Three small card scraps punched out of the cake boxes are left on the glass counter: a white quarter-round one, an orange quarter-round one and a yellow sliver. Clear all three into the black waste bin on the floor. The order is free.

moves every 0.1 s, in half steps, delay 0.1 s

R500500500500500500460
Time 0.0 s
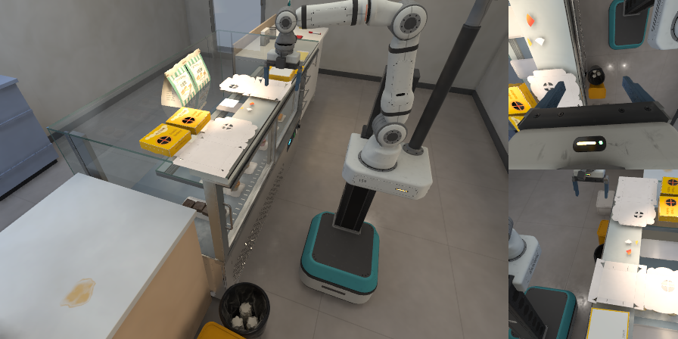C542 R527617499499600500593501464110e619555486

R489498509500494500460
R472496523499484502460
R454494534499476502460
R443494543499468502460
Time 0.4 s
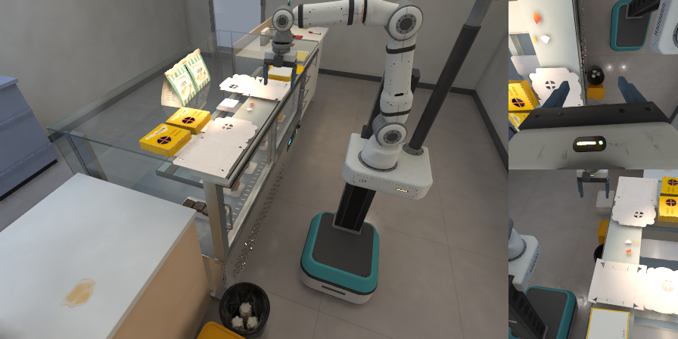C542 R523616502499600500596501471089e617555487

R437492548501466503460
R437492549501464504460
R437492549499464504460
R437492549499464504465
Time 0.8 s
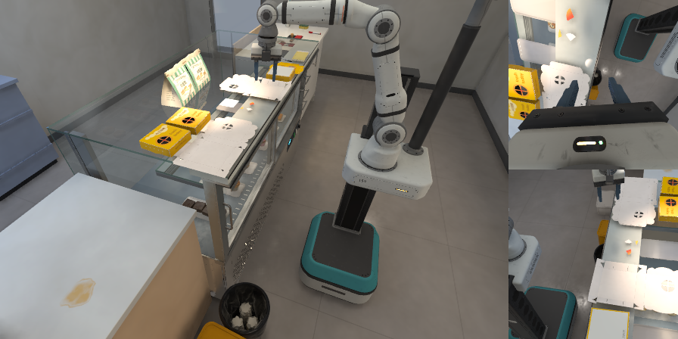C542 R510614513497600499600503497053e604559491

R435492549501464504500
R435492549501464504500
R440492546501466504500
R445494542501470503500
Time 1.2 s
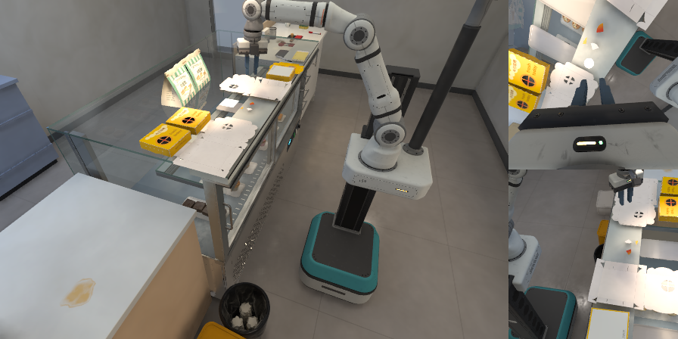C542 R496612523495600498597505524022e589567497

R458496533499476502500
R470496522499484502500
R481496513499490502500
R492498506
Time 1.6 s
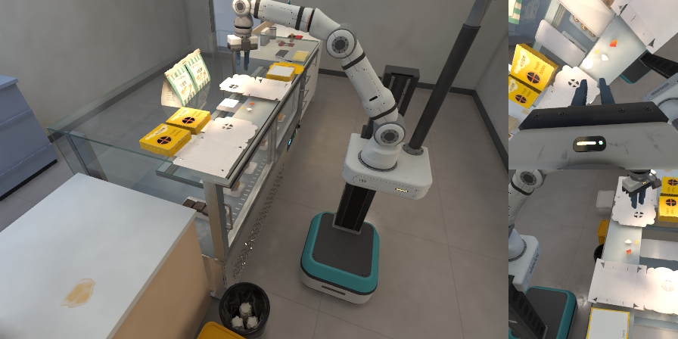C542 R488611530494600497592507539022e577576503

R497500503
R499500502502500501500
hold
hold
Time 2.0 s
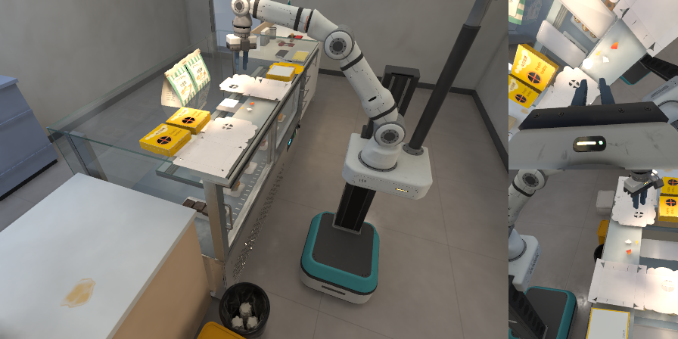C542 R487611531494600497591507540022e576577504

hold
R500506500e500508500
R500518500e500520500
R500532500e500534500
R500542500e500540500
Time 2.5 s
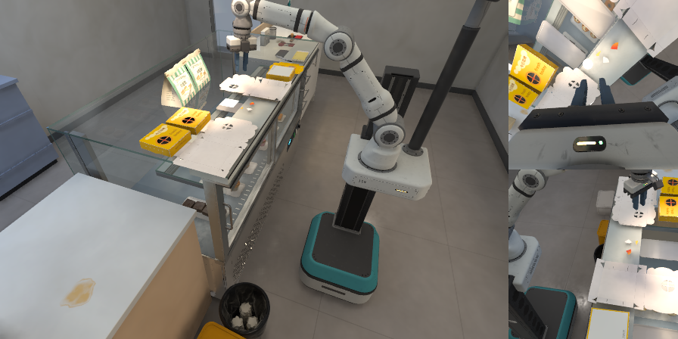C542 R487613530494600498591507540022e576579504

R500552500e503540499
R500550500e503538499
R501544498e502540501
R501540498e500542500
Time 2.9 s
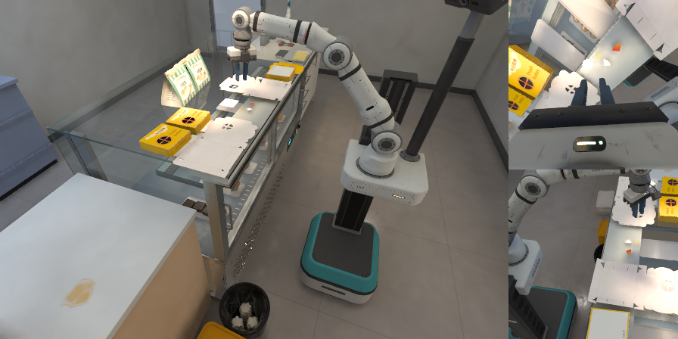C542 R487624530494600498591507540022e576587504

R500540500e500544500
R500540500e499542502
R500542500e500542500
R500542500e500542500
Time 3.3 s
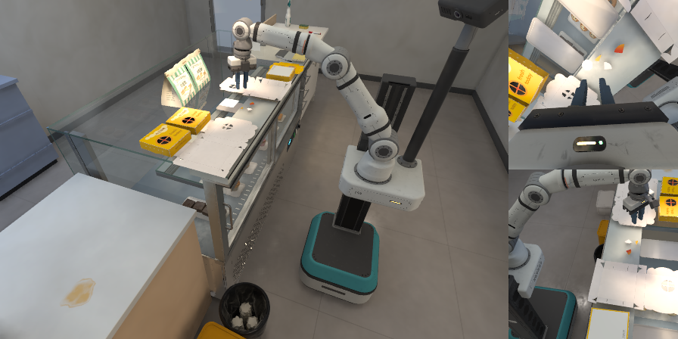C542 R487633530494600498591507540022e576596504

R500542500e500542500
R500540500e500542500
R500540500e500542500
R500540500e500542500
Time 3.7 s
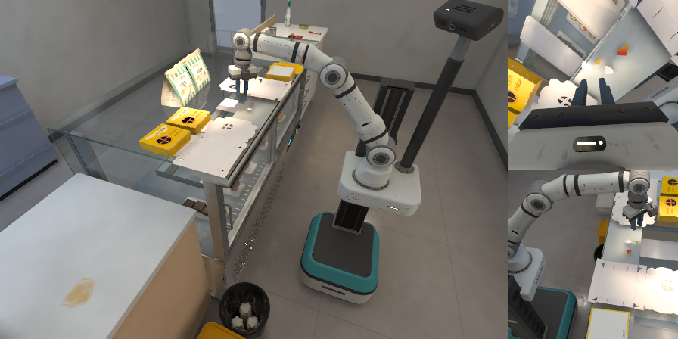C542 R487642530494600498591507540022e576605503

R500540500e500542500
R500532500e497544501
R500520500e497538501
R500510500e497520501
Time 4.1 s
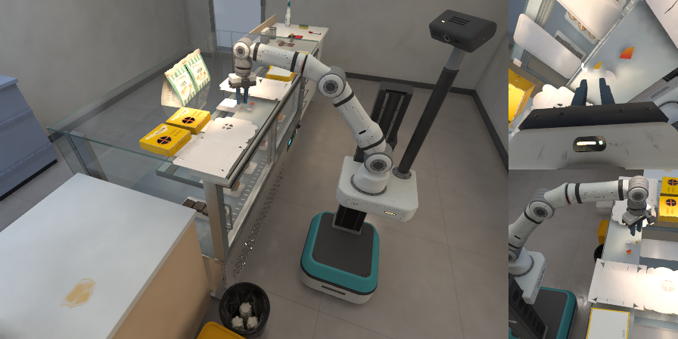C542 R487650530494600498591507540022e576615504

hold
hold
R502524501
R501544503
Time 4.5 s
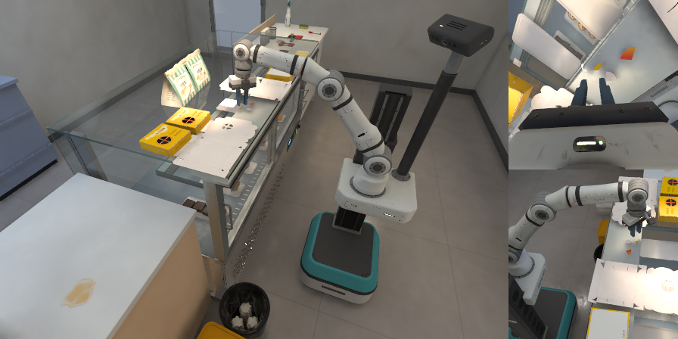C542 R487651530494600498591507540022e576617504

R501542503
R501526503
R504512501
R507510504498500499500
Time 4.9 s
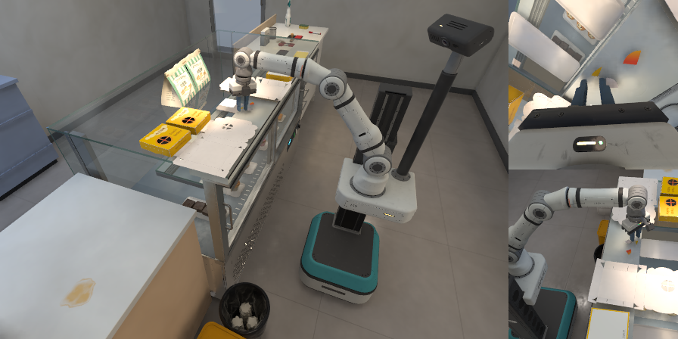C542 R487658531493600498591507540022e578615503

R512510508498508499500
R517510512499518497500
R522510517499526497500
R522510517501532498500
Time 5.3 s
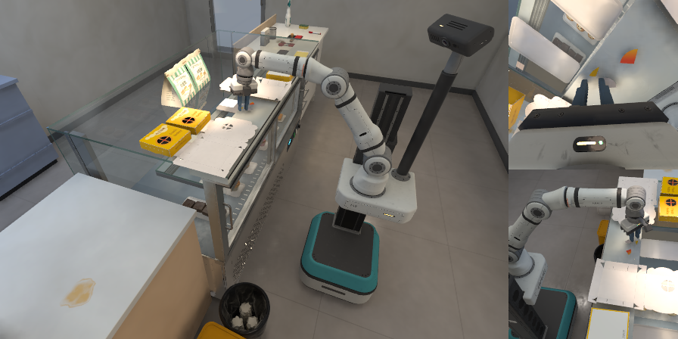C542 R489658532493600498594508535022e580614503

R519508514501536498500
R519508512500536500500
R519508512498536499500
R522508511498536499500
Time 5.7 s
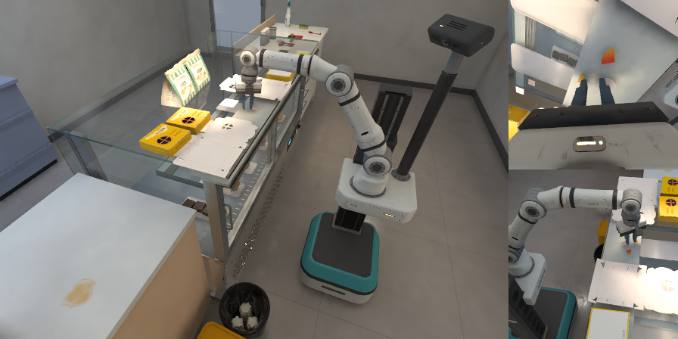C542 R493658535493600500599507511022e584611503

R520508508500536500500
R523508507500538500500
R524508505500538500500
R522508505500534500500
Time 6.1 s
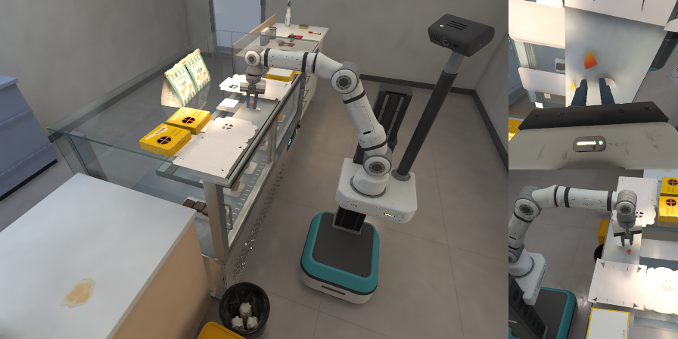C542 R498658537493600501598507484022e588608503

R521508500501526498500
R522508496501516498500
R521508492500508500500
R521508492
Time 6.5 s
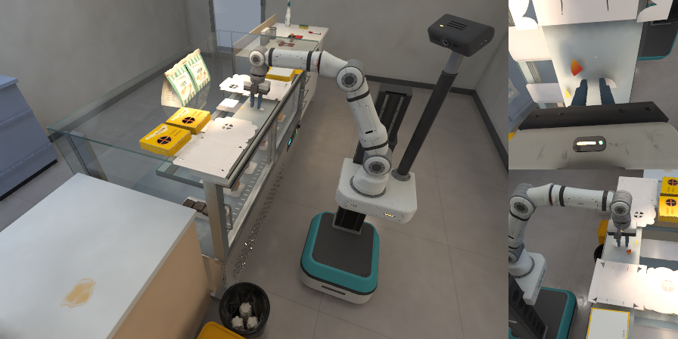C542 R503658537494600503593507465022e593606501

R517508493
R515508492
R513508493
R508508496
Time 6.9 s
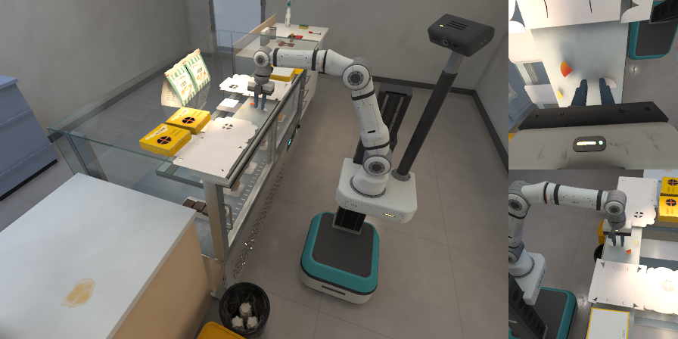C542 R507658535493600503593507464022e597603499

R503508499
hold
R500508500
hold
hold
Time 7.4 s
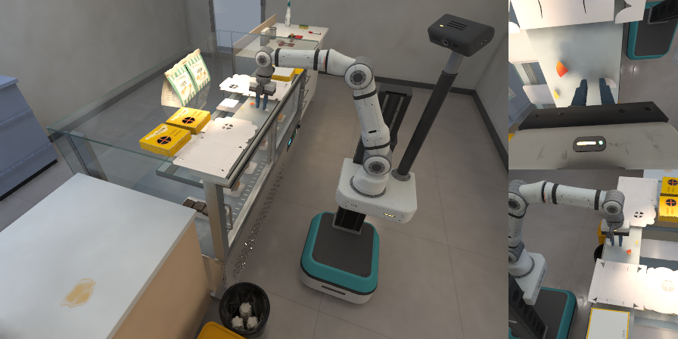C542 R509658535494600503593507464022e598602499

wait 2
R503506497
R508506496
R513504491500492500500
R516504490500486500500
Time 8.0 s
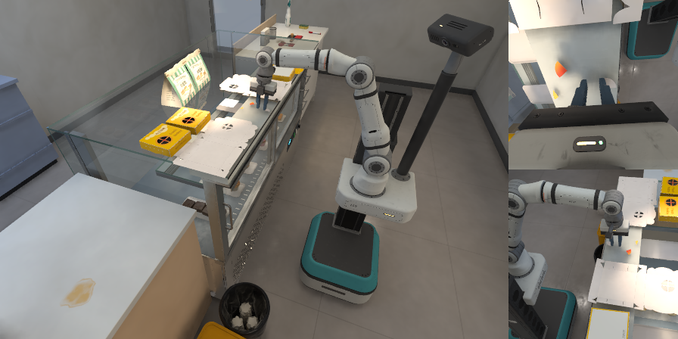C542 R510658534493600503593507464022e599602499

R511504493500488500500
R508502494499492502500
R501492496504498514500
R498482499509502526500
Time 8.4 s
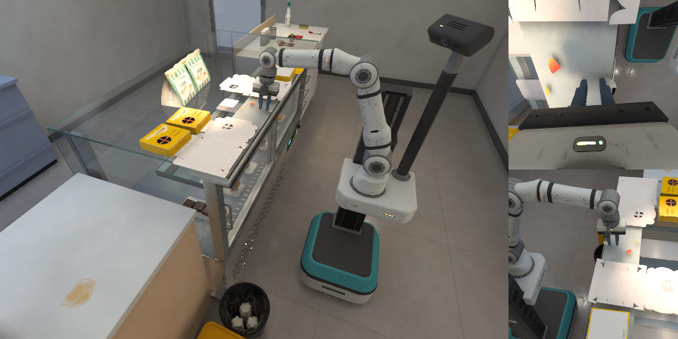C542 R512658533492600502596509472023e602601497

R505482497511502533500
R514488494511502533500
R519492491511504533500
R519492491511504533500
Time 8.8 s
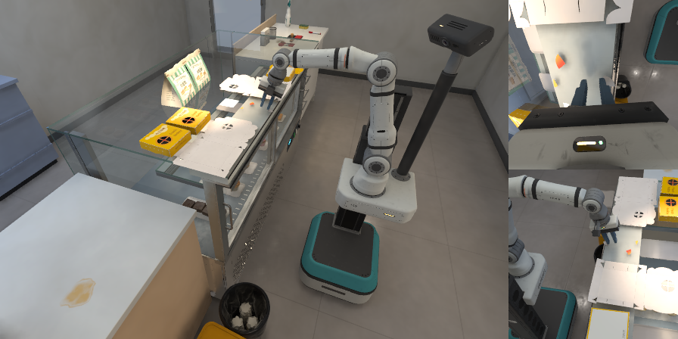C542 R514655532469595511590533471022e615596492

R519494491511504533500
R519494491511504533500
R519494491511502533500
R521494492511502533500
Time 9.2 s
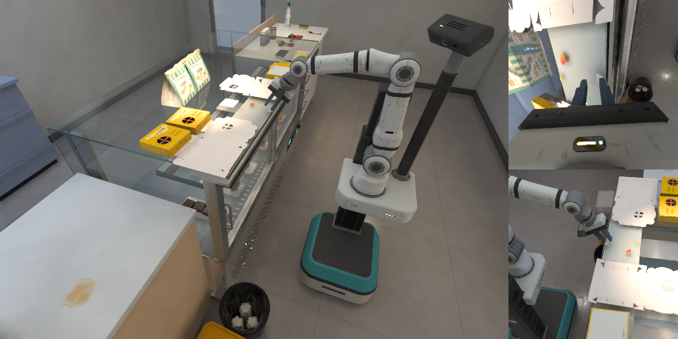C542 R518654530448583519578556473022e632593485

R521496492511504533500
R519496491511504533500
R513502493511504533500
R505508497511504533500
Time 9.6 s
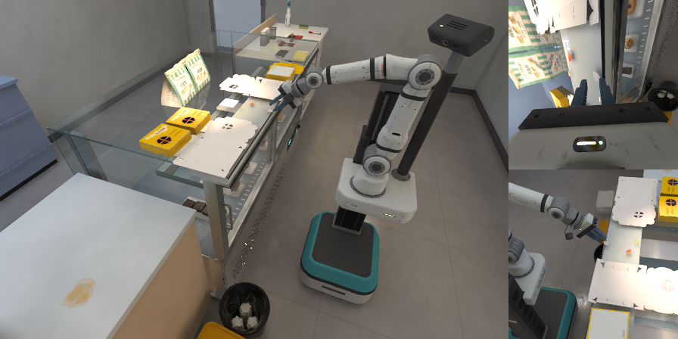C542 R522653529430566527561575477022e646594480

R501512498513502533500
R502512501514500536500
R502514501514500536500
R500512500513500531500
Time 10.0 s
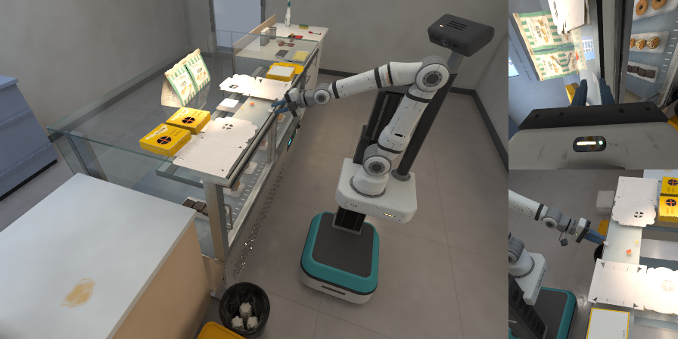C542 R523656528416543533540590484022e652595478

R491506503509500519500
R481500507
R481500507
R488500505
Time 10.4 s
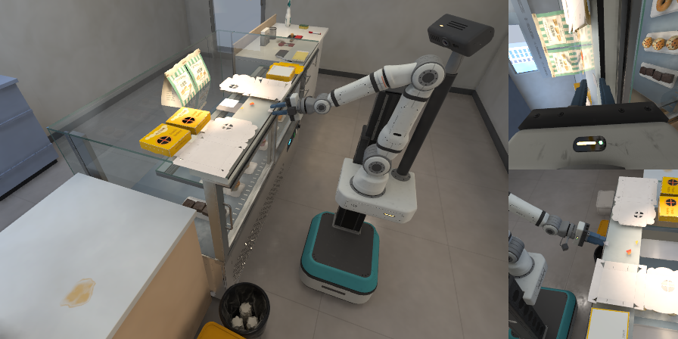C542 R520657529412531535529595489022e649594479

hold
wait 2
R497500501
R500498500500500500478
hold
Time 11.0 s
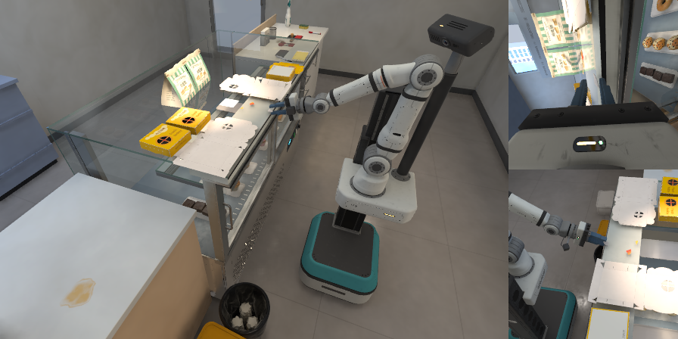C542 R520657529412531535529595489023e648594479

hold
hold
hold
hold
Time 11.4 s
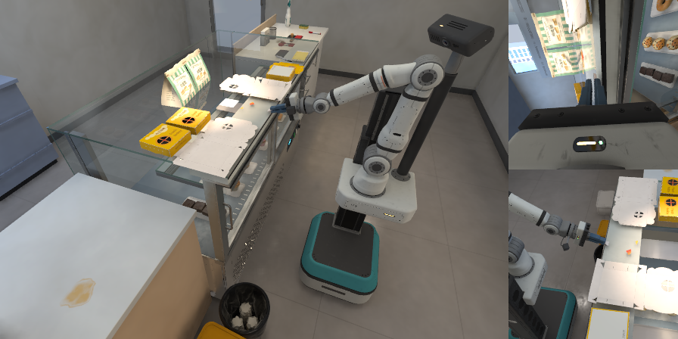C542 R520657529412531535529595488000e648594479

hold
R500494500499500497500
R500486500497500491500
R500482500492500479500
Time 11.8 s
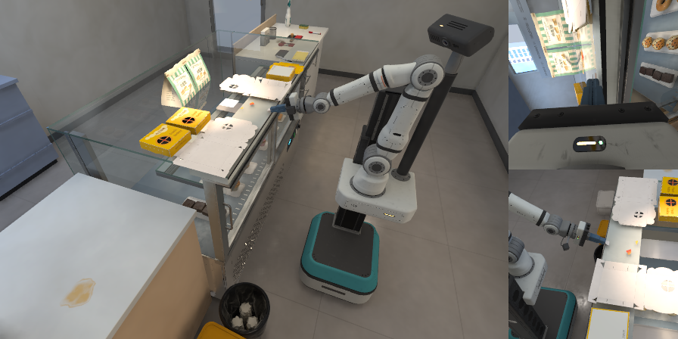C542 R520656529412532535530595488000e648594479

R502480501487500469500
R503478499486500464500
R503478499487500467500
R503486499492500479500
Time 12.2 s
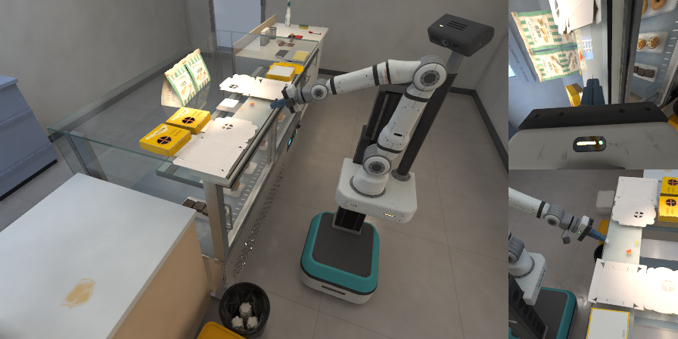C542 R521652529420552531548586481000e650594478

hold
hold
R500500500500500500500
hold
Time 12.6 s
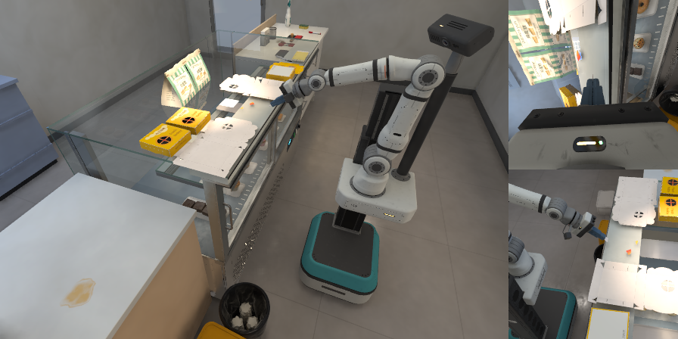C542 R521650529426560529556580478000e649594479

R503502497
R518512474500496494500
R534524450498490485500
R547534429498488479500
R553544416499486477500
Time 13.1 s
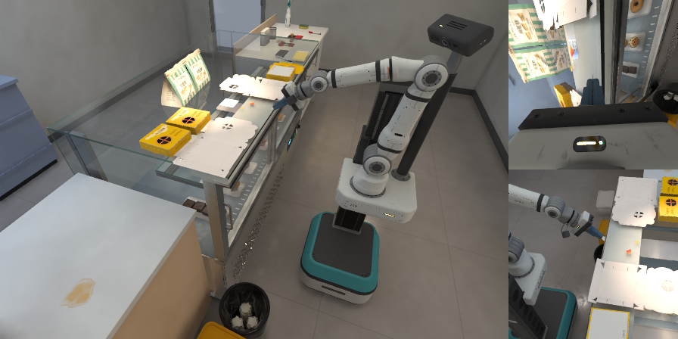C542 R525653524428564527561577479000e652595478

R551556411499484475500
R542564411499484475500
R526574416498484474500
R513582418498484474500
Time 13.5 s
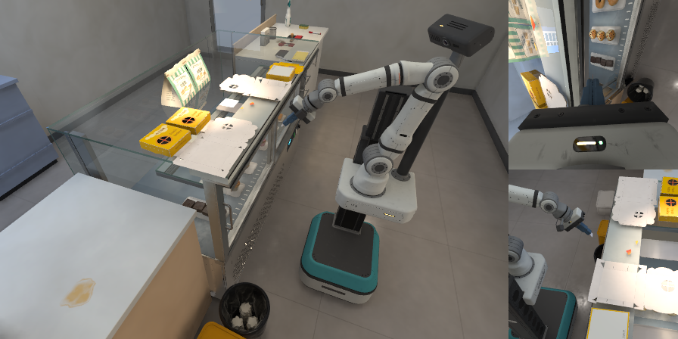C542 R535664505438576519575565486000e660596480

R500590425498484474500
R490594432498486474500
R484596436498486474500
R482596438499484475500
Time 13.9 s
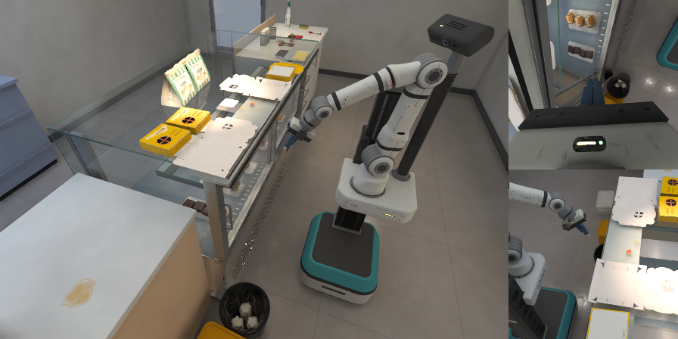C542 R536683489452587512587549495000e648594483

R481594440499484475500
R481594440498484474500
R480594442497484476500
R480594442497484476500
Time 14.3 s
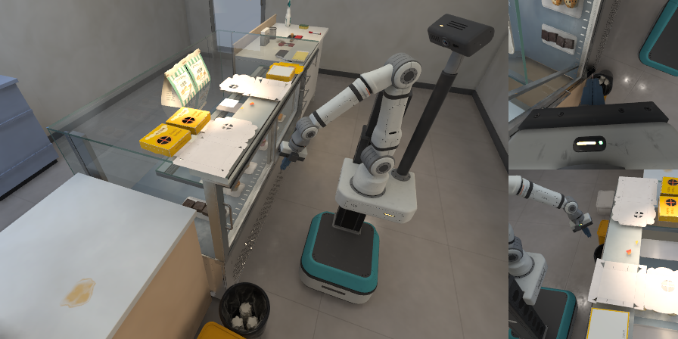C542 R531703476468595507595531505000e625594482

R480592442497486476500
R480592442499486475500
R482592442499484475500
R482592442497484476500
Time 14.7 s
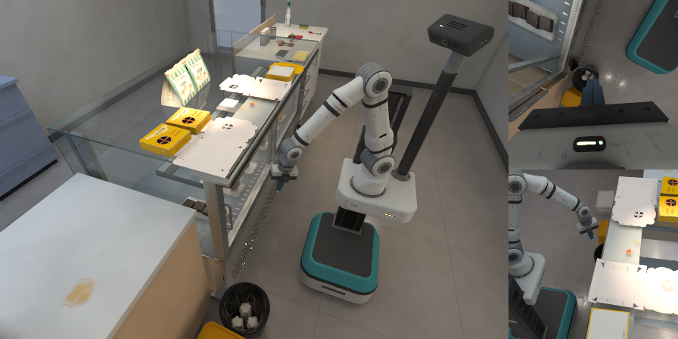C542 R527724464486599504598513515000e600601475

R480592442497484476500
R480592443498486479500
R480592443498488487500
R477592445497490497500
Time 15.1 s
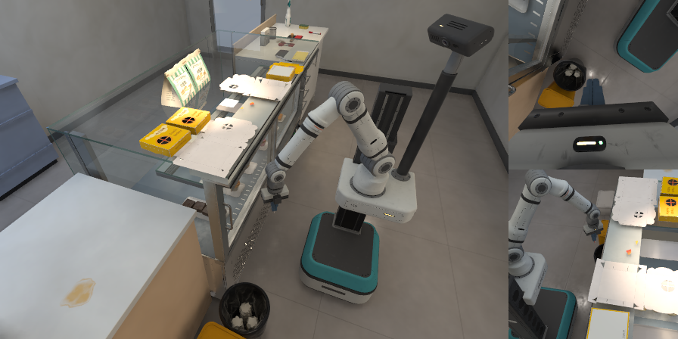C542 R523744451504600502596496527000e578615466

R477592445496492505500
R475594446498492508500
R475594446498492508500
R475594446496492507500
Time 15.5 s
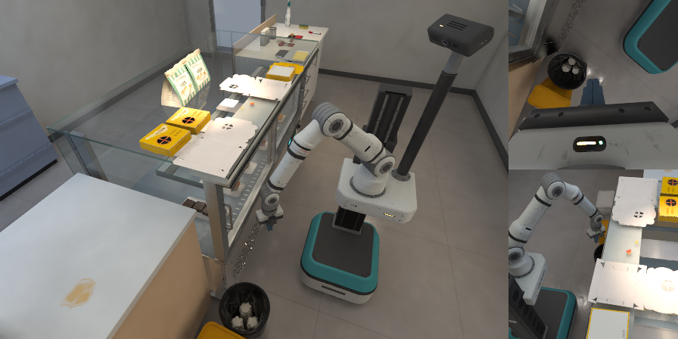C542 R518764439503600501594496533000e565629457

R475594446496492507500
R475592446496492507500
R475594446496492507500
R475594446498492508500
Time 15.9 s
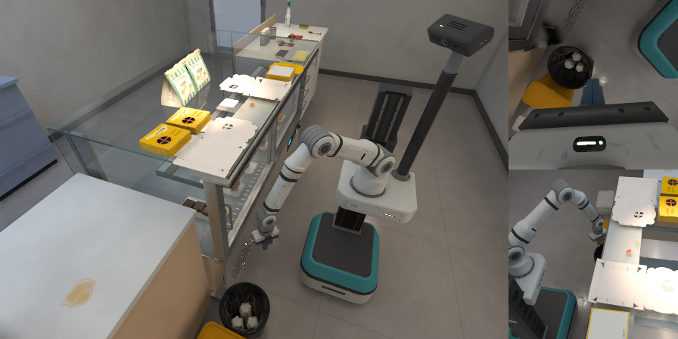C542 R512785427499600499592501539000e556647447

R475594446498494508500
R475594446496494507500
R474594448496492507500
R475594446496492507500
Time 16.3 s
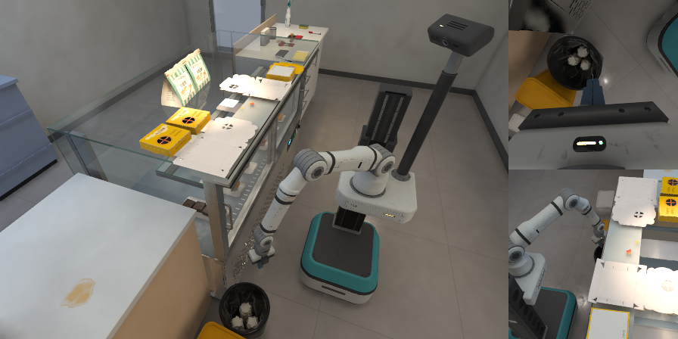C542 R507806416495600497590506544000e551667439

R475594446496492507500
R476594451496492507500
R478598457495492509500
R480602464495494511500
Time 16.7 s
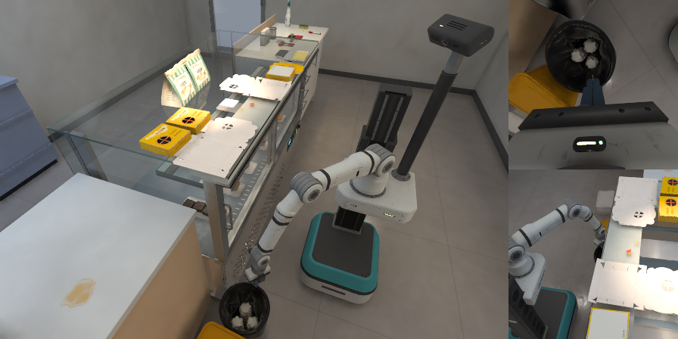C542 R501826404491599494586511549000e550690433

R482604471493498515500
R484606478491500516500
R486606485488500517500
R488602492488500517500
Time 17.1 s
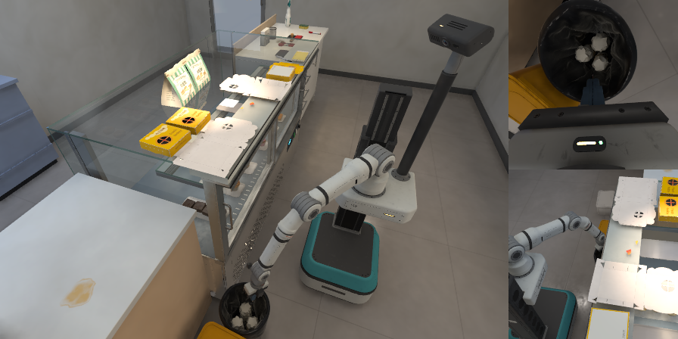C542 R497849398482598489584521551000e554716432

R489586495491500516500
R490566497492500512500
R494536498
hold
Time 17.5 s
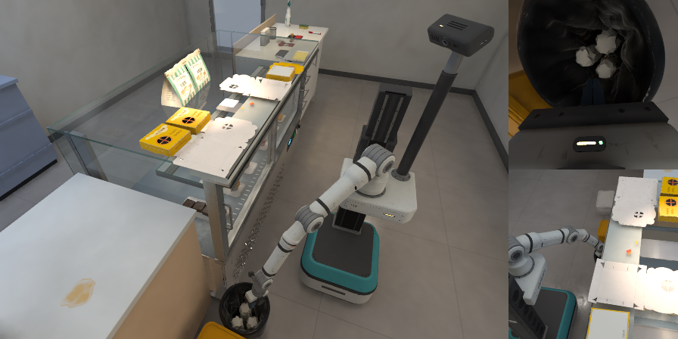C542 R496868396472595483581533549000e561740437

R496498499499500502500
hold
hold
R500500500500500500522
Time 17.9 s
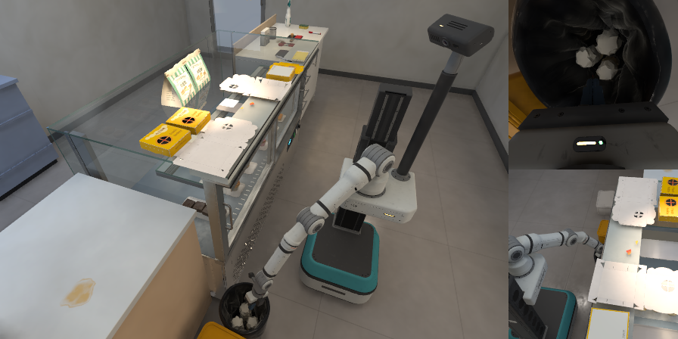C542 R495870396471594482580534549000e562743437

hold
hold
hold
hold
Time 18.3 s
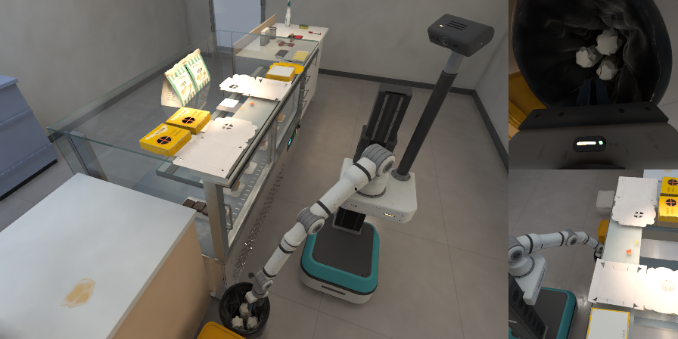C542 R495870396471594482580534549015e562743438

hold
R499492502
R503460503504500495500
R507424504507500490500
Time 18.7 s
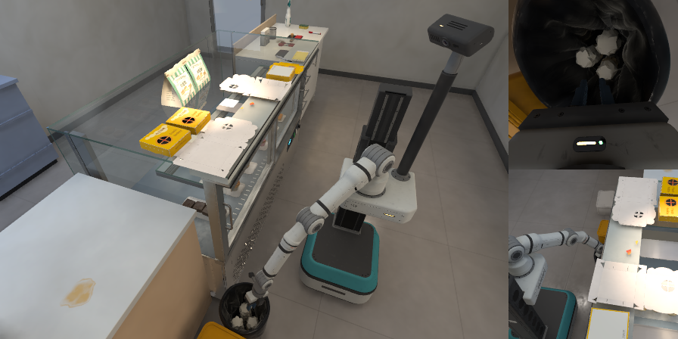C542 R495869396472594482580534549022e562742437

R509400505509500484500
R512392510510500482500
R514388517512500483500
R518388524512502483500
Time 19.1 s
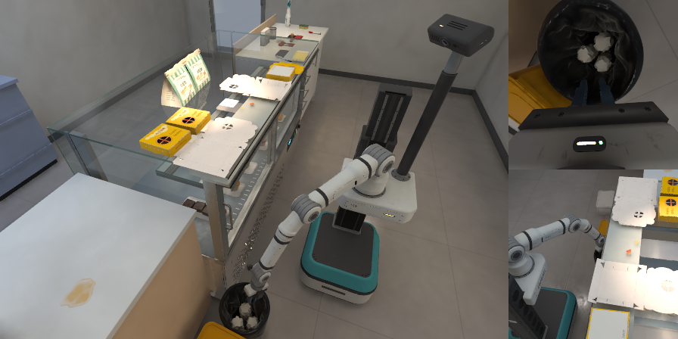C542 R497847398482598488583522551022e554717432

R521392534509504486500
R523394541505506489500
R524398549503508490500
R525402556502510492500
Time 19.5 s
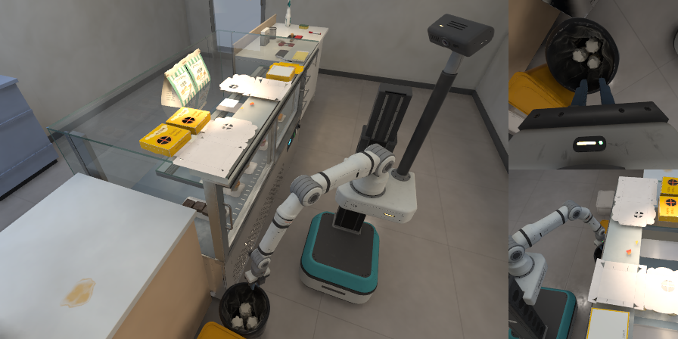C542 R502824405490599494586512549022e550691433

R526406558504510493500
R526406556504508493500
R526404558502508492500
R527404561502510492500
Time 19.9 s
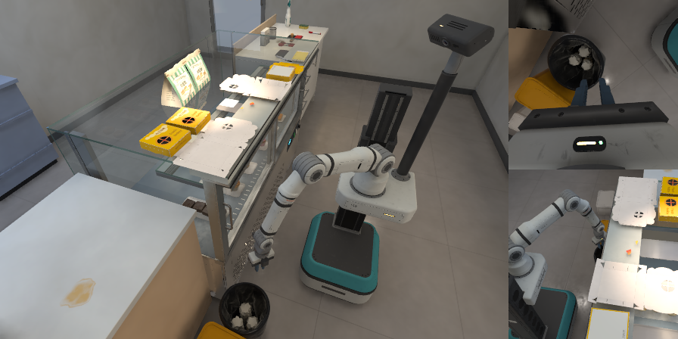C542 R507804418494600496590507543022e551667439

R527404561504510493500
R526406558504508493500
R526406558502508492500
R528406559502510492500
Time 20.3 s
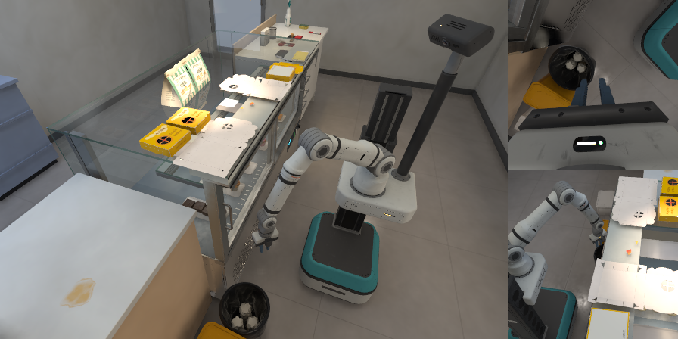C542 R513784430498600498593502537022e555647448

R528404559504510493500
R526404556504508493500
R525406556504508493500
R524406558504508495500
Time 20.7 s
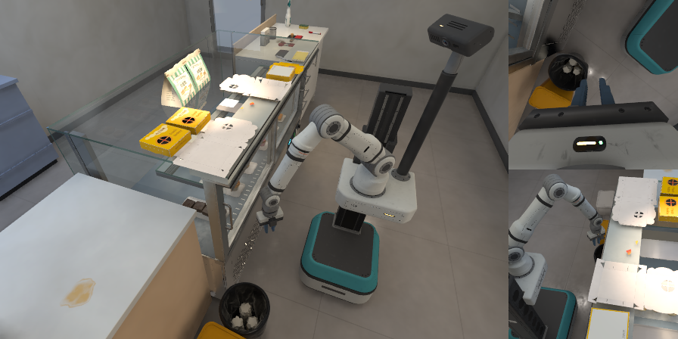C542 R519763443503600500595497531022e564629458

R524406558502510494500
R524404558502510494500
R520406557503512499500
R520406558502514501500
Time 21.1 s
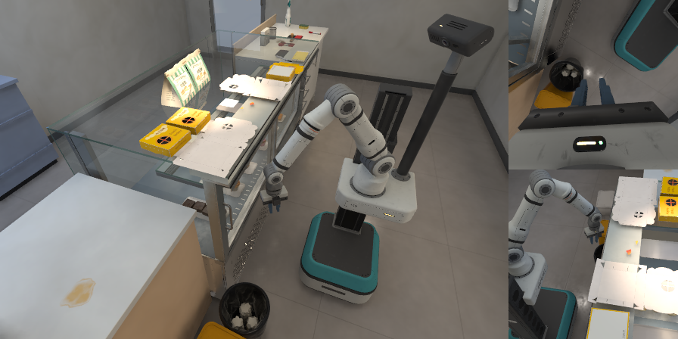C542 R524743455506600501597494524022e577615468

R518404558502516501500
R518406558501516503500
R518406556501514503500
R518406556499514502500
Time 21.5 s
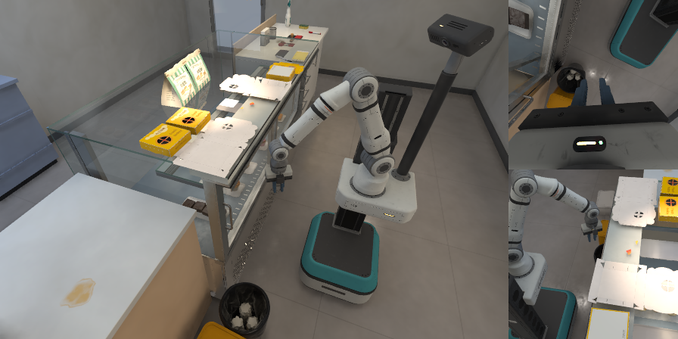C542 R528723468504600501599496512022e593604476

R516404557500516500500
R516404557502516501500
R518406558501514503500
R518406558501514503500
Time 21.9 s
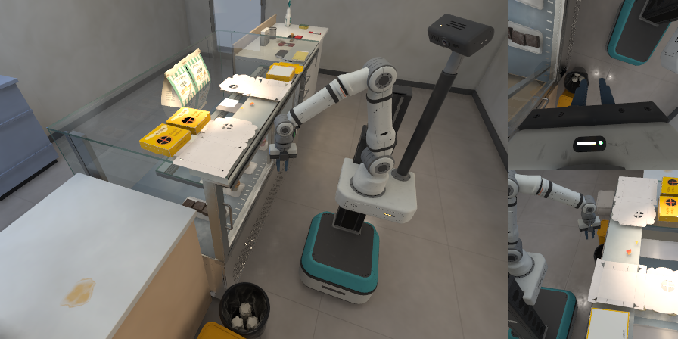C542 R532702480503600501600497501022e609597482

R518406558501516503500
R516406555502516501500
R516406555502514501500
R516406557501514503500
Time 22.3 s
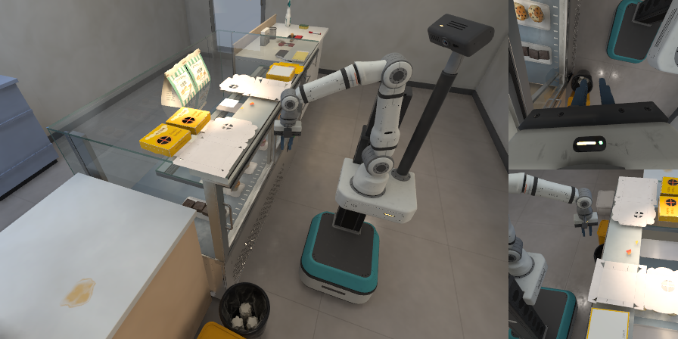C542 R536681492501600501599499490022e622594484

R518406558501514503500
R515406559501514503500
R506410563501516503500
R494414567499516502500
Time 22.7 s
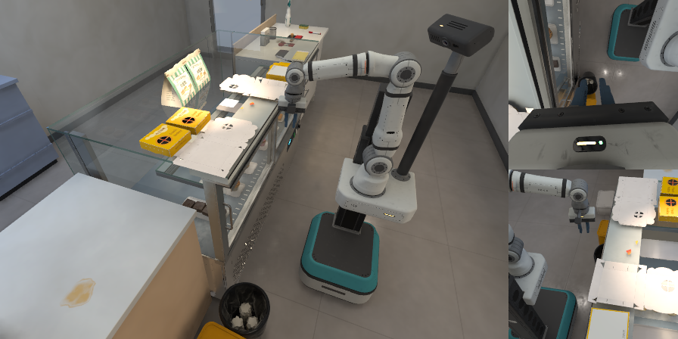C542 R540661505499600501598501479022e630594485

R473426573500514500500
R452442579502514501500
R432466577501516503500
R419484573501516503500
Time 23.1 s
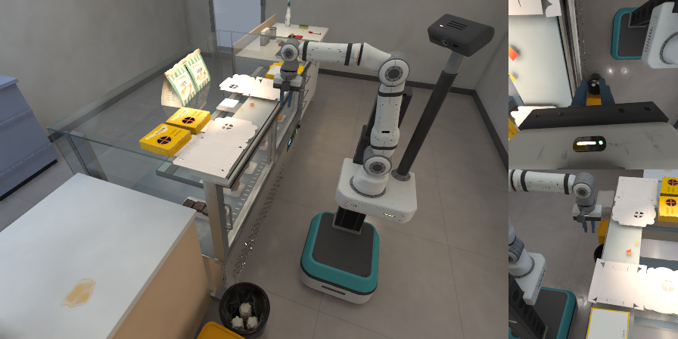C542 R533646521498600502595503468022e623594488

R410498568501514503500
R405506565501514503500
R405512563501516503500
R405516563501516503500
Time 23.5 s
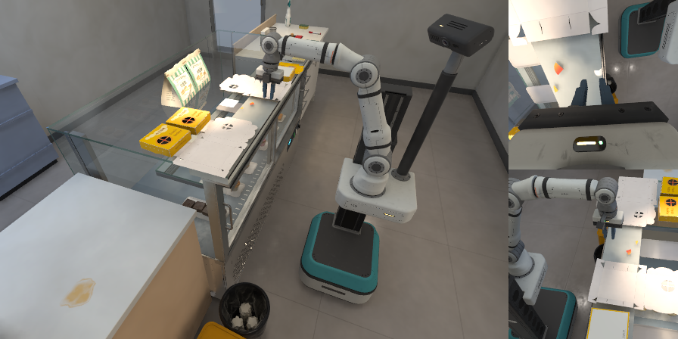C542 R514645536497600502590504457022e603600498

R408522560501514504500
R416528554501512504500
R436526543501510503500
R455522530501508503500
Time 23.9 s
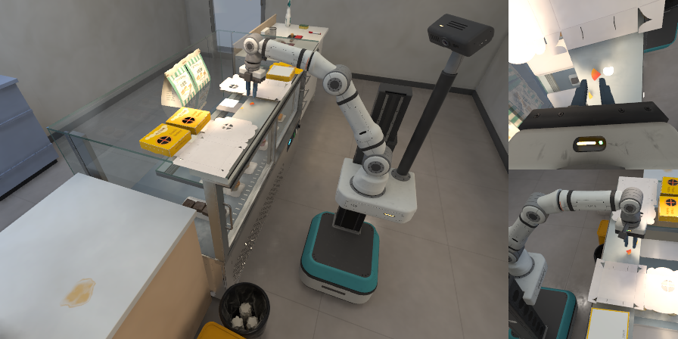C542 R496650548495600503585506448022e582613508

R474512515501506503500
R487504507
R495502503
hold
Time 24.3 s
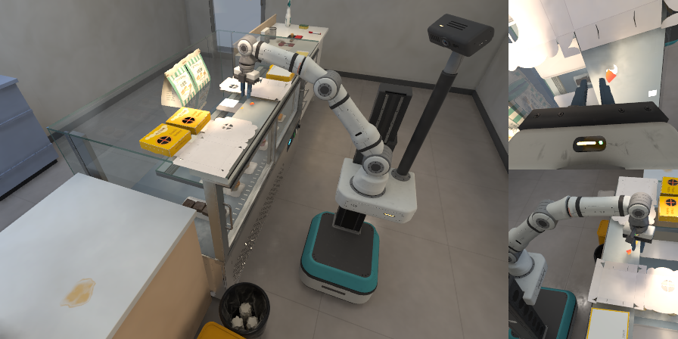C542 R491652552494600504584507445022e575620512

hold
hold
hold
R503516499
R505532497
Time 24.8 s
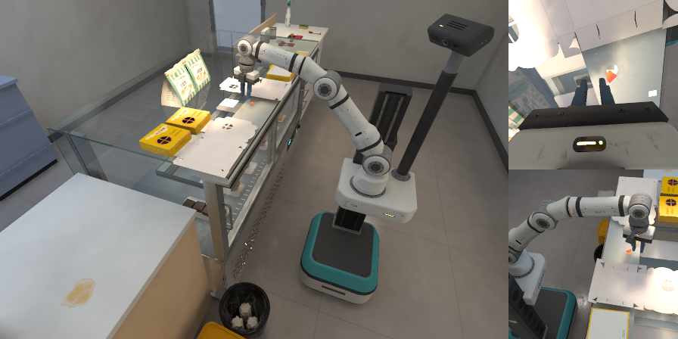C542 R491652552494600504584507446022e575621512

R503532497
R501524498
R503512497
R508506496500498500500
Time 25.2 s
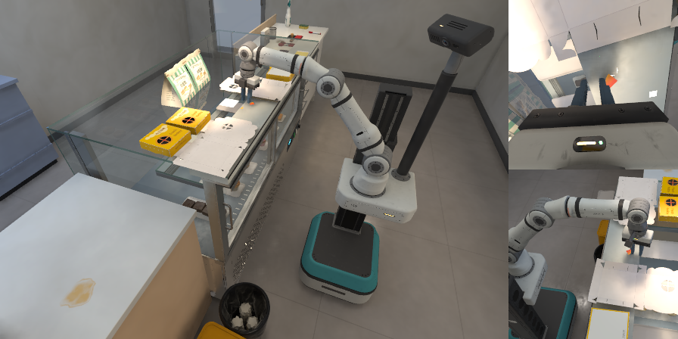C542 R491658551494600504584507446022e577618511

R511506493501492498500
R514506488499484497500
R515506484498474499500
R514506483500470500500
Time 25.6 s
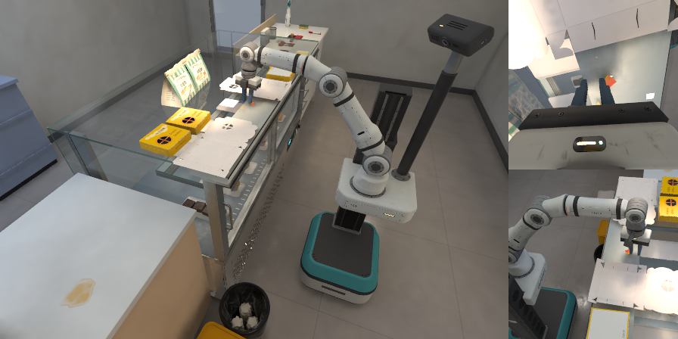C542 R493658550494600503587507451022e580616510

R517506486500480500500
R520506489500492500500
R521506494
R521506492
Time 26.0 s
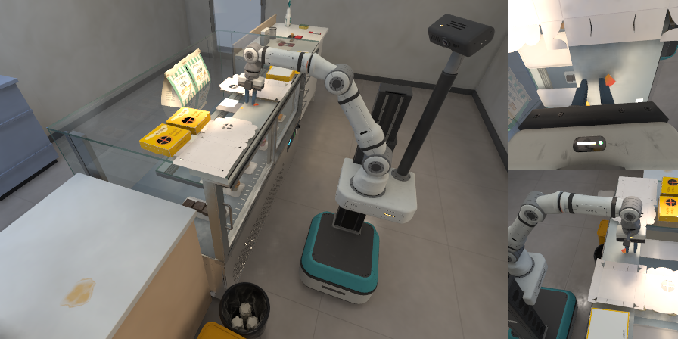C542 R497658547493600503593507464022e584612507

R521506492
R521506492
R521506492
R521506492
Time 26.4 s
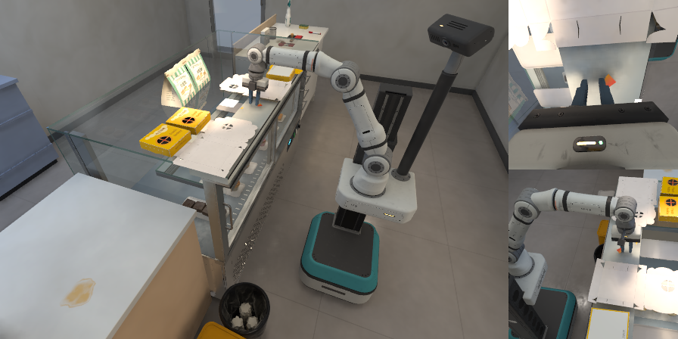C542 R501658545493600503593507464022e589608505

R521506492
R519504493
R519504493
R519504493
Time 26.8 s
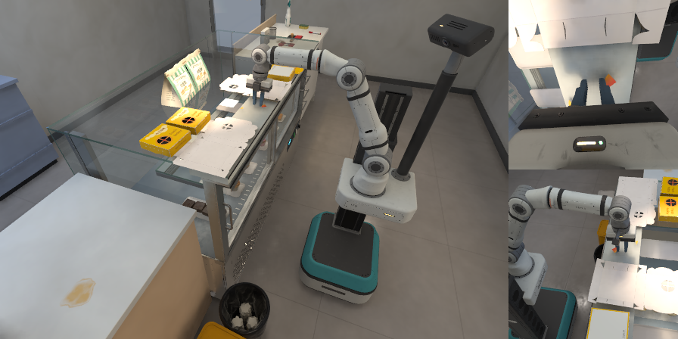C542 R506658544493600503593507464022e593606503

R521504492
R521504492
R519504493
R516504495
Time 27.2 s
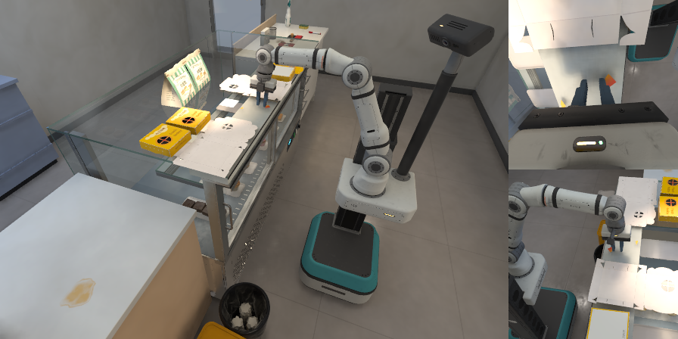C542 R510658542493600503593507464022e598603501

R516504495
R512504495
hold
hold
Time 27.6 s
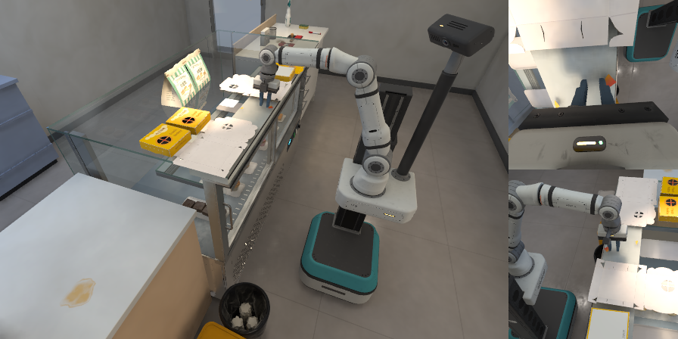C542 R513658541493600503593507464022e601602500

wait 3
R503504499
R508504496
R510504495
R509502497499500502500
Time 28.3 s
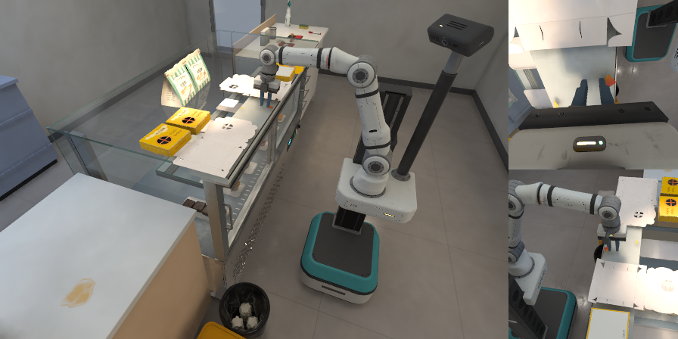C542 R514658540493600503593507464022e602601500

R502492501505502512500
R497482501511502524500
R505480497513502531500
R514488494513502533500
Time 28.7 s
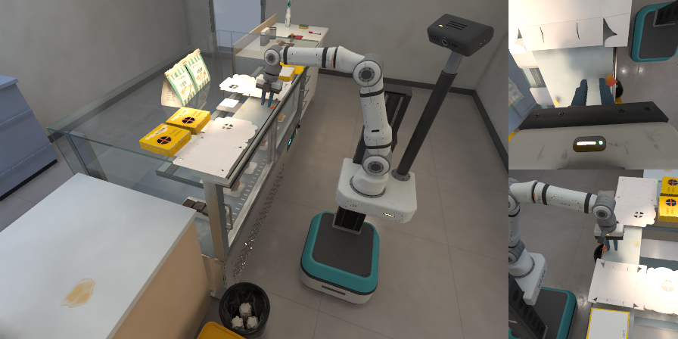C542 R515657540485599506592517464022e608599497

R519494493513504531500
R521492492515504532500
R521492492515502532500
R521494494513502531500
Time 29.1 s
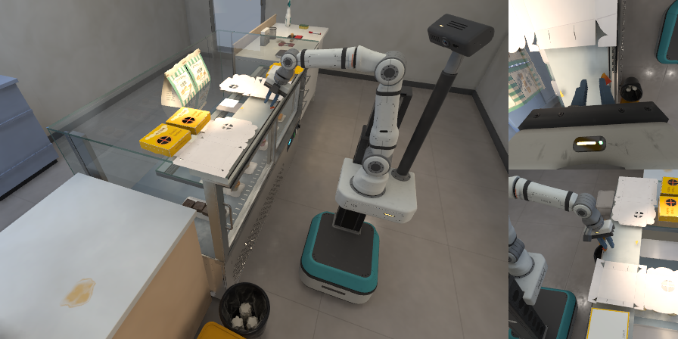C542 R518655539462591517584542465022e624594489

R519494493513502531500
R519494493513502531500
R521494492513502531500
R519496493513504531500
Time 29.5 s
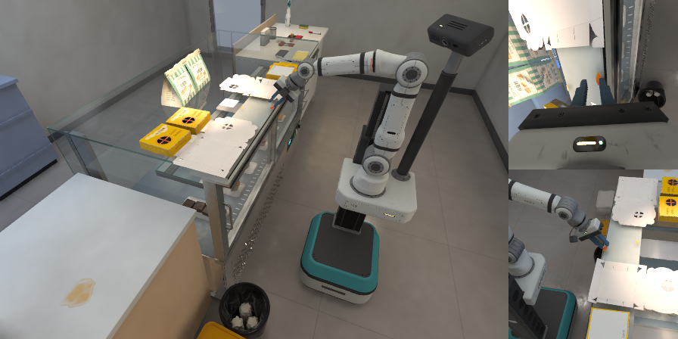C542 R523653537442577526571564469022e639593482

R512502495513504531500
R505510497513502531500
R503512499515500534500
R502512501517500534500
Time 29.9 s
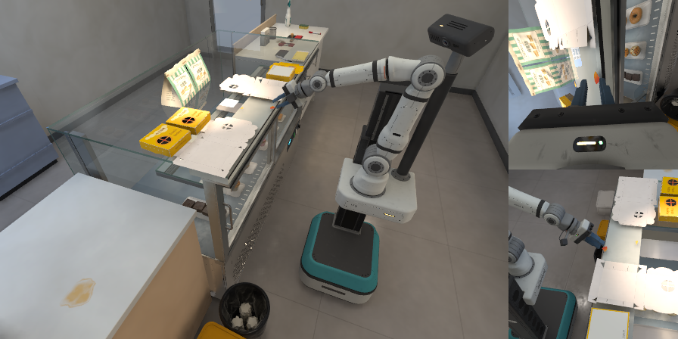C542 R525654536427559535553581475022e649594478

R504512501517500534500
R500510500515500532500
R489504503508494521500
R481500507502488507500
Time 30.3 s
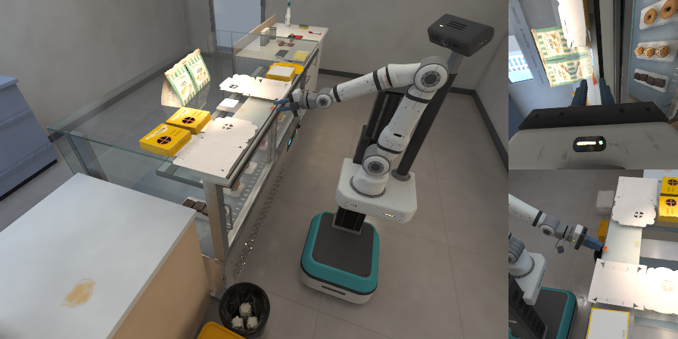C542 R526657536415534540531594486022e650594477

R483502507500488500500
R491502503
hold
hold
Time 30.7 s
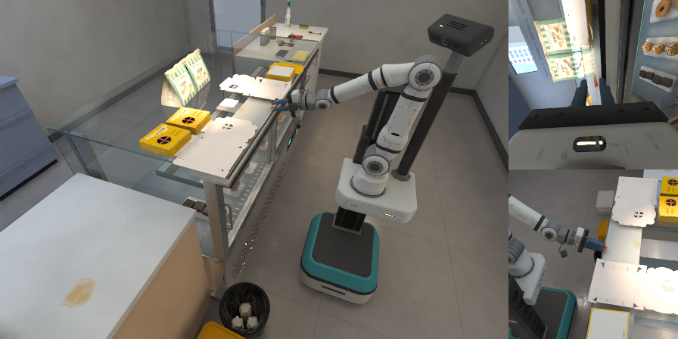C542 R523657537411531534529595489022e646594478

hold
hold
R500500500500500500478
hold
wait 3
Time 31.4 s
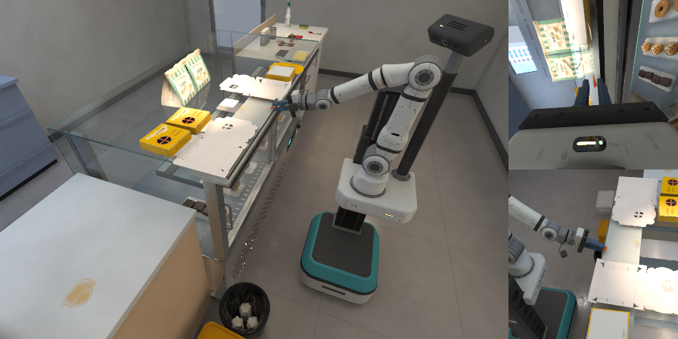C542 R524658537412532534530595488010e646594478

hold
R499498502500502500500
R499492502499508496500
R499488502497514491500
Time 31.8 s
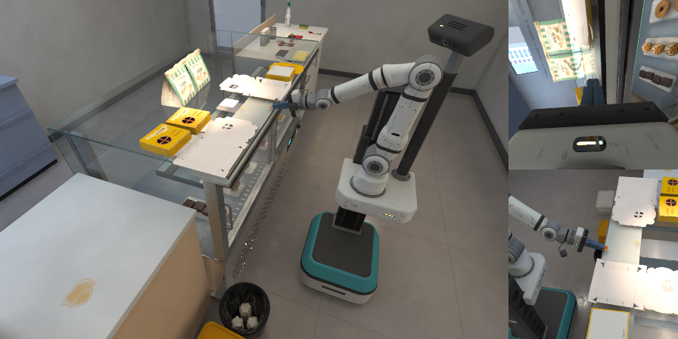C542 R523657537412532535529595488000e647594478

R501484498491510481500
R501482496486504471500
R503478499483500466500
R503478499483500466500
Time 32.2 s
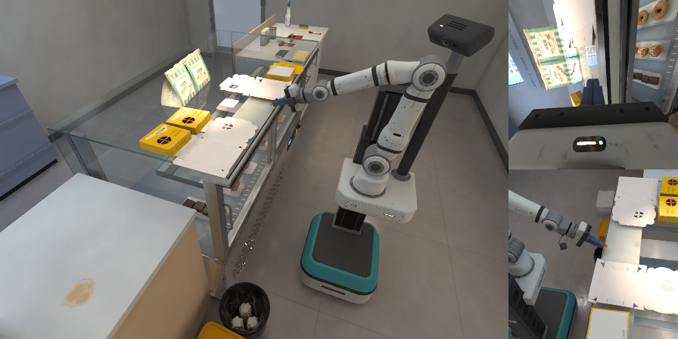C542 R524653537421548538544588479000e649594478

R503484499490500478500
R503494499497500491500
hold
hold
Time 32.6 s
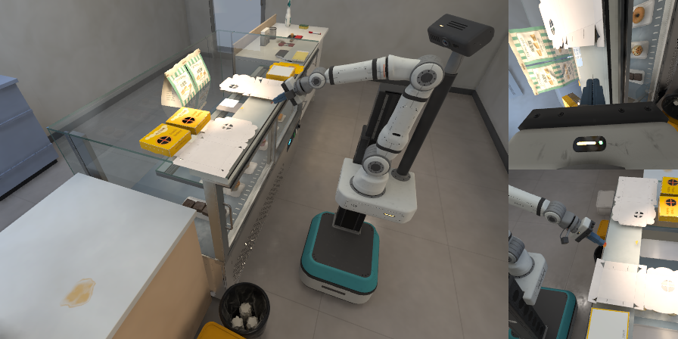C542 R524650537428561534555579474001e648594478

R516512476500496494500
R532524449500492487500
R546532426500488481500
R551540417496486478500
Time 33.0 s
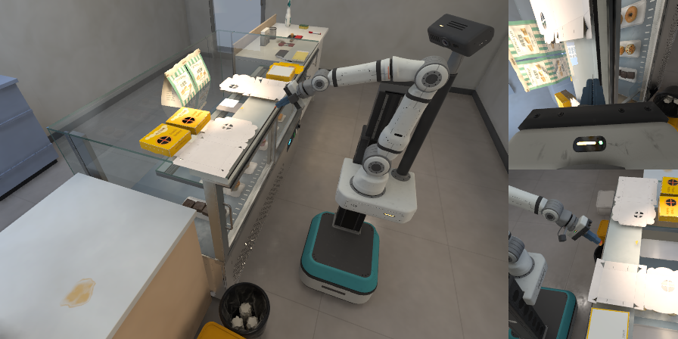C542 R529654529431565531561576476001e651595477

R548550412497484476500
R540558410497484476500
R527568412497484476500
R515576417498484474500
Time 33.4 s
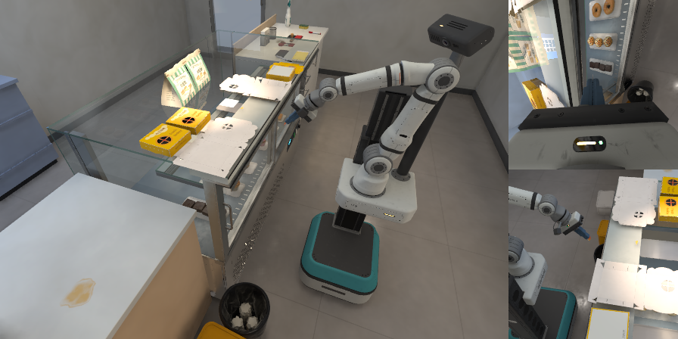C542 R538665511440577523575564483000e660596478

R503584423498484474500
R493588429497484476500
R485592435497484476500
R480592437497484476500
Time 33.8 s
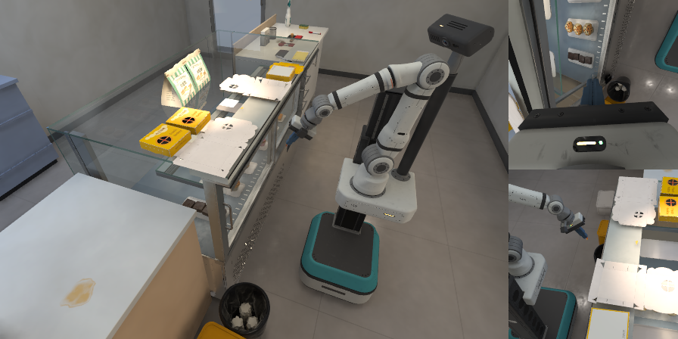C542 R538683495453587515587549491000e652594482

R479590439497484476500
R481590440497484476500
R481590440497484476500
R479590439497484476500
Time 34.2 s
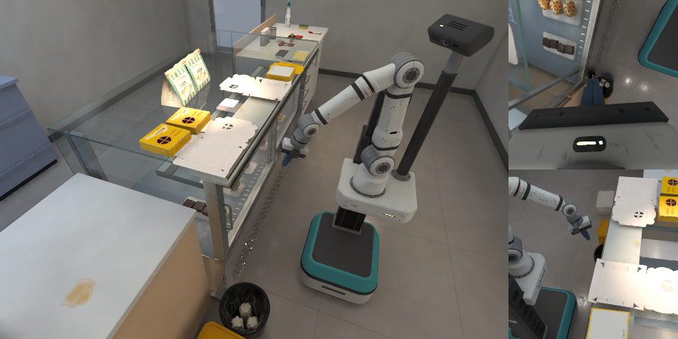C542 R533703482468594509595532501000e630594483

R479588439497484476500
R481588440497486476500
R483588440496486478500
R482588442496484478500
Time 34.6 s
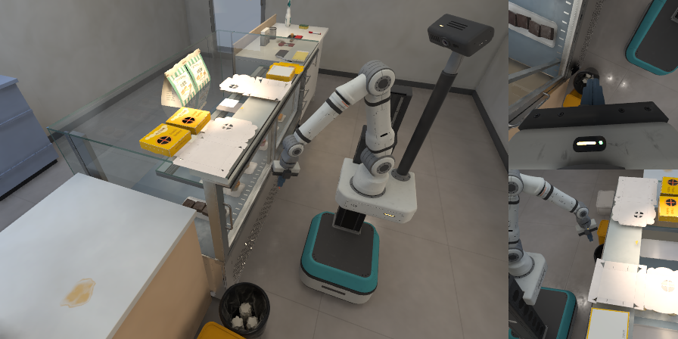C542 R529722469485599505598514512000e606598478

R480588442497484476500
R480588442496486478500
R480588442497486482500
R480586443498486487500
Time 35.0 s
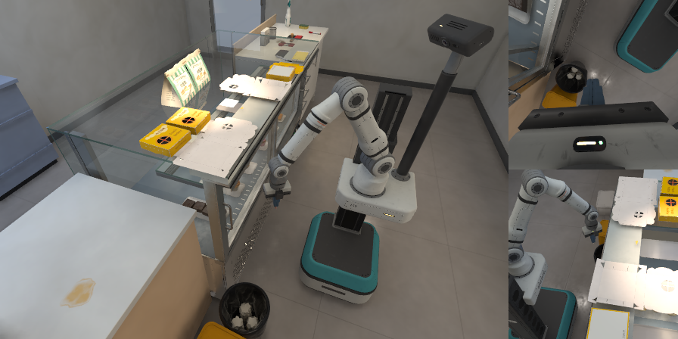C542 R525742456502600502597498523000e584610470

R477588445497488495500
R475590446497492503500
R475590444496492507500
R475590444496492507500
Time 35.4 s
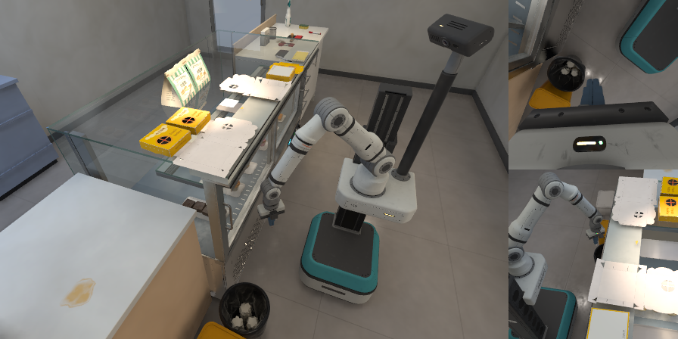C542 R520761444504600501595496530000e568624461

R475590446496492507500
R475590446498492508500
R475590446498492508500
R475588444496492505500
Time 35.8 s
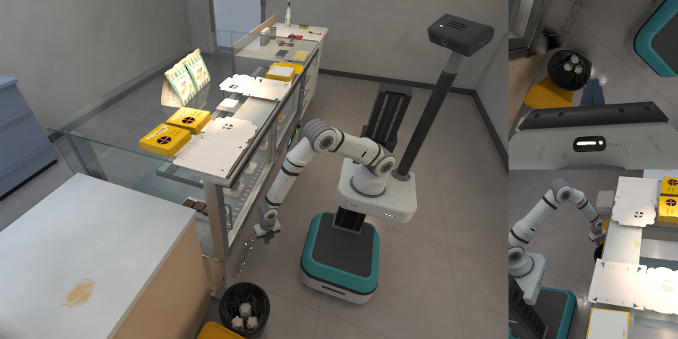C542 R514781432500600499593500536000e558640452

R475588446496492505500
R477590447496492507500
R475590446498492508500
R475590444498492508500
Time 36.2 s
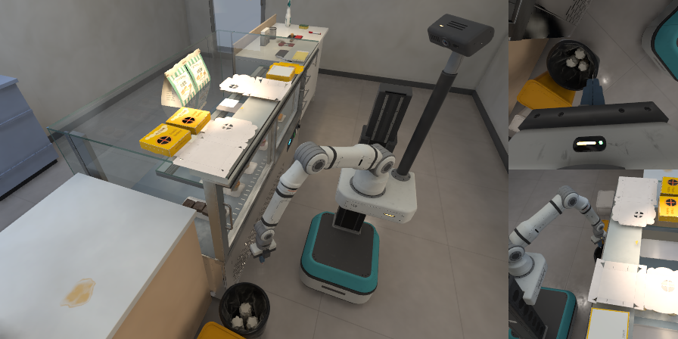C542 R509801420496600497591505542000e552659443

R475590444496492507500
R477590447496492507500
R476590449496492507500
R476592451496492507500
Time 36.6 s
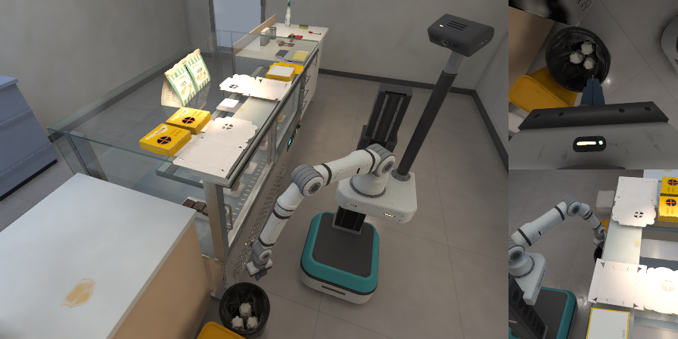C542 R503820408492600495588510547000e550680435

R478596456496492507500
R480600464495494509500
R483602474493496515500
R485604481490500518500
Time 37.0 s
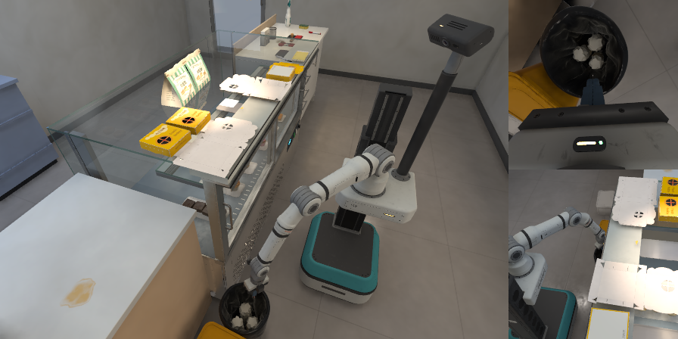C542 R499842399487599491584516551000e551704432

R487604488488500517500
R488598492489500515500
R489584496491500514500
R492564498492500512500
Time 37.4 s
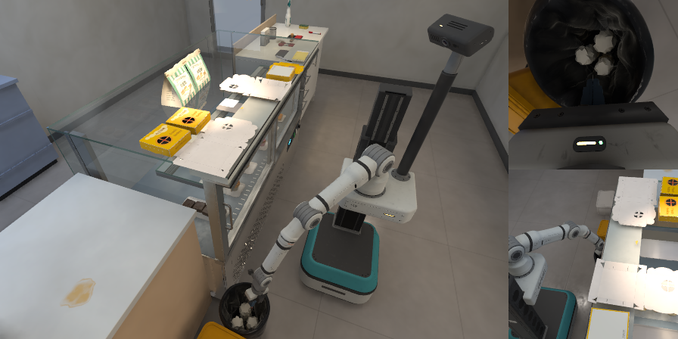C542 R497863397476596485582529550000e557730434

R494534498
R496510501
R498500499499502502500
hold
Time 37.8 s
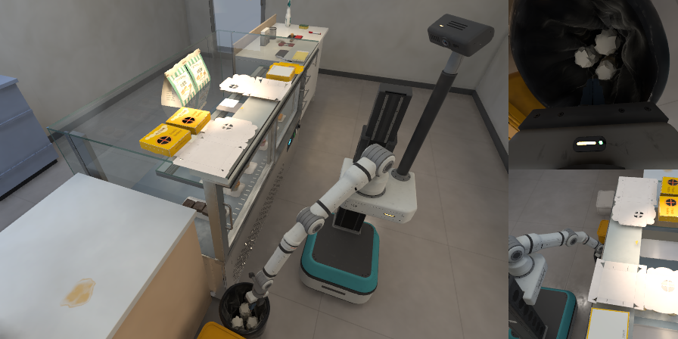C542 R496870396472594482580534549000e562742437

hold
R497498501500500500522
hold
hold
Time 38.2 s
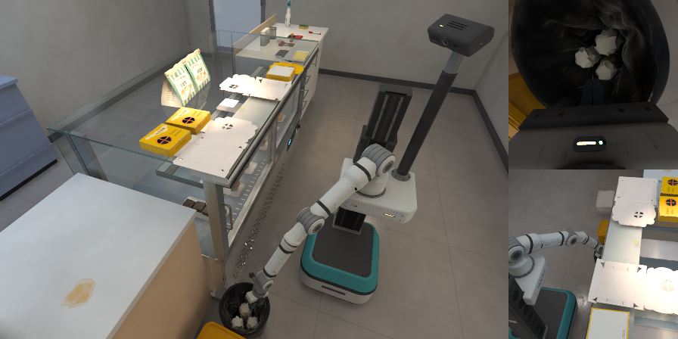C542 R496870396471594482581534549000e562742437

hold
hold
hold
R502494501
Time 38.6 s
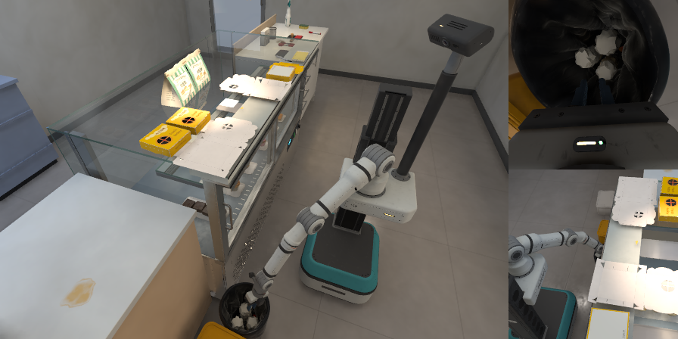C542 R496870396471594482581534549022e562742437

R504462501504500495500
R507424504508500488500
R508398507509500484500
R512392510510500482500
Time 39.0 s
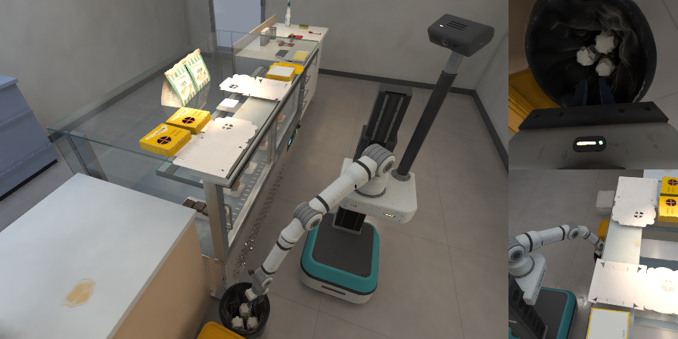C542 R497859397476596485582528550022e558731434

R514390515512500483500
R516390522512500483500
R518390531509502486500
R520394538505506489500
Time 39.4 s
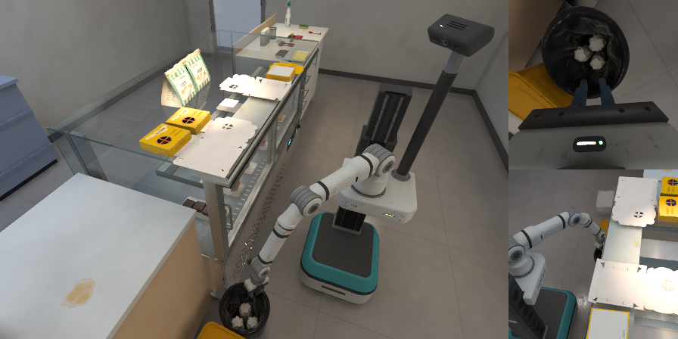C542 R499836401487599492585515551022e552704432

R524398545502508492500
R524400549502508492500
R525400554504508493500
R525402554504508493500
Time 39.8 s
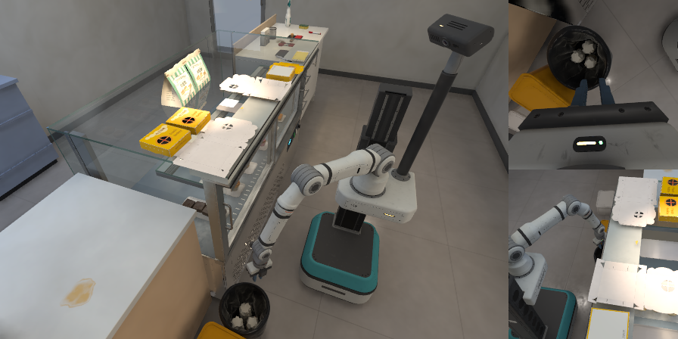C542 R504814410492600495588509547022e550679435

R525402554504508493500
R523402553504508493500
R523402553502506492500
R525402554502506492500
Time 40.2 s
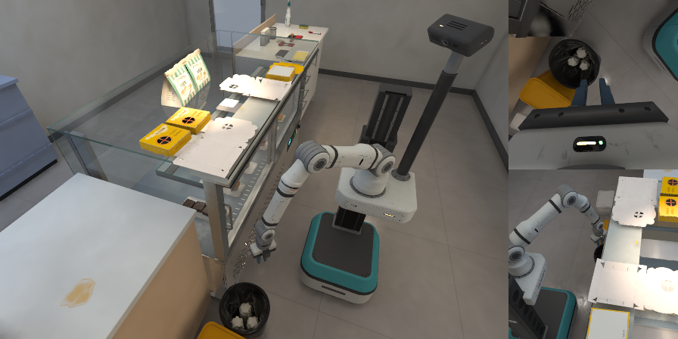C542 R510793422496600497591505541022e553657442

R525402554504508493500
R526402552504508493500
R524402551504508493500
R523402553504508493500
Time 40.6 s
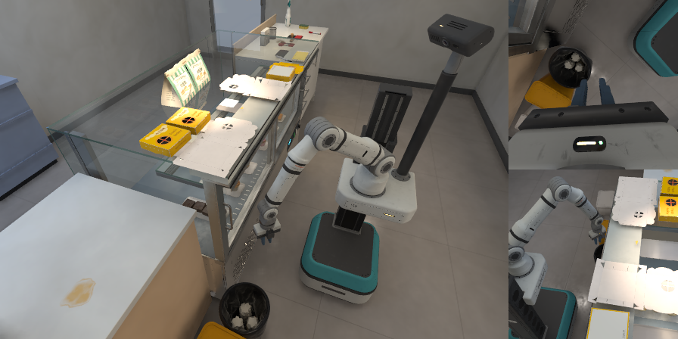C542 R515772433501600499593500537022e560638451

R523404553502508492500
R523404553502508492500
R521402553504508495500
R519402552503510497500
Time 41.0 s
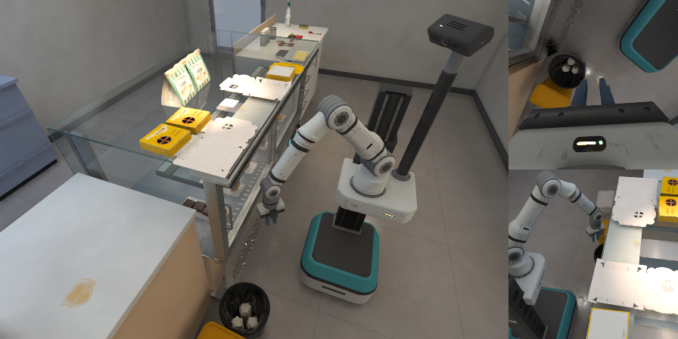C542 R520751445505600501595495531022e570622461

R518404552503512499500
R516404551500512500500
R518402552499512502500
R515402553501514503500
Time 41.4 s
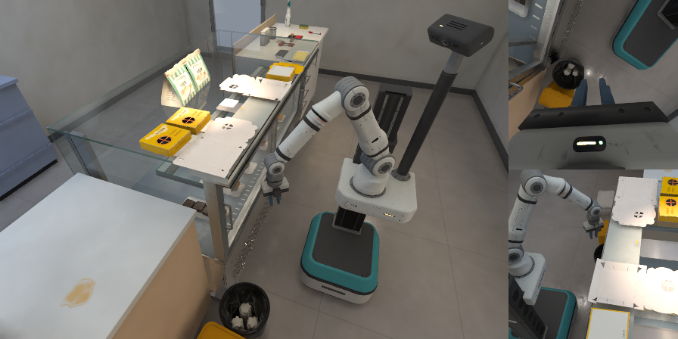C542 R524730456505600501597495523022e584609470

R515404553502514501500
R516404551502514501500
R516402551501512503500
R515402553501512503500
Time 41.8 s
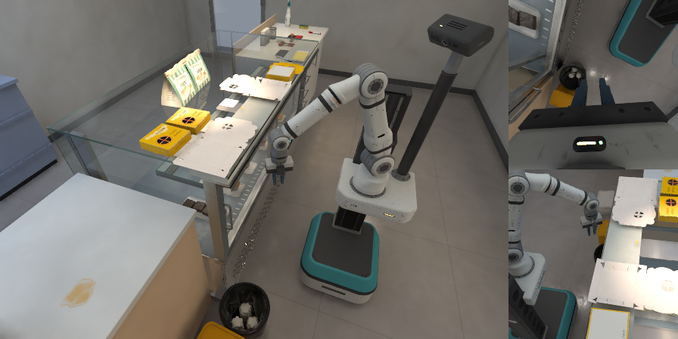C542 R528709467504600501599496512022e600601477

R513404552499514502500
R513404552499514502500
R516404551501512503500
R516404551502512501500
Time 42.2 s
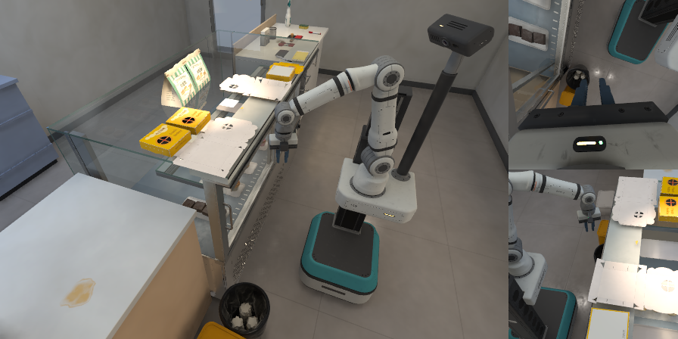C542 R531688478502600501600498502022e615596482

R515404553502514501500
R513404554501514503500
R513404554501514503500
R508404555499514502500
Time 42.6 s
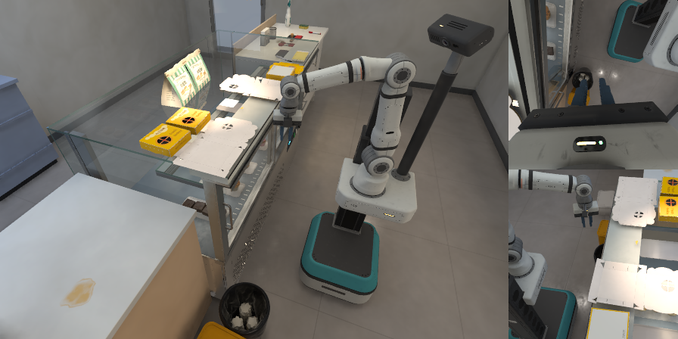C542 R535667490500600501600500492022e625594484

R491412562499512502500
R472422569501512503500
R448440572502514501500
R432458571502514501500
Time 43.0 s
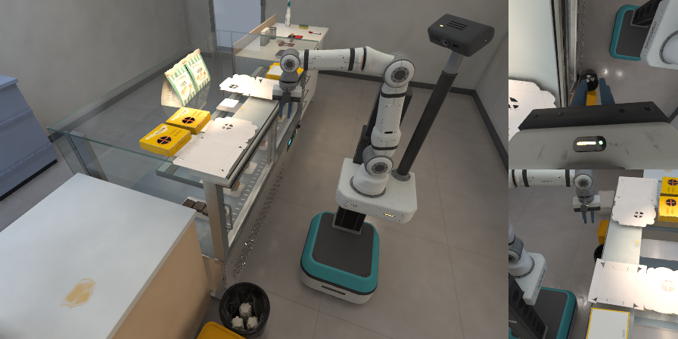C542 R532649504498600501598502483022e625594485

R416480568501512503500
R406496565501512503500
R403506562501514503500
R402510560501514503500
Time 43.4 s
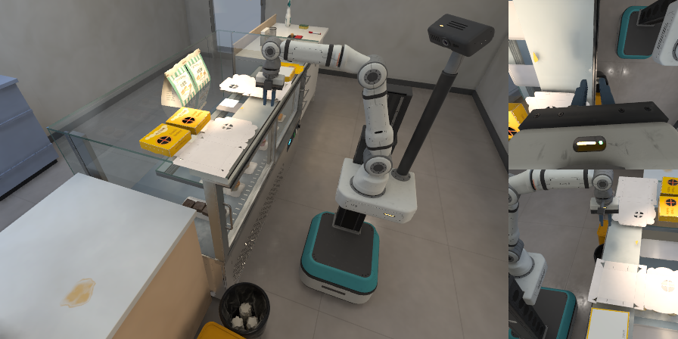C542 R514644518497600502596503473022e607598492

R403512558501514504500
R403516558501514504500
R407524557501512503500
R415528551501510503500
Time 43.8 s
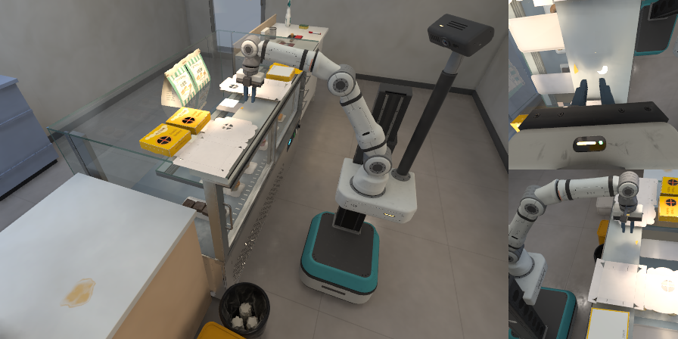C542 R494647531496600502593505463022e584610500

R434528538499510502500
R454520528499508502500
R474512515
R487506507
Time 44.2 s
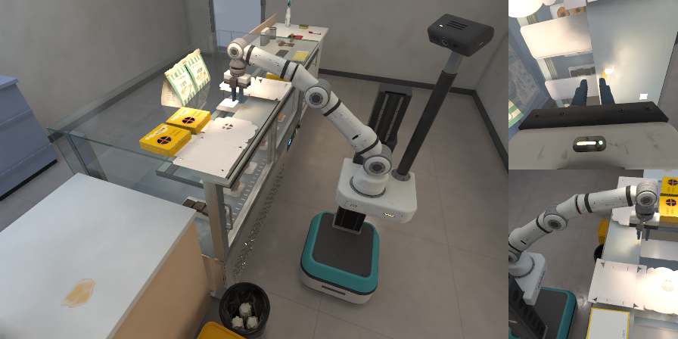C542 R481652539495600503590506457022e566628508

hold
R497500501
hold
hold
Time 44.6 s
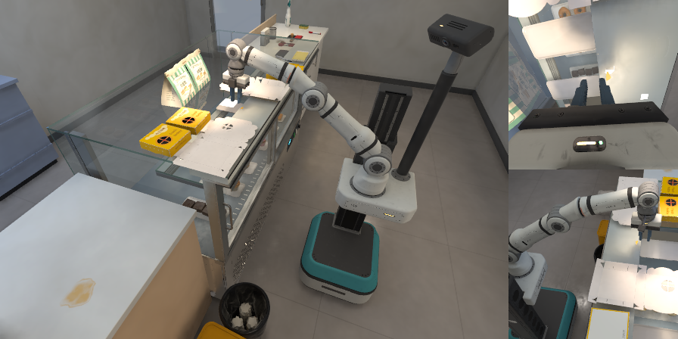C542 R480652539494600503590506457022e563631510

hold
R503516499
R503532499501500503500
R504532499
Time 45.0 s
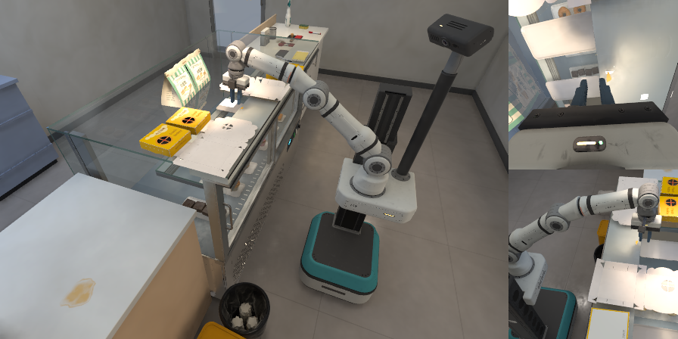C542 R480655539494600503590506457022e564630509

R503522499
R503514499
R508506496
R511506493499492497500
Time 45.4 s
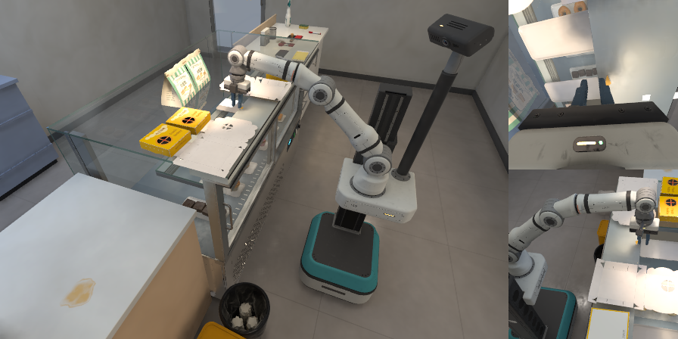C542 R481658539493600504590508457020e569624507

R516506490499486497500
R518506489
R520506489500496500500
R519506491
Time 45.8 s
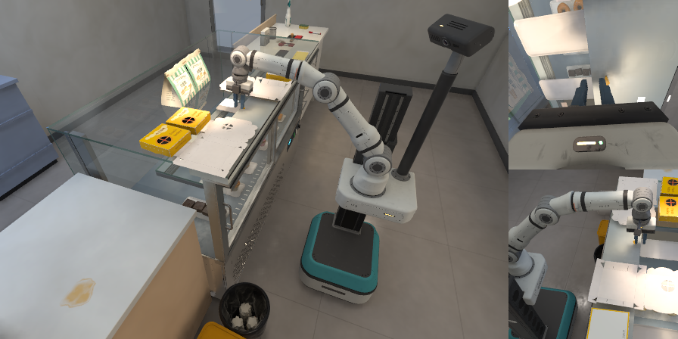C542 R484658537493600503593507463022e572620506

R521506492
R521506492
R519506491
R519506491
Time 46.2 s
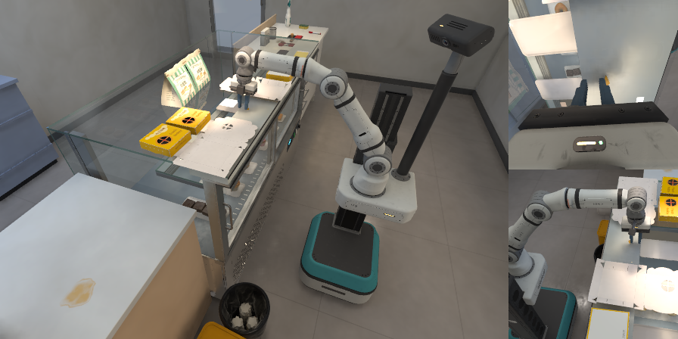C542 R489658536493600503593507464022e578615504

R519506491
R519506491
R519506491
R519506491
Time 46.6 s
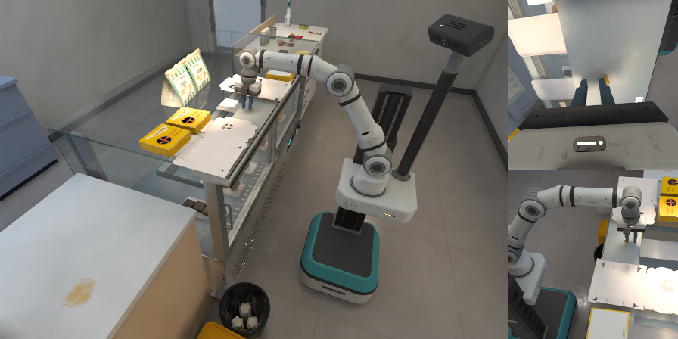C542 R493658534493600503593507464022e583611502

R519506493
R519504493
R521504492
R521504492
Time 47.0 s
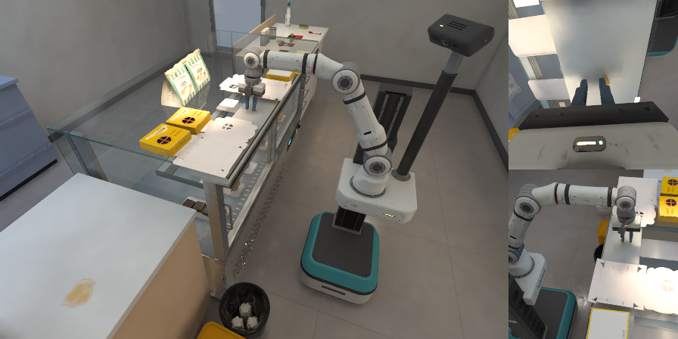C542 R497658532493600503593507464022e588608500

R522506490
R519504491
R519504491
R521504494
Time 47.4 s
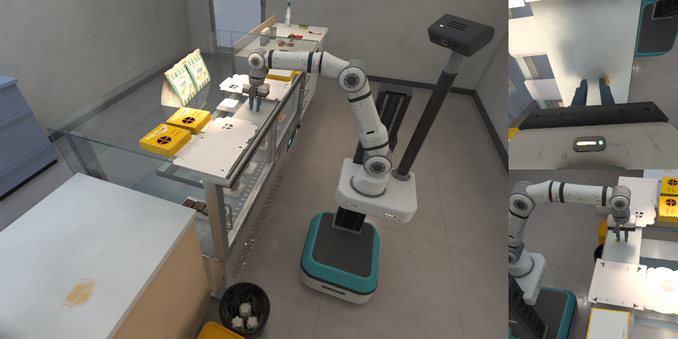C542 R502658530493600503593507464022e593605499

R521504492
R521504492
R519504491
R519504493
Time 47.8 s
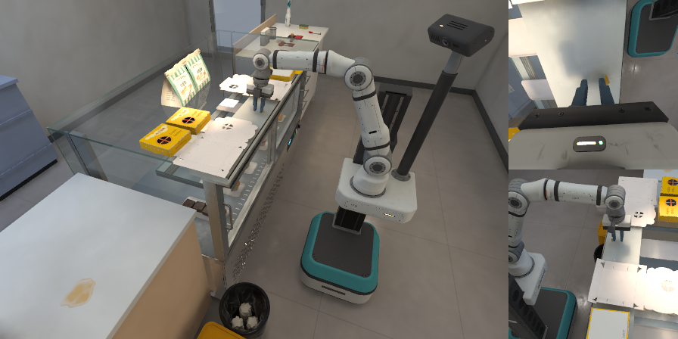C542 R506658529493600503593507464022e597603497

R519504493
R514504496
R509504497
hold
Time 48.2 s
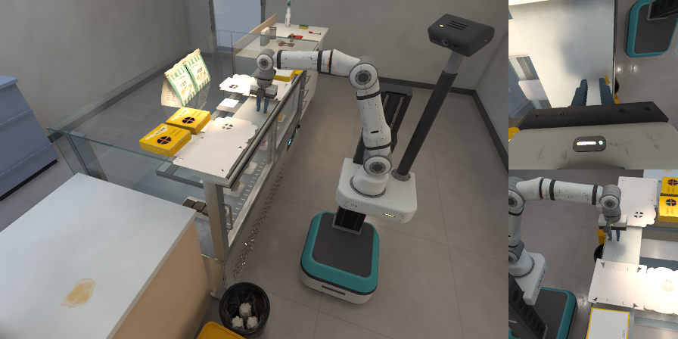C542 R510658527493600503593507464022e601601496

R501504498
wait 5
R505504497
R509504497
R512504495
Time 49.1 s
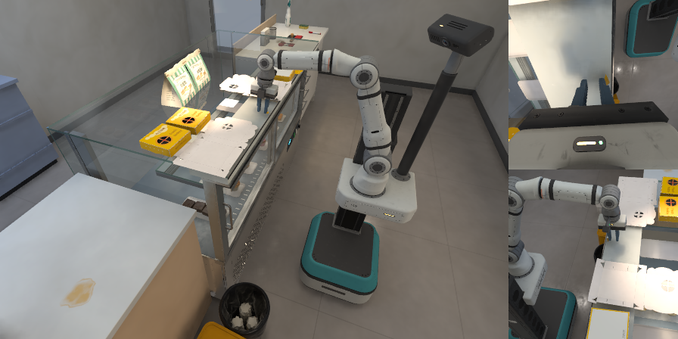C542 R510658527493600503593508464021e602600495

R509502497499500502500
R503492499505500512500
R497482501509498526500
R503480499511498533500
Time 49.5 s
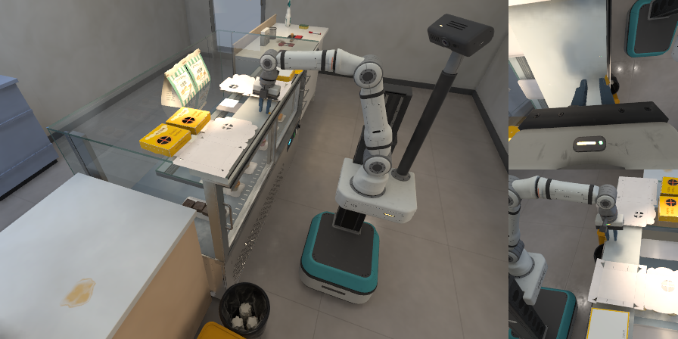C542 R512658526490599504593511464022e606599494

R511486497513500533500
R514492496513500533500
R514494494513498533500
R514494496511498533500
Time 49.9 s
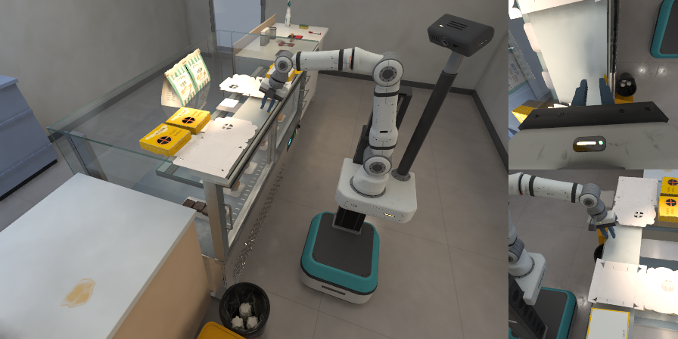C542 R514655526466593512587536467022e621595489

R514494496511498531500
R514494496511498531500
R514494494513498533500
R516494495513500533500
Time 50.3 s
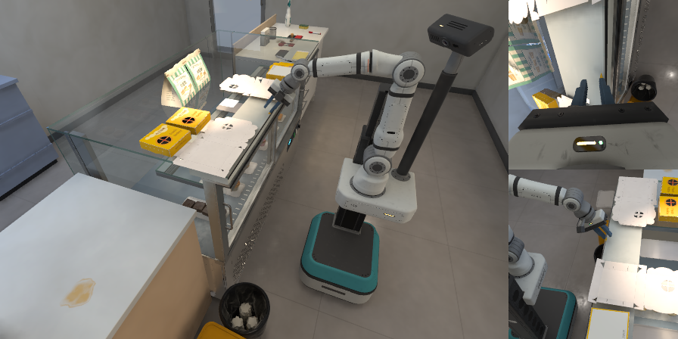C542 R517654525445581519576558472022e636593484

R514496494511500533500
R509504497511498533500
R504512499511498533500
R502514501513500533500
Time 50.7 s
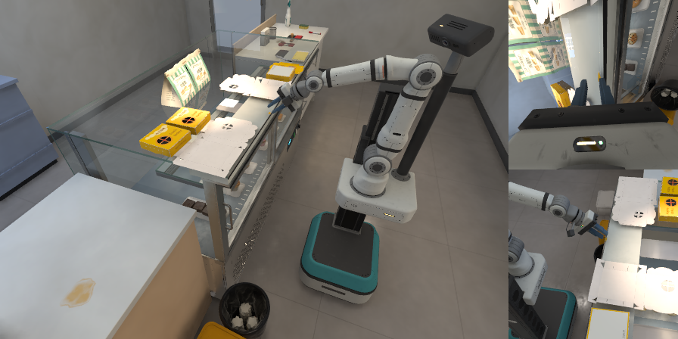C542 R520653524427563525559578479022e648594480

R502512501512500535500
R503512499512500535500
R500512500511500533500
R493508502508504521500
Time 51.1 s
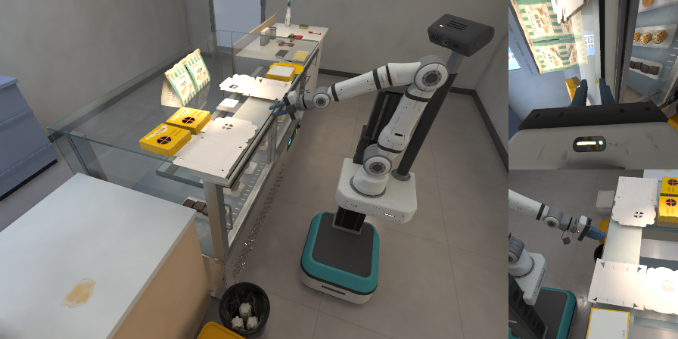C542 R520656523413540530538592487022e651594479

R486502506504508508500
R486500504
R491500501
hold
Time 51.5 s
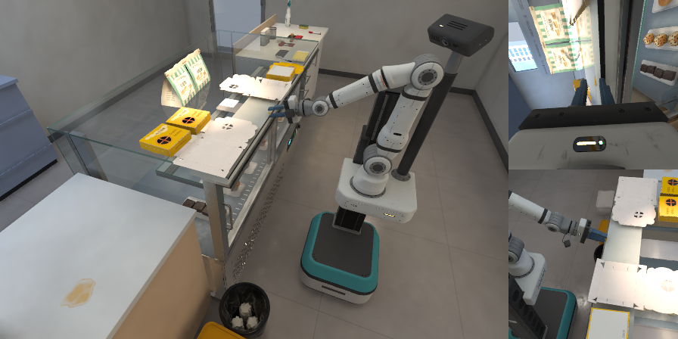C542 R518657524411531534529595489022e647594480

hold
hold
R500500500
R502502501500500500478
hold
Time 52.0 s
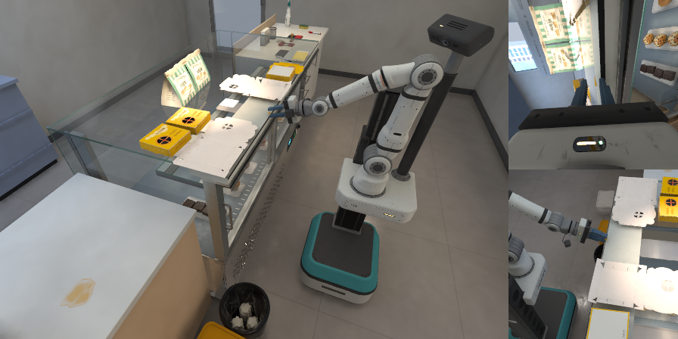C542 R518657524411531534529595489022e647594480

R501500498
hold
hold
hold
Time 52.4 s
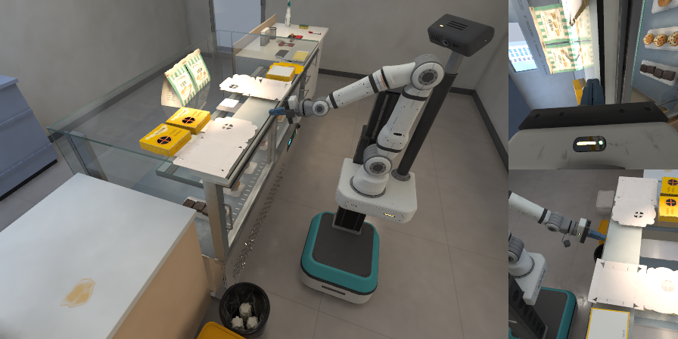C542 R519657524411531535529595489000e648594480

hold
R499494497497496495500
R500486500495492488500
R501482503492494479500
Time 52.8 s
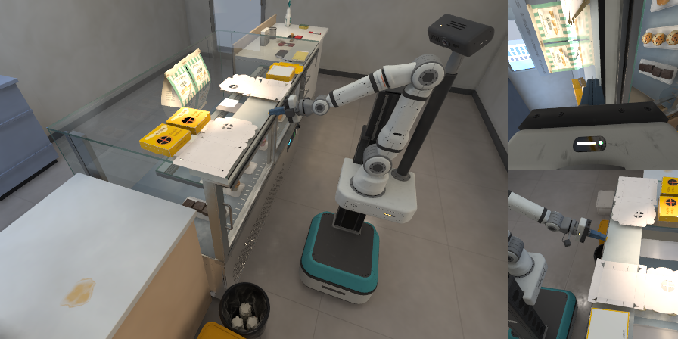C542 R518657524411534532532594489000e648594480

R502480501489498469500
R503478499488500463500
R503478499488500465500
R503486499493500477500
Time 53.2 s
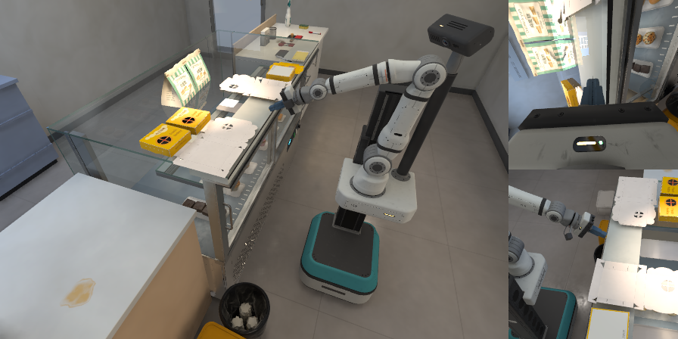C542 R519652524421555527552583482000e650594479

hold
hold
R500500500
R503502497
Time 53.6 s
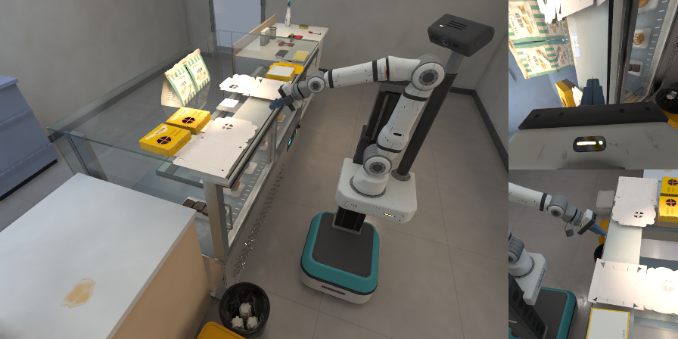C542 R519651524425561526558579480000e648594479

R518510476500496494500
R534522450500492487500
R549534429500488481500
R555544419499486477500
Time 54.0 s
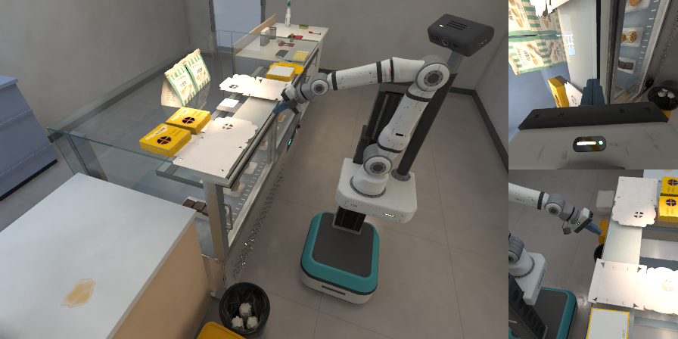C542 R524655517428566523563575483000e652595479

R550554413499486475500
R542564412500486473500
R526576416498486472500
R514584423498484474500
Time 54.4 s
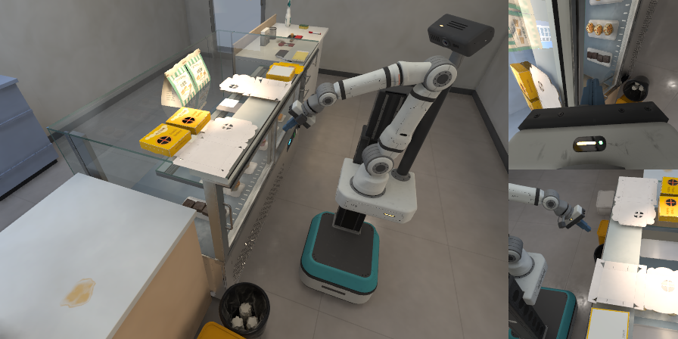C542 R534667499440578517578562490000e659596481

R501590429499484475500
R491592434499484475500
R484596438498486474500
R480596442498486474500
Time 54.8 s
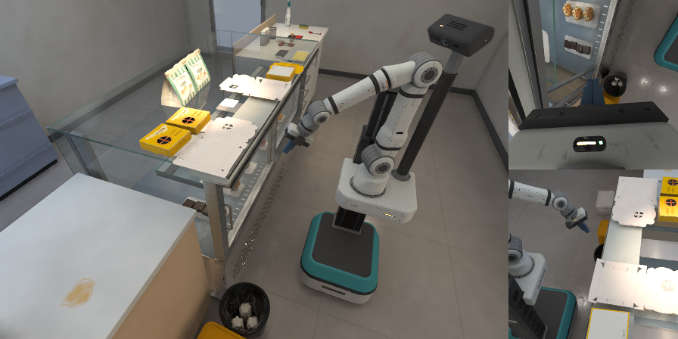C542 R533686484454588510589546499000e646594484

R482594442499484475500
R482594442499484475500
R482594442499486477500
R480592443499486477500
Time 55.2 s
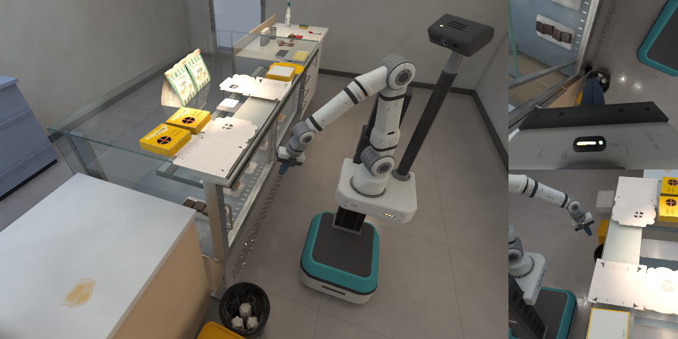C542 R529707471471595506595529509000e622594481

R482592444499486475500
R482592444498486474500
R482592444497486476500
R483592447499484477500
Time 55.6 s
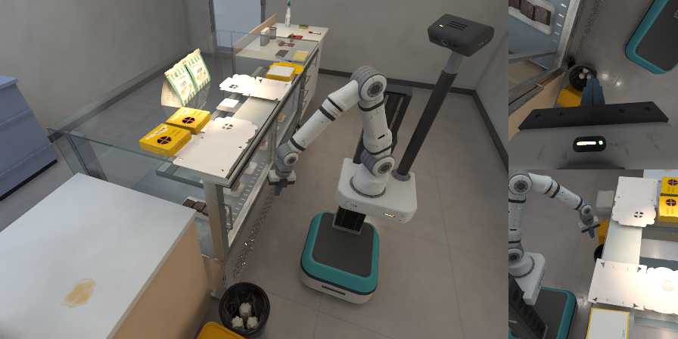C542 R525727459489599503598510519000e598602474

R483592447499484475500
R481592446499486477500
R479592445497490489500
R479592447497492501500
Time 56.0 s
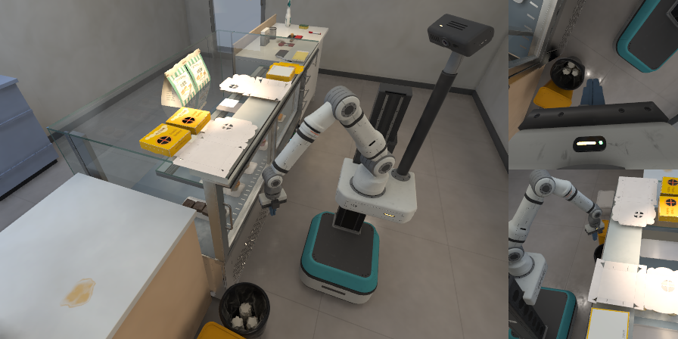C542 R521747447506600502595494529000e577616465

R478592449496492505500
R476594449496492507500
R474594448496492507500
R476594449498492508500
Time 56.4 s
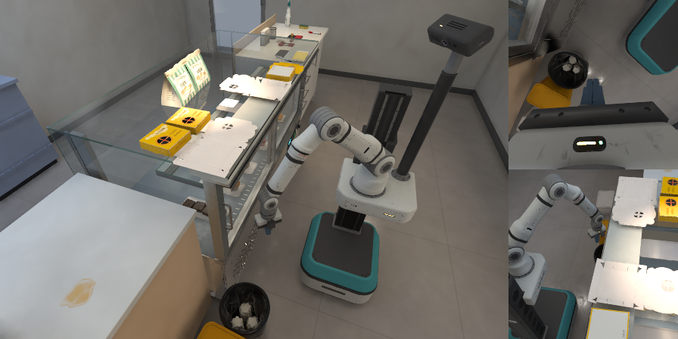C542 R516768436503600500594497535000e564630456

R476594449498492508500
R476594449496494507500
R476594449496494507500
R476594449498492508500
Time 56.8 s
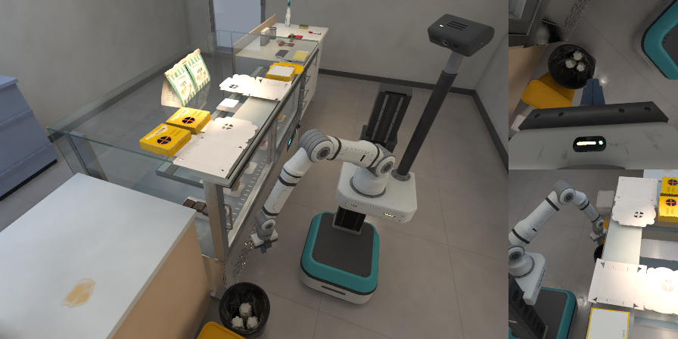C542 R511788425498600498592502540000e556648447

R476594449498492508500
R476594449496492507500
R476594451496492507500
R476594449496492507500
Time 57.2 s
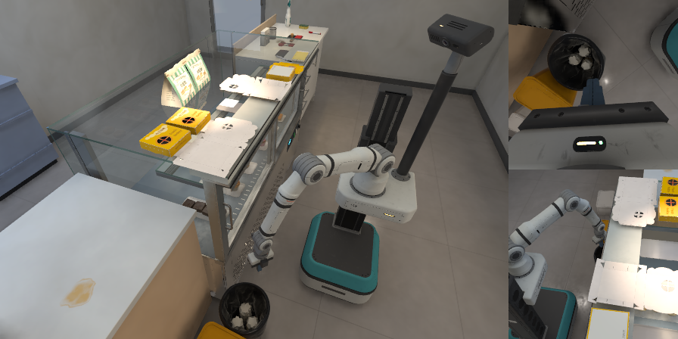C542 R505809414494600496589507546000e551668439

R476594451496494507500
R475594452496494507500
R478598457496494507500
R480602464495494511500
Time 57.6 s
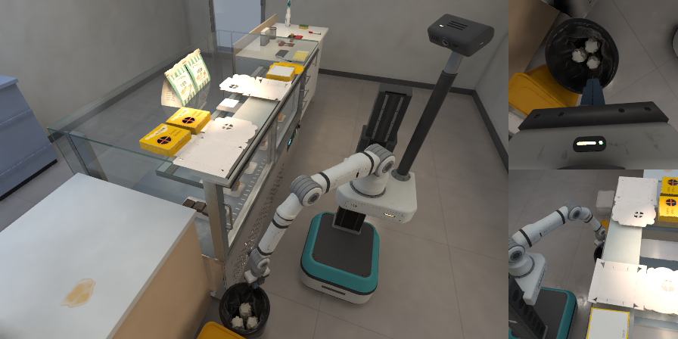C542 R500830403490599494586512550000e550691433

R483604474491496514500
R483604480491500516500
R485604487490500518500
R488602492488500517500
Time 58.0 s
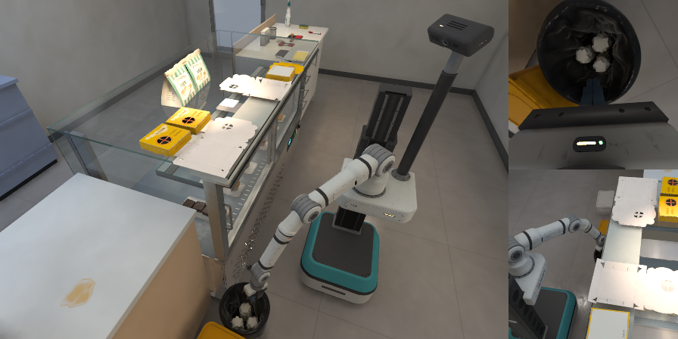C542 R497853398481597488583523551000e554717433

R490586497489500515500
R492566498492500512500
R494534498
hold
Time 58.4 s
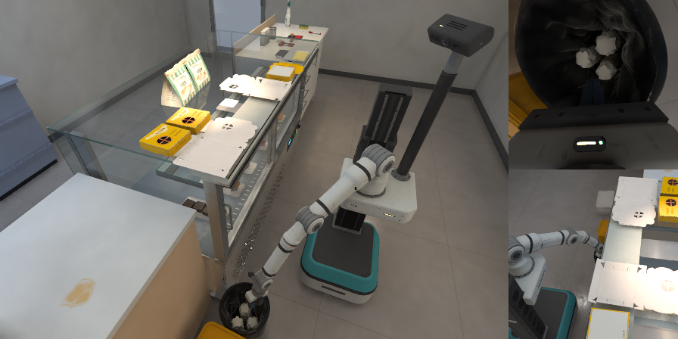C542 R495870397472594482580533549000e561741437

R496498499499502502500
hold
hold
R499498502500500500522
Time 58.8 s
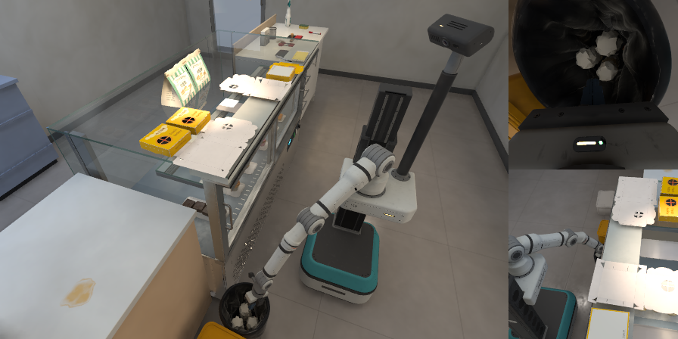C542 R495870396471594482580534549000e562743438

hold
hold
hold
hold
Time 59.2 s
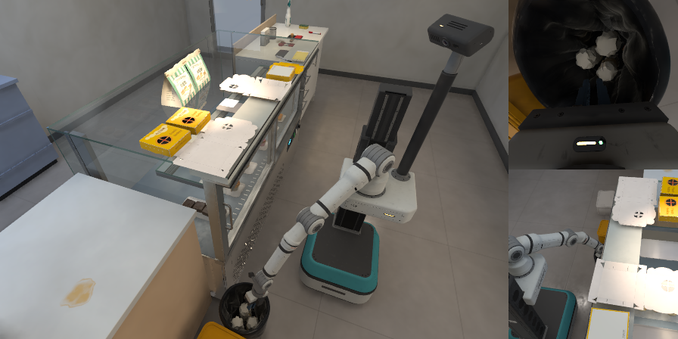C542 R495870397471594482580534549017e562743438

hold
R500496500
R502470501501500496500
R506438502504500493500
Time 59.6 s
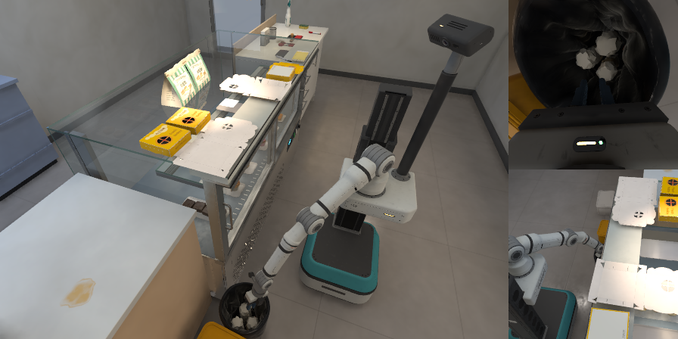C542 R495869397471594483581534549022e562742438

R507416504507500492500
R511410505508500488500
R509406505506500487500
R508404507506500487500
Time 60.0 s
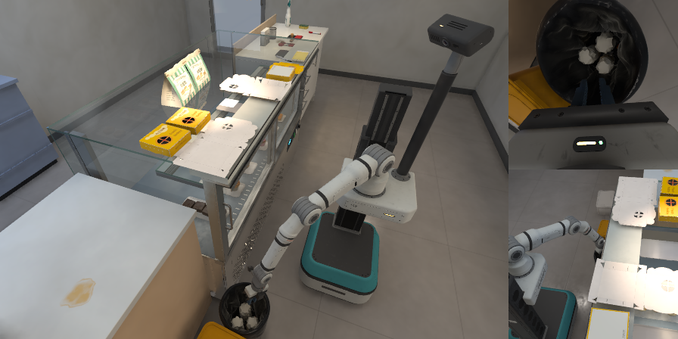C542 R497851398478597487583526550022e555721433

R508406507508500488500
R509412505508500488500
R509426505507500490500
R507440504504500493500
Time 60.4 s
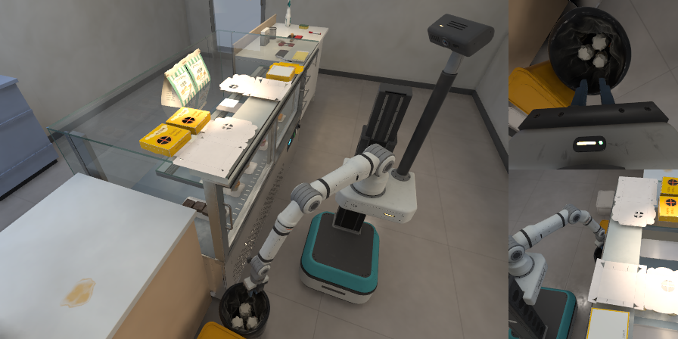C542 R498832399485599491584517551022e551700431

R504466501
R502488501501500498500
hold
hold
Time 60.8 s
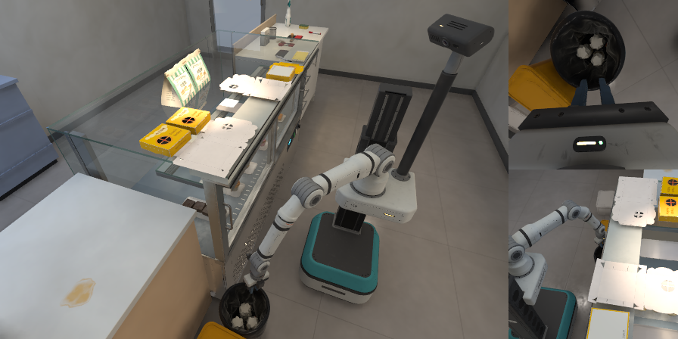C542 R499826399488599493585514551022e551692431

hold
hold
hold
hold
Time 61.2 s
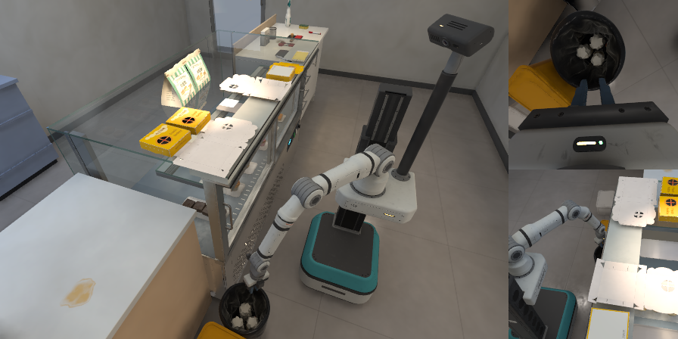C542 R499826399488599493585514551022e551692431

hold
hold
hold
hold
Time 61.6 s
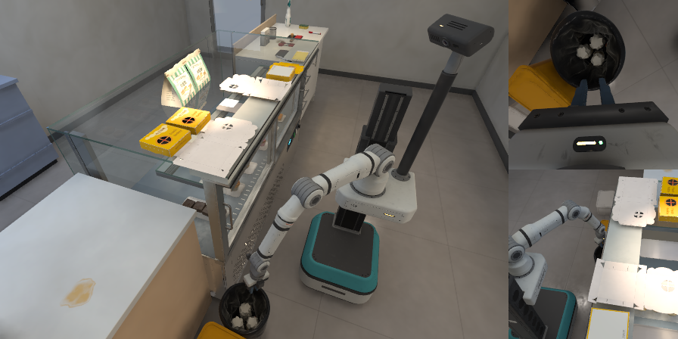C542 R499826399488599493585514551022e551692431

done
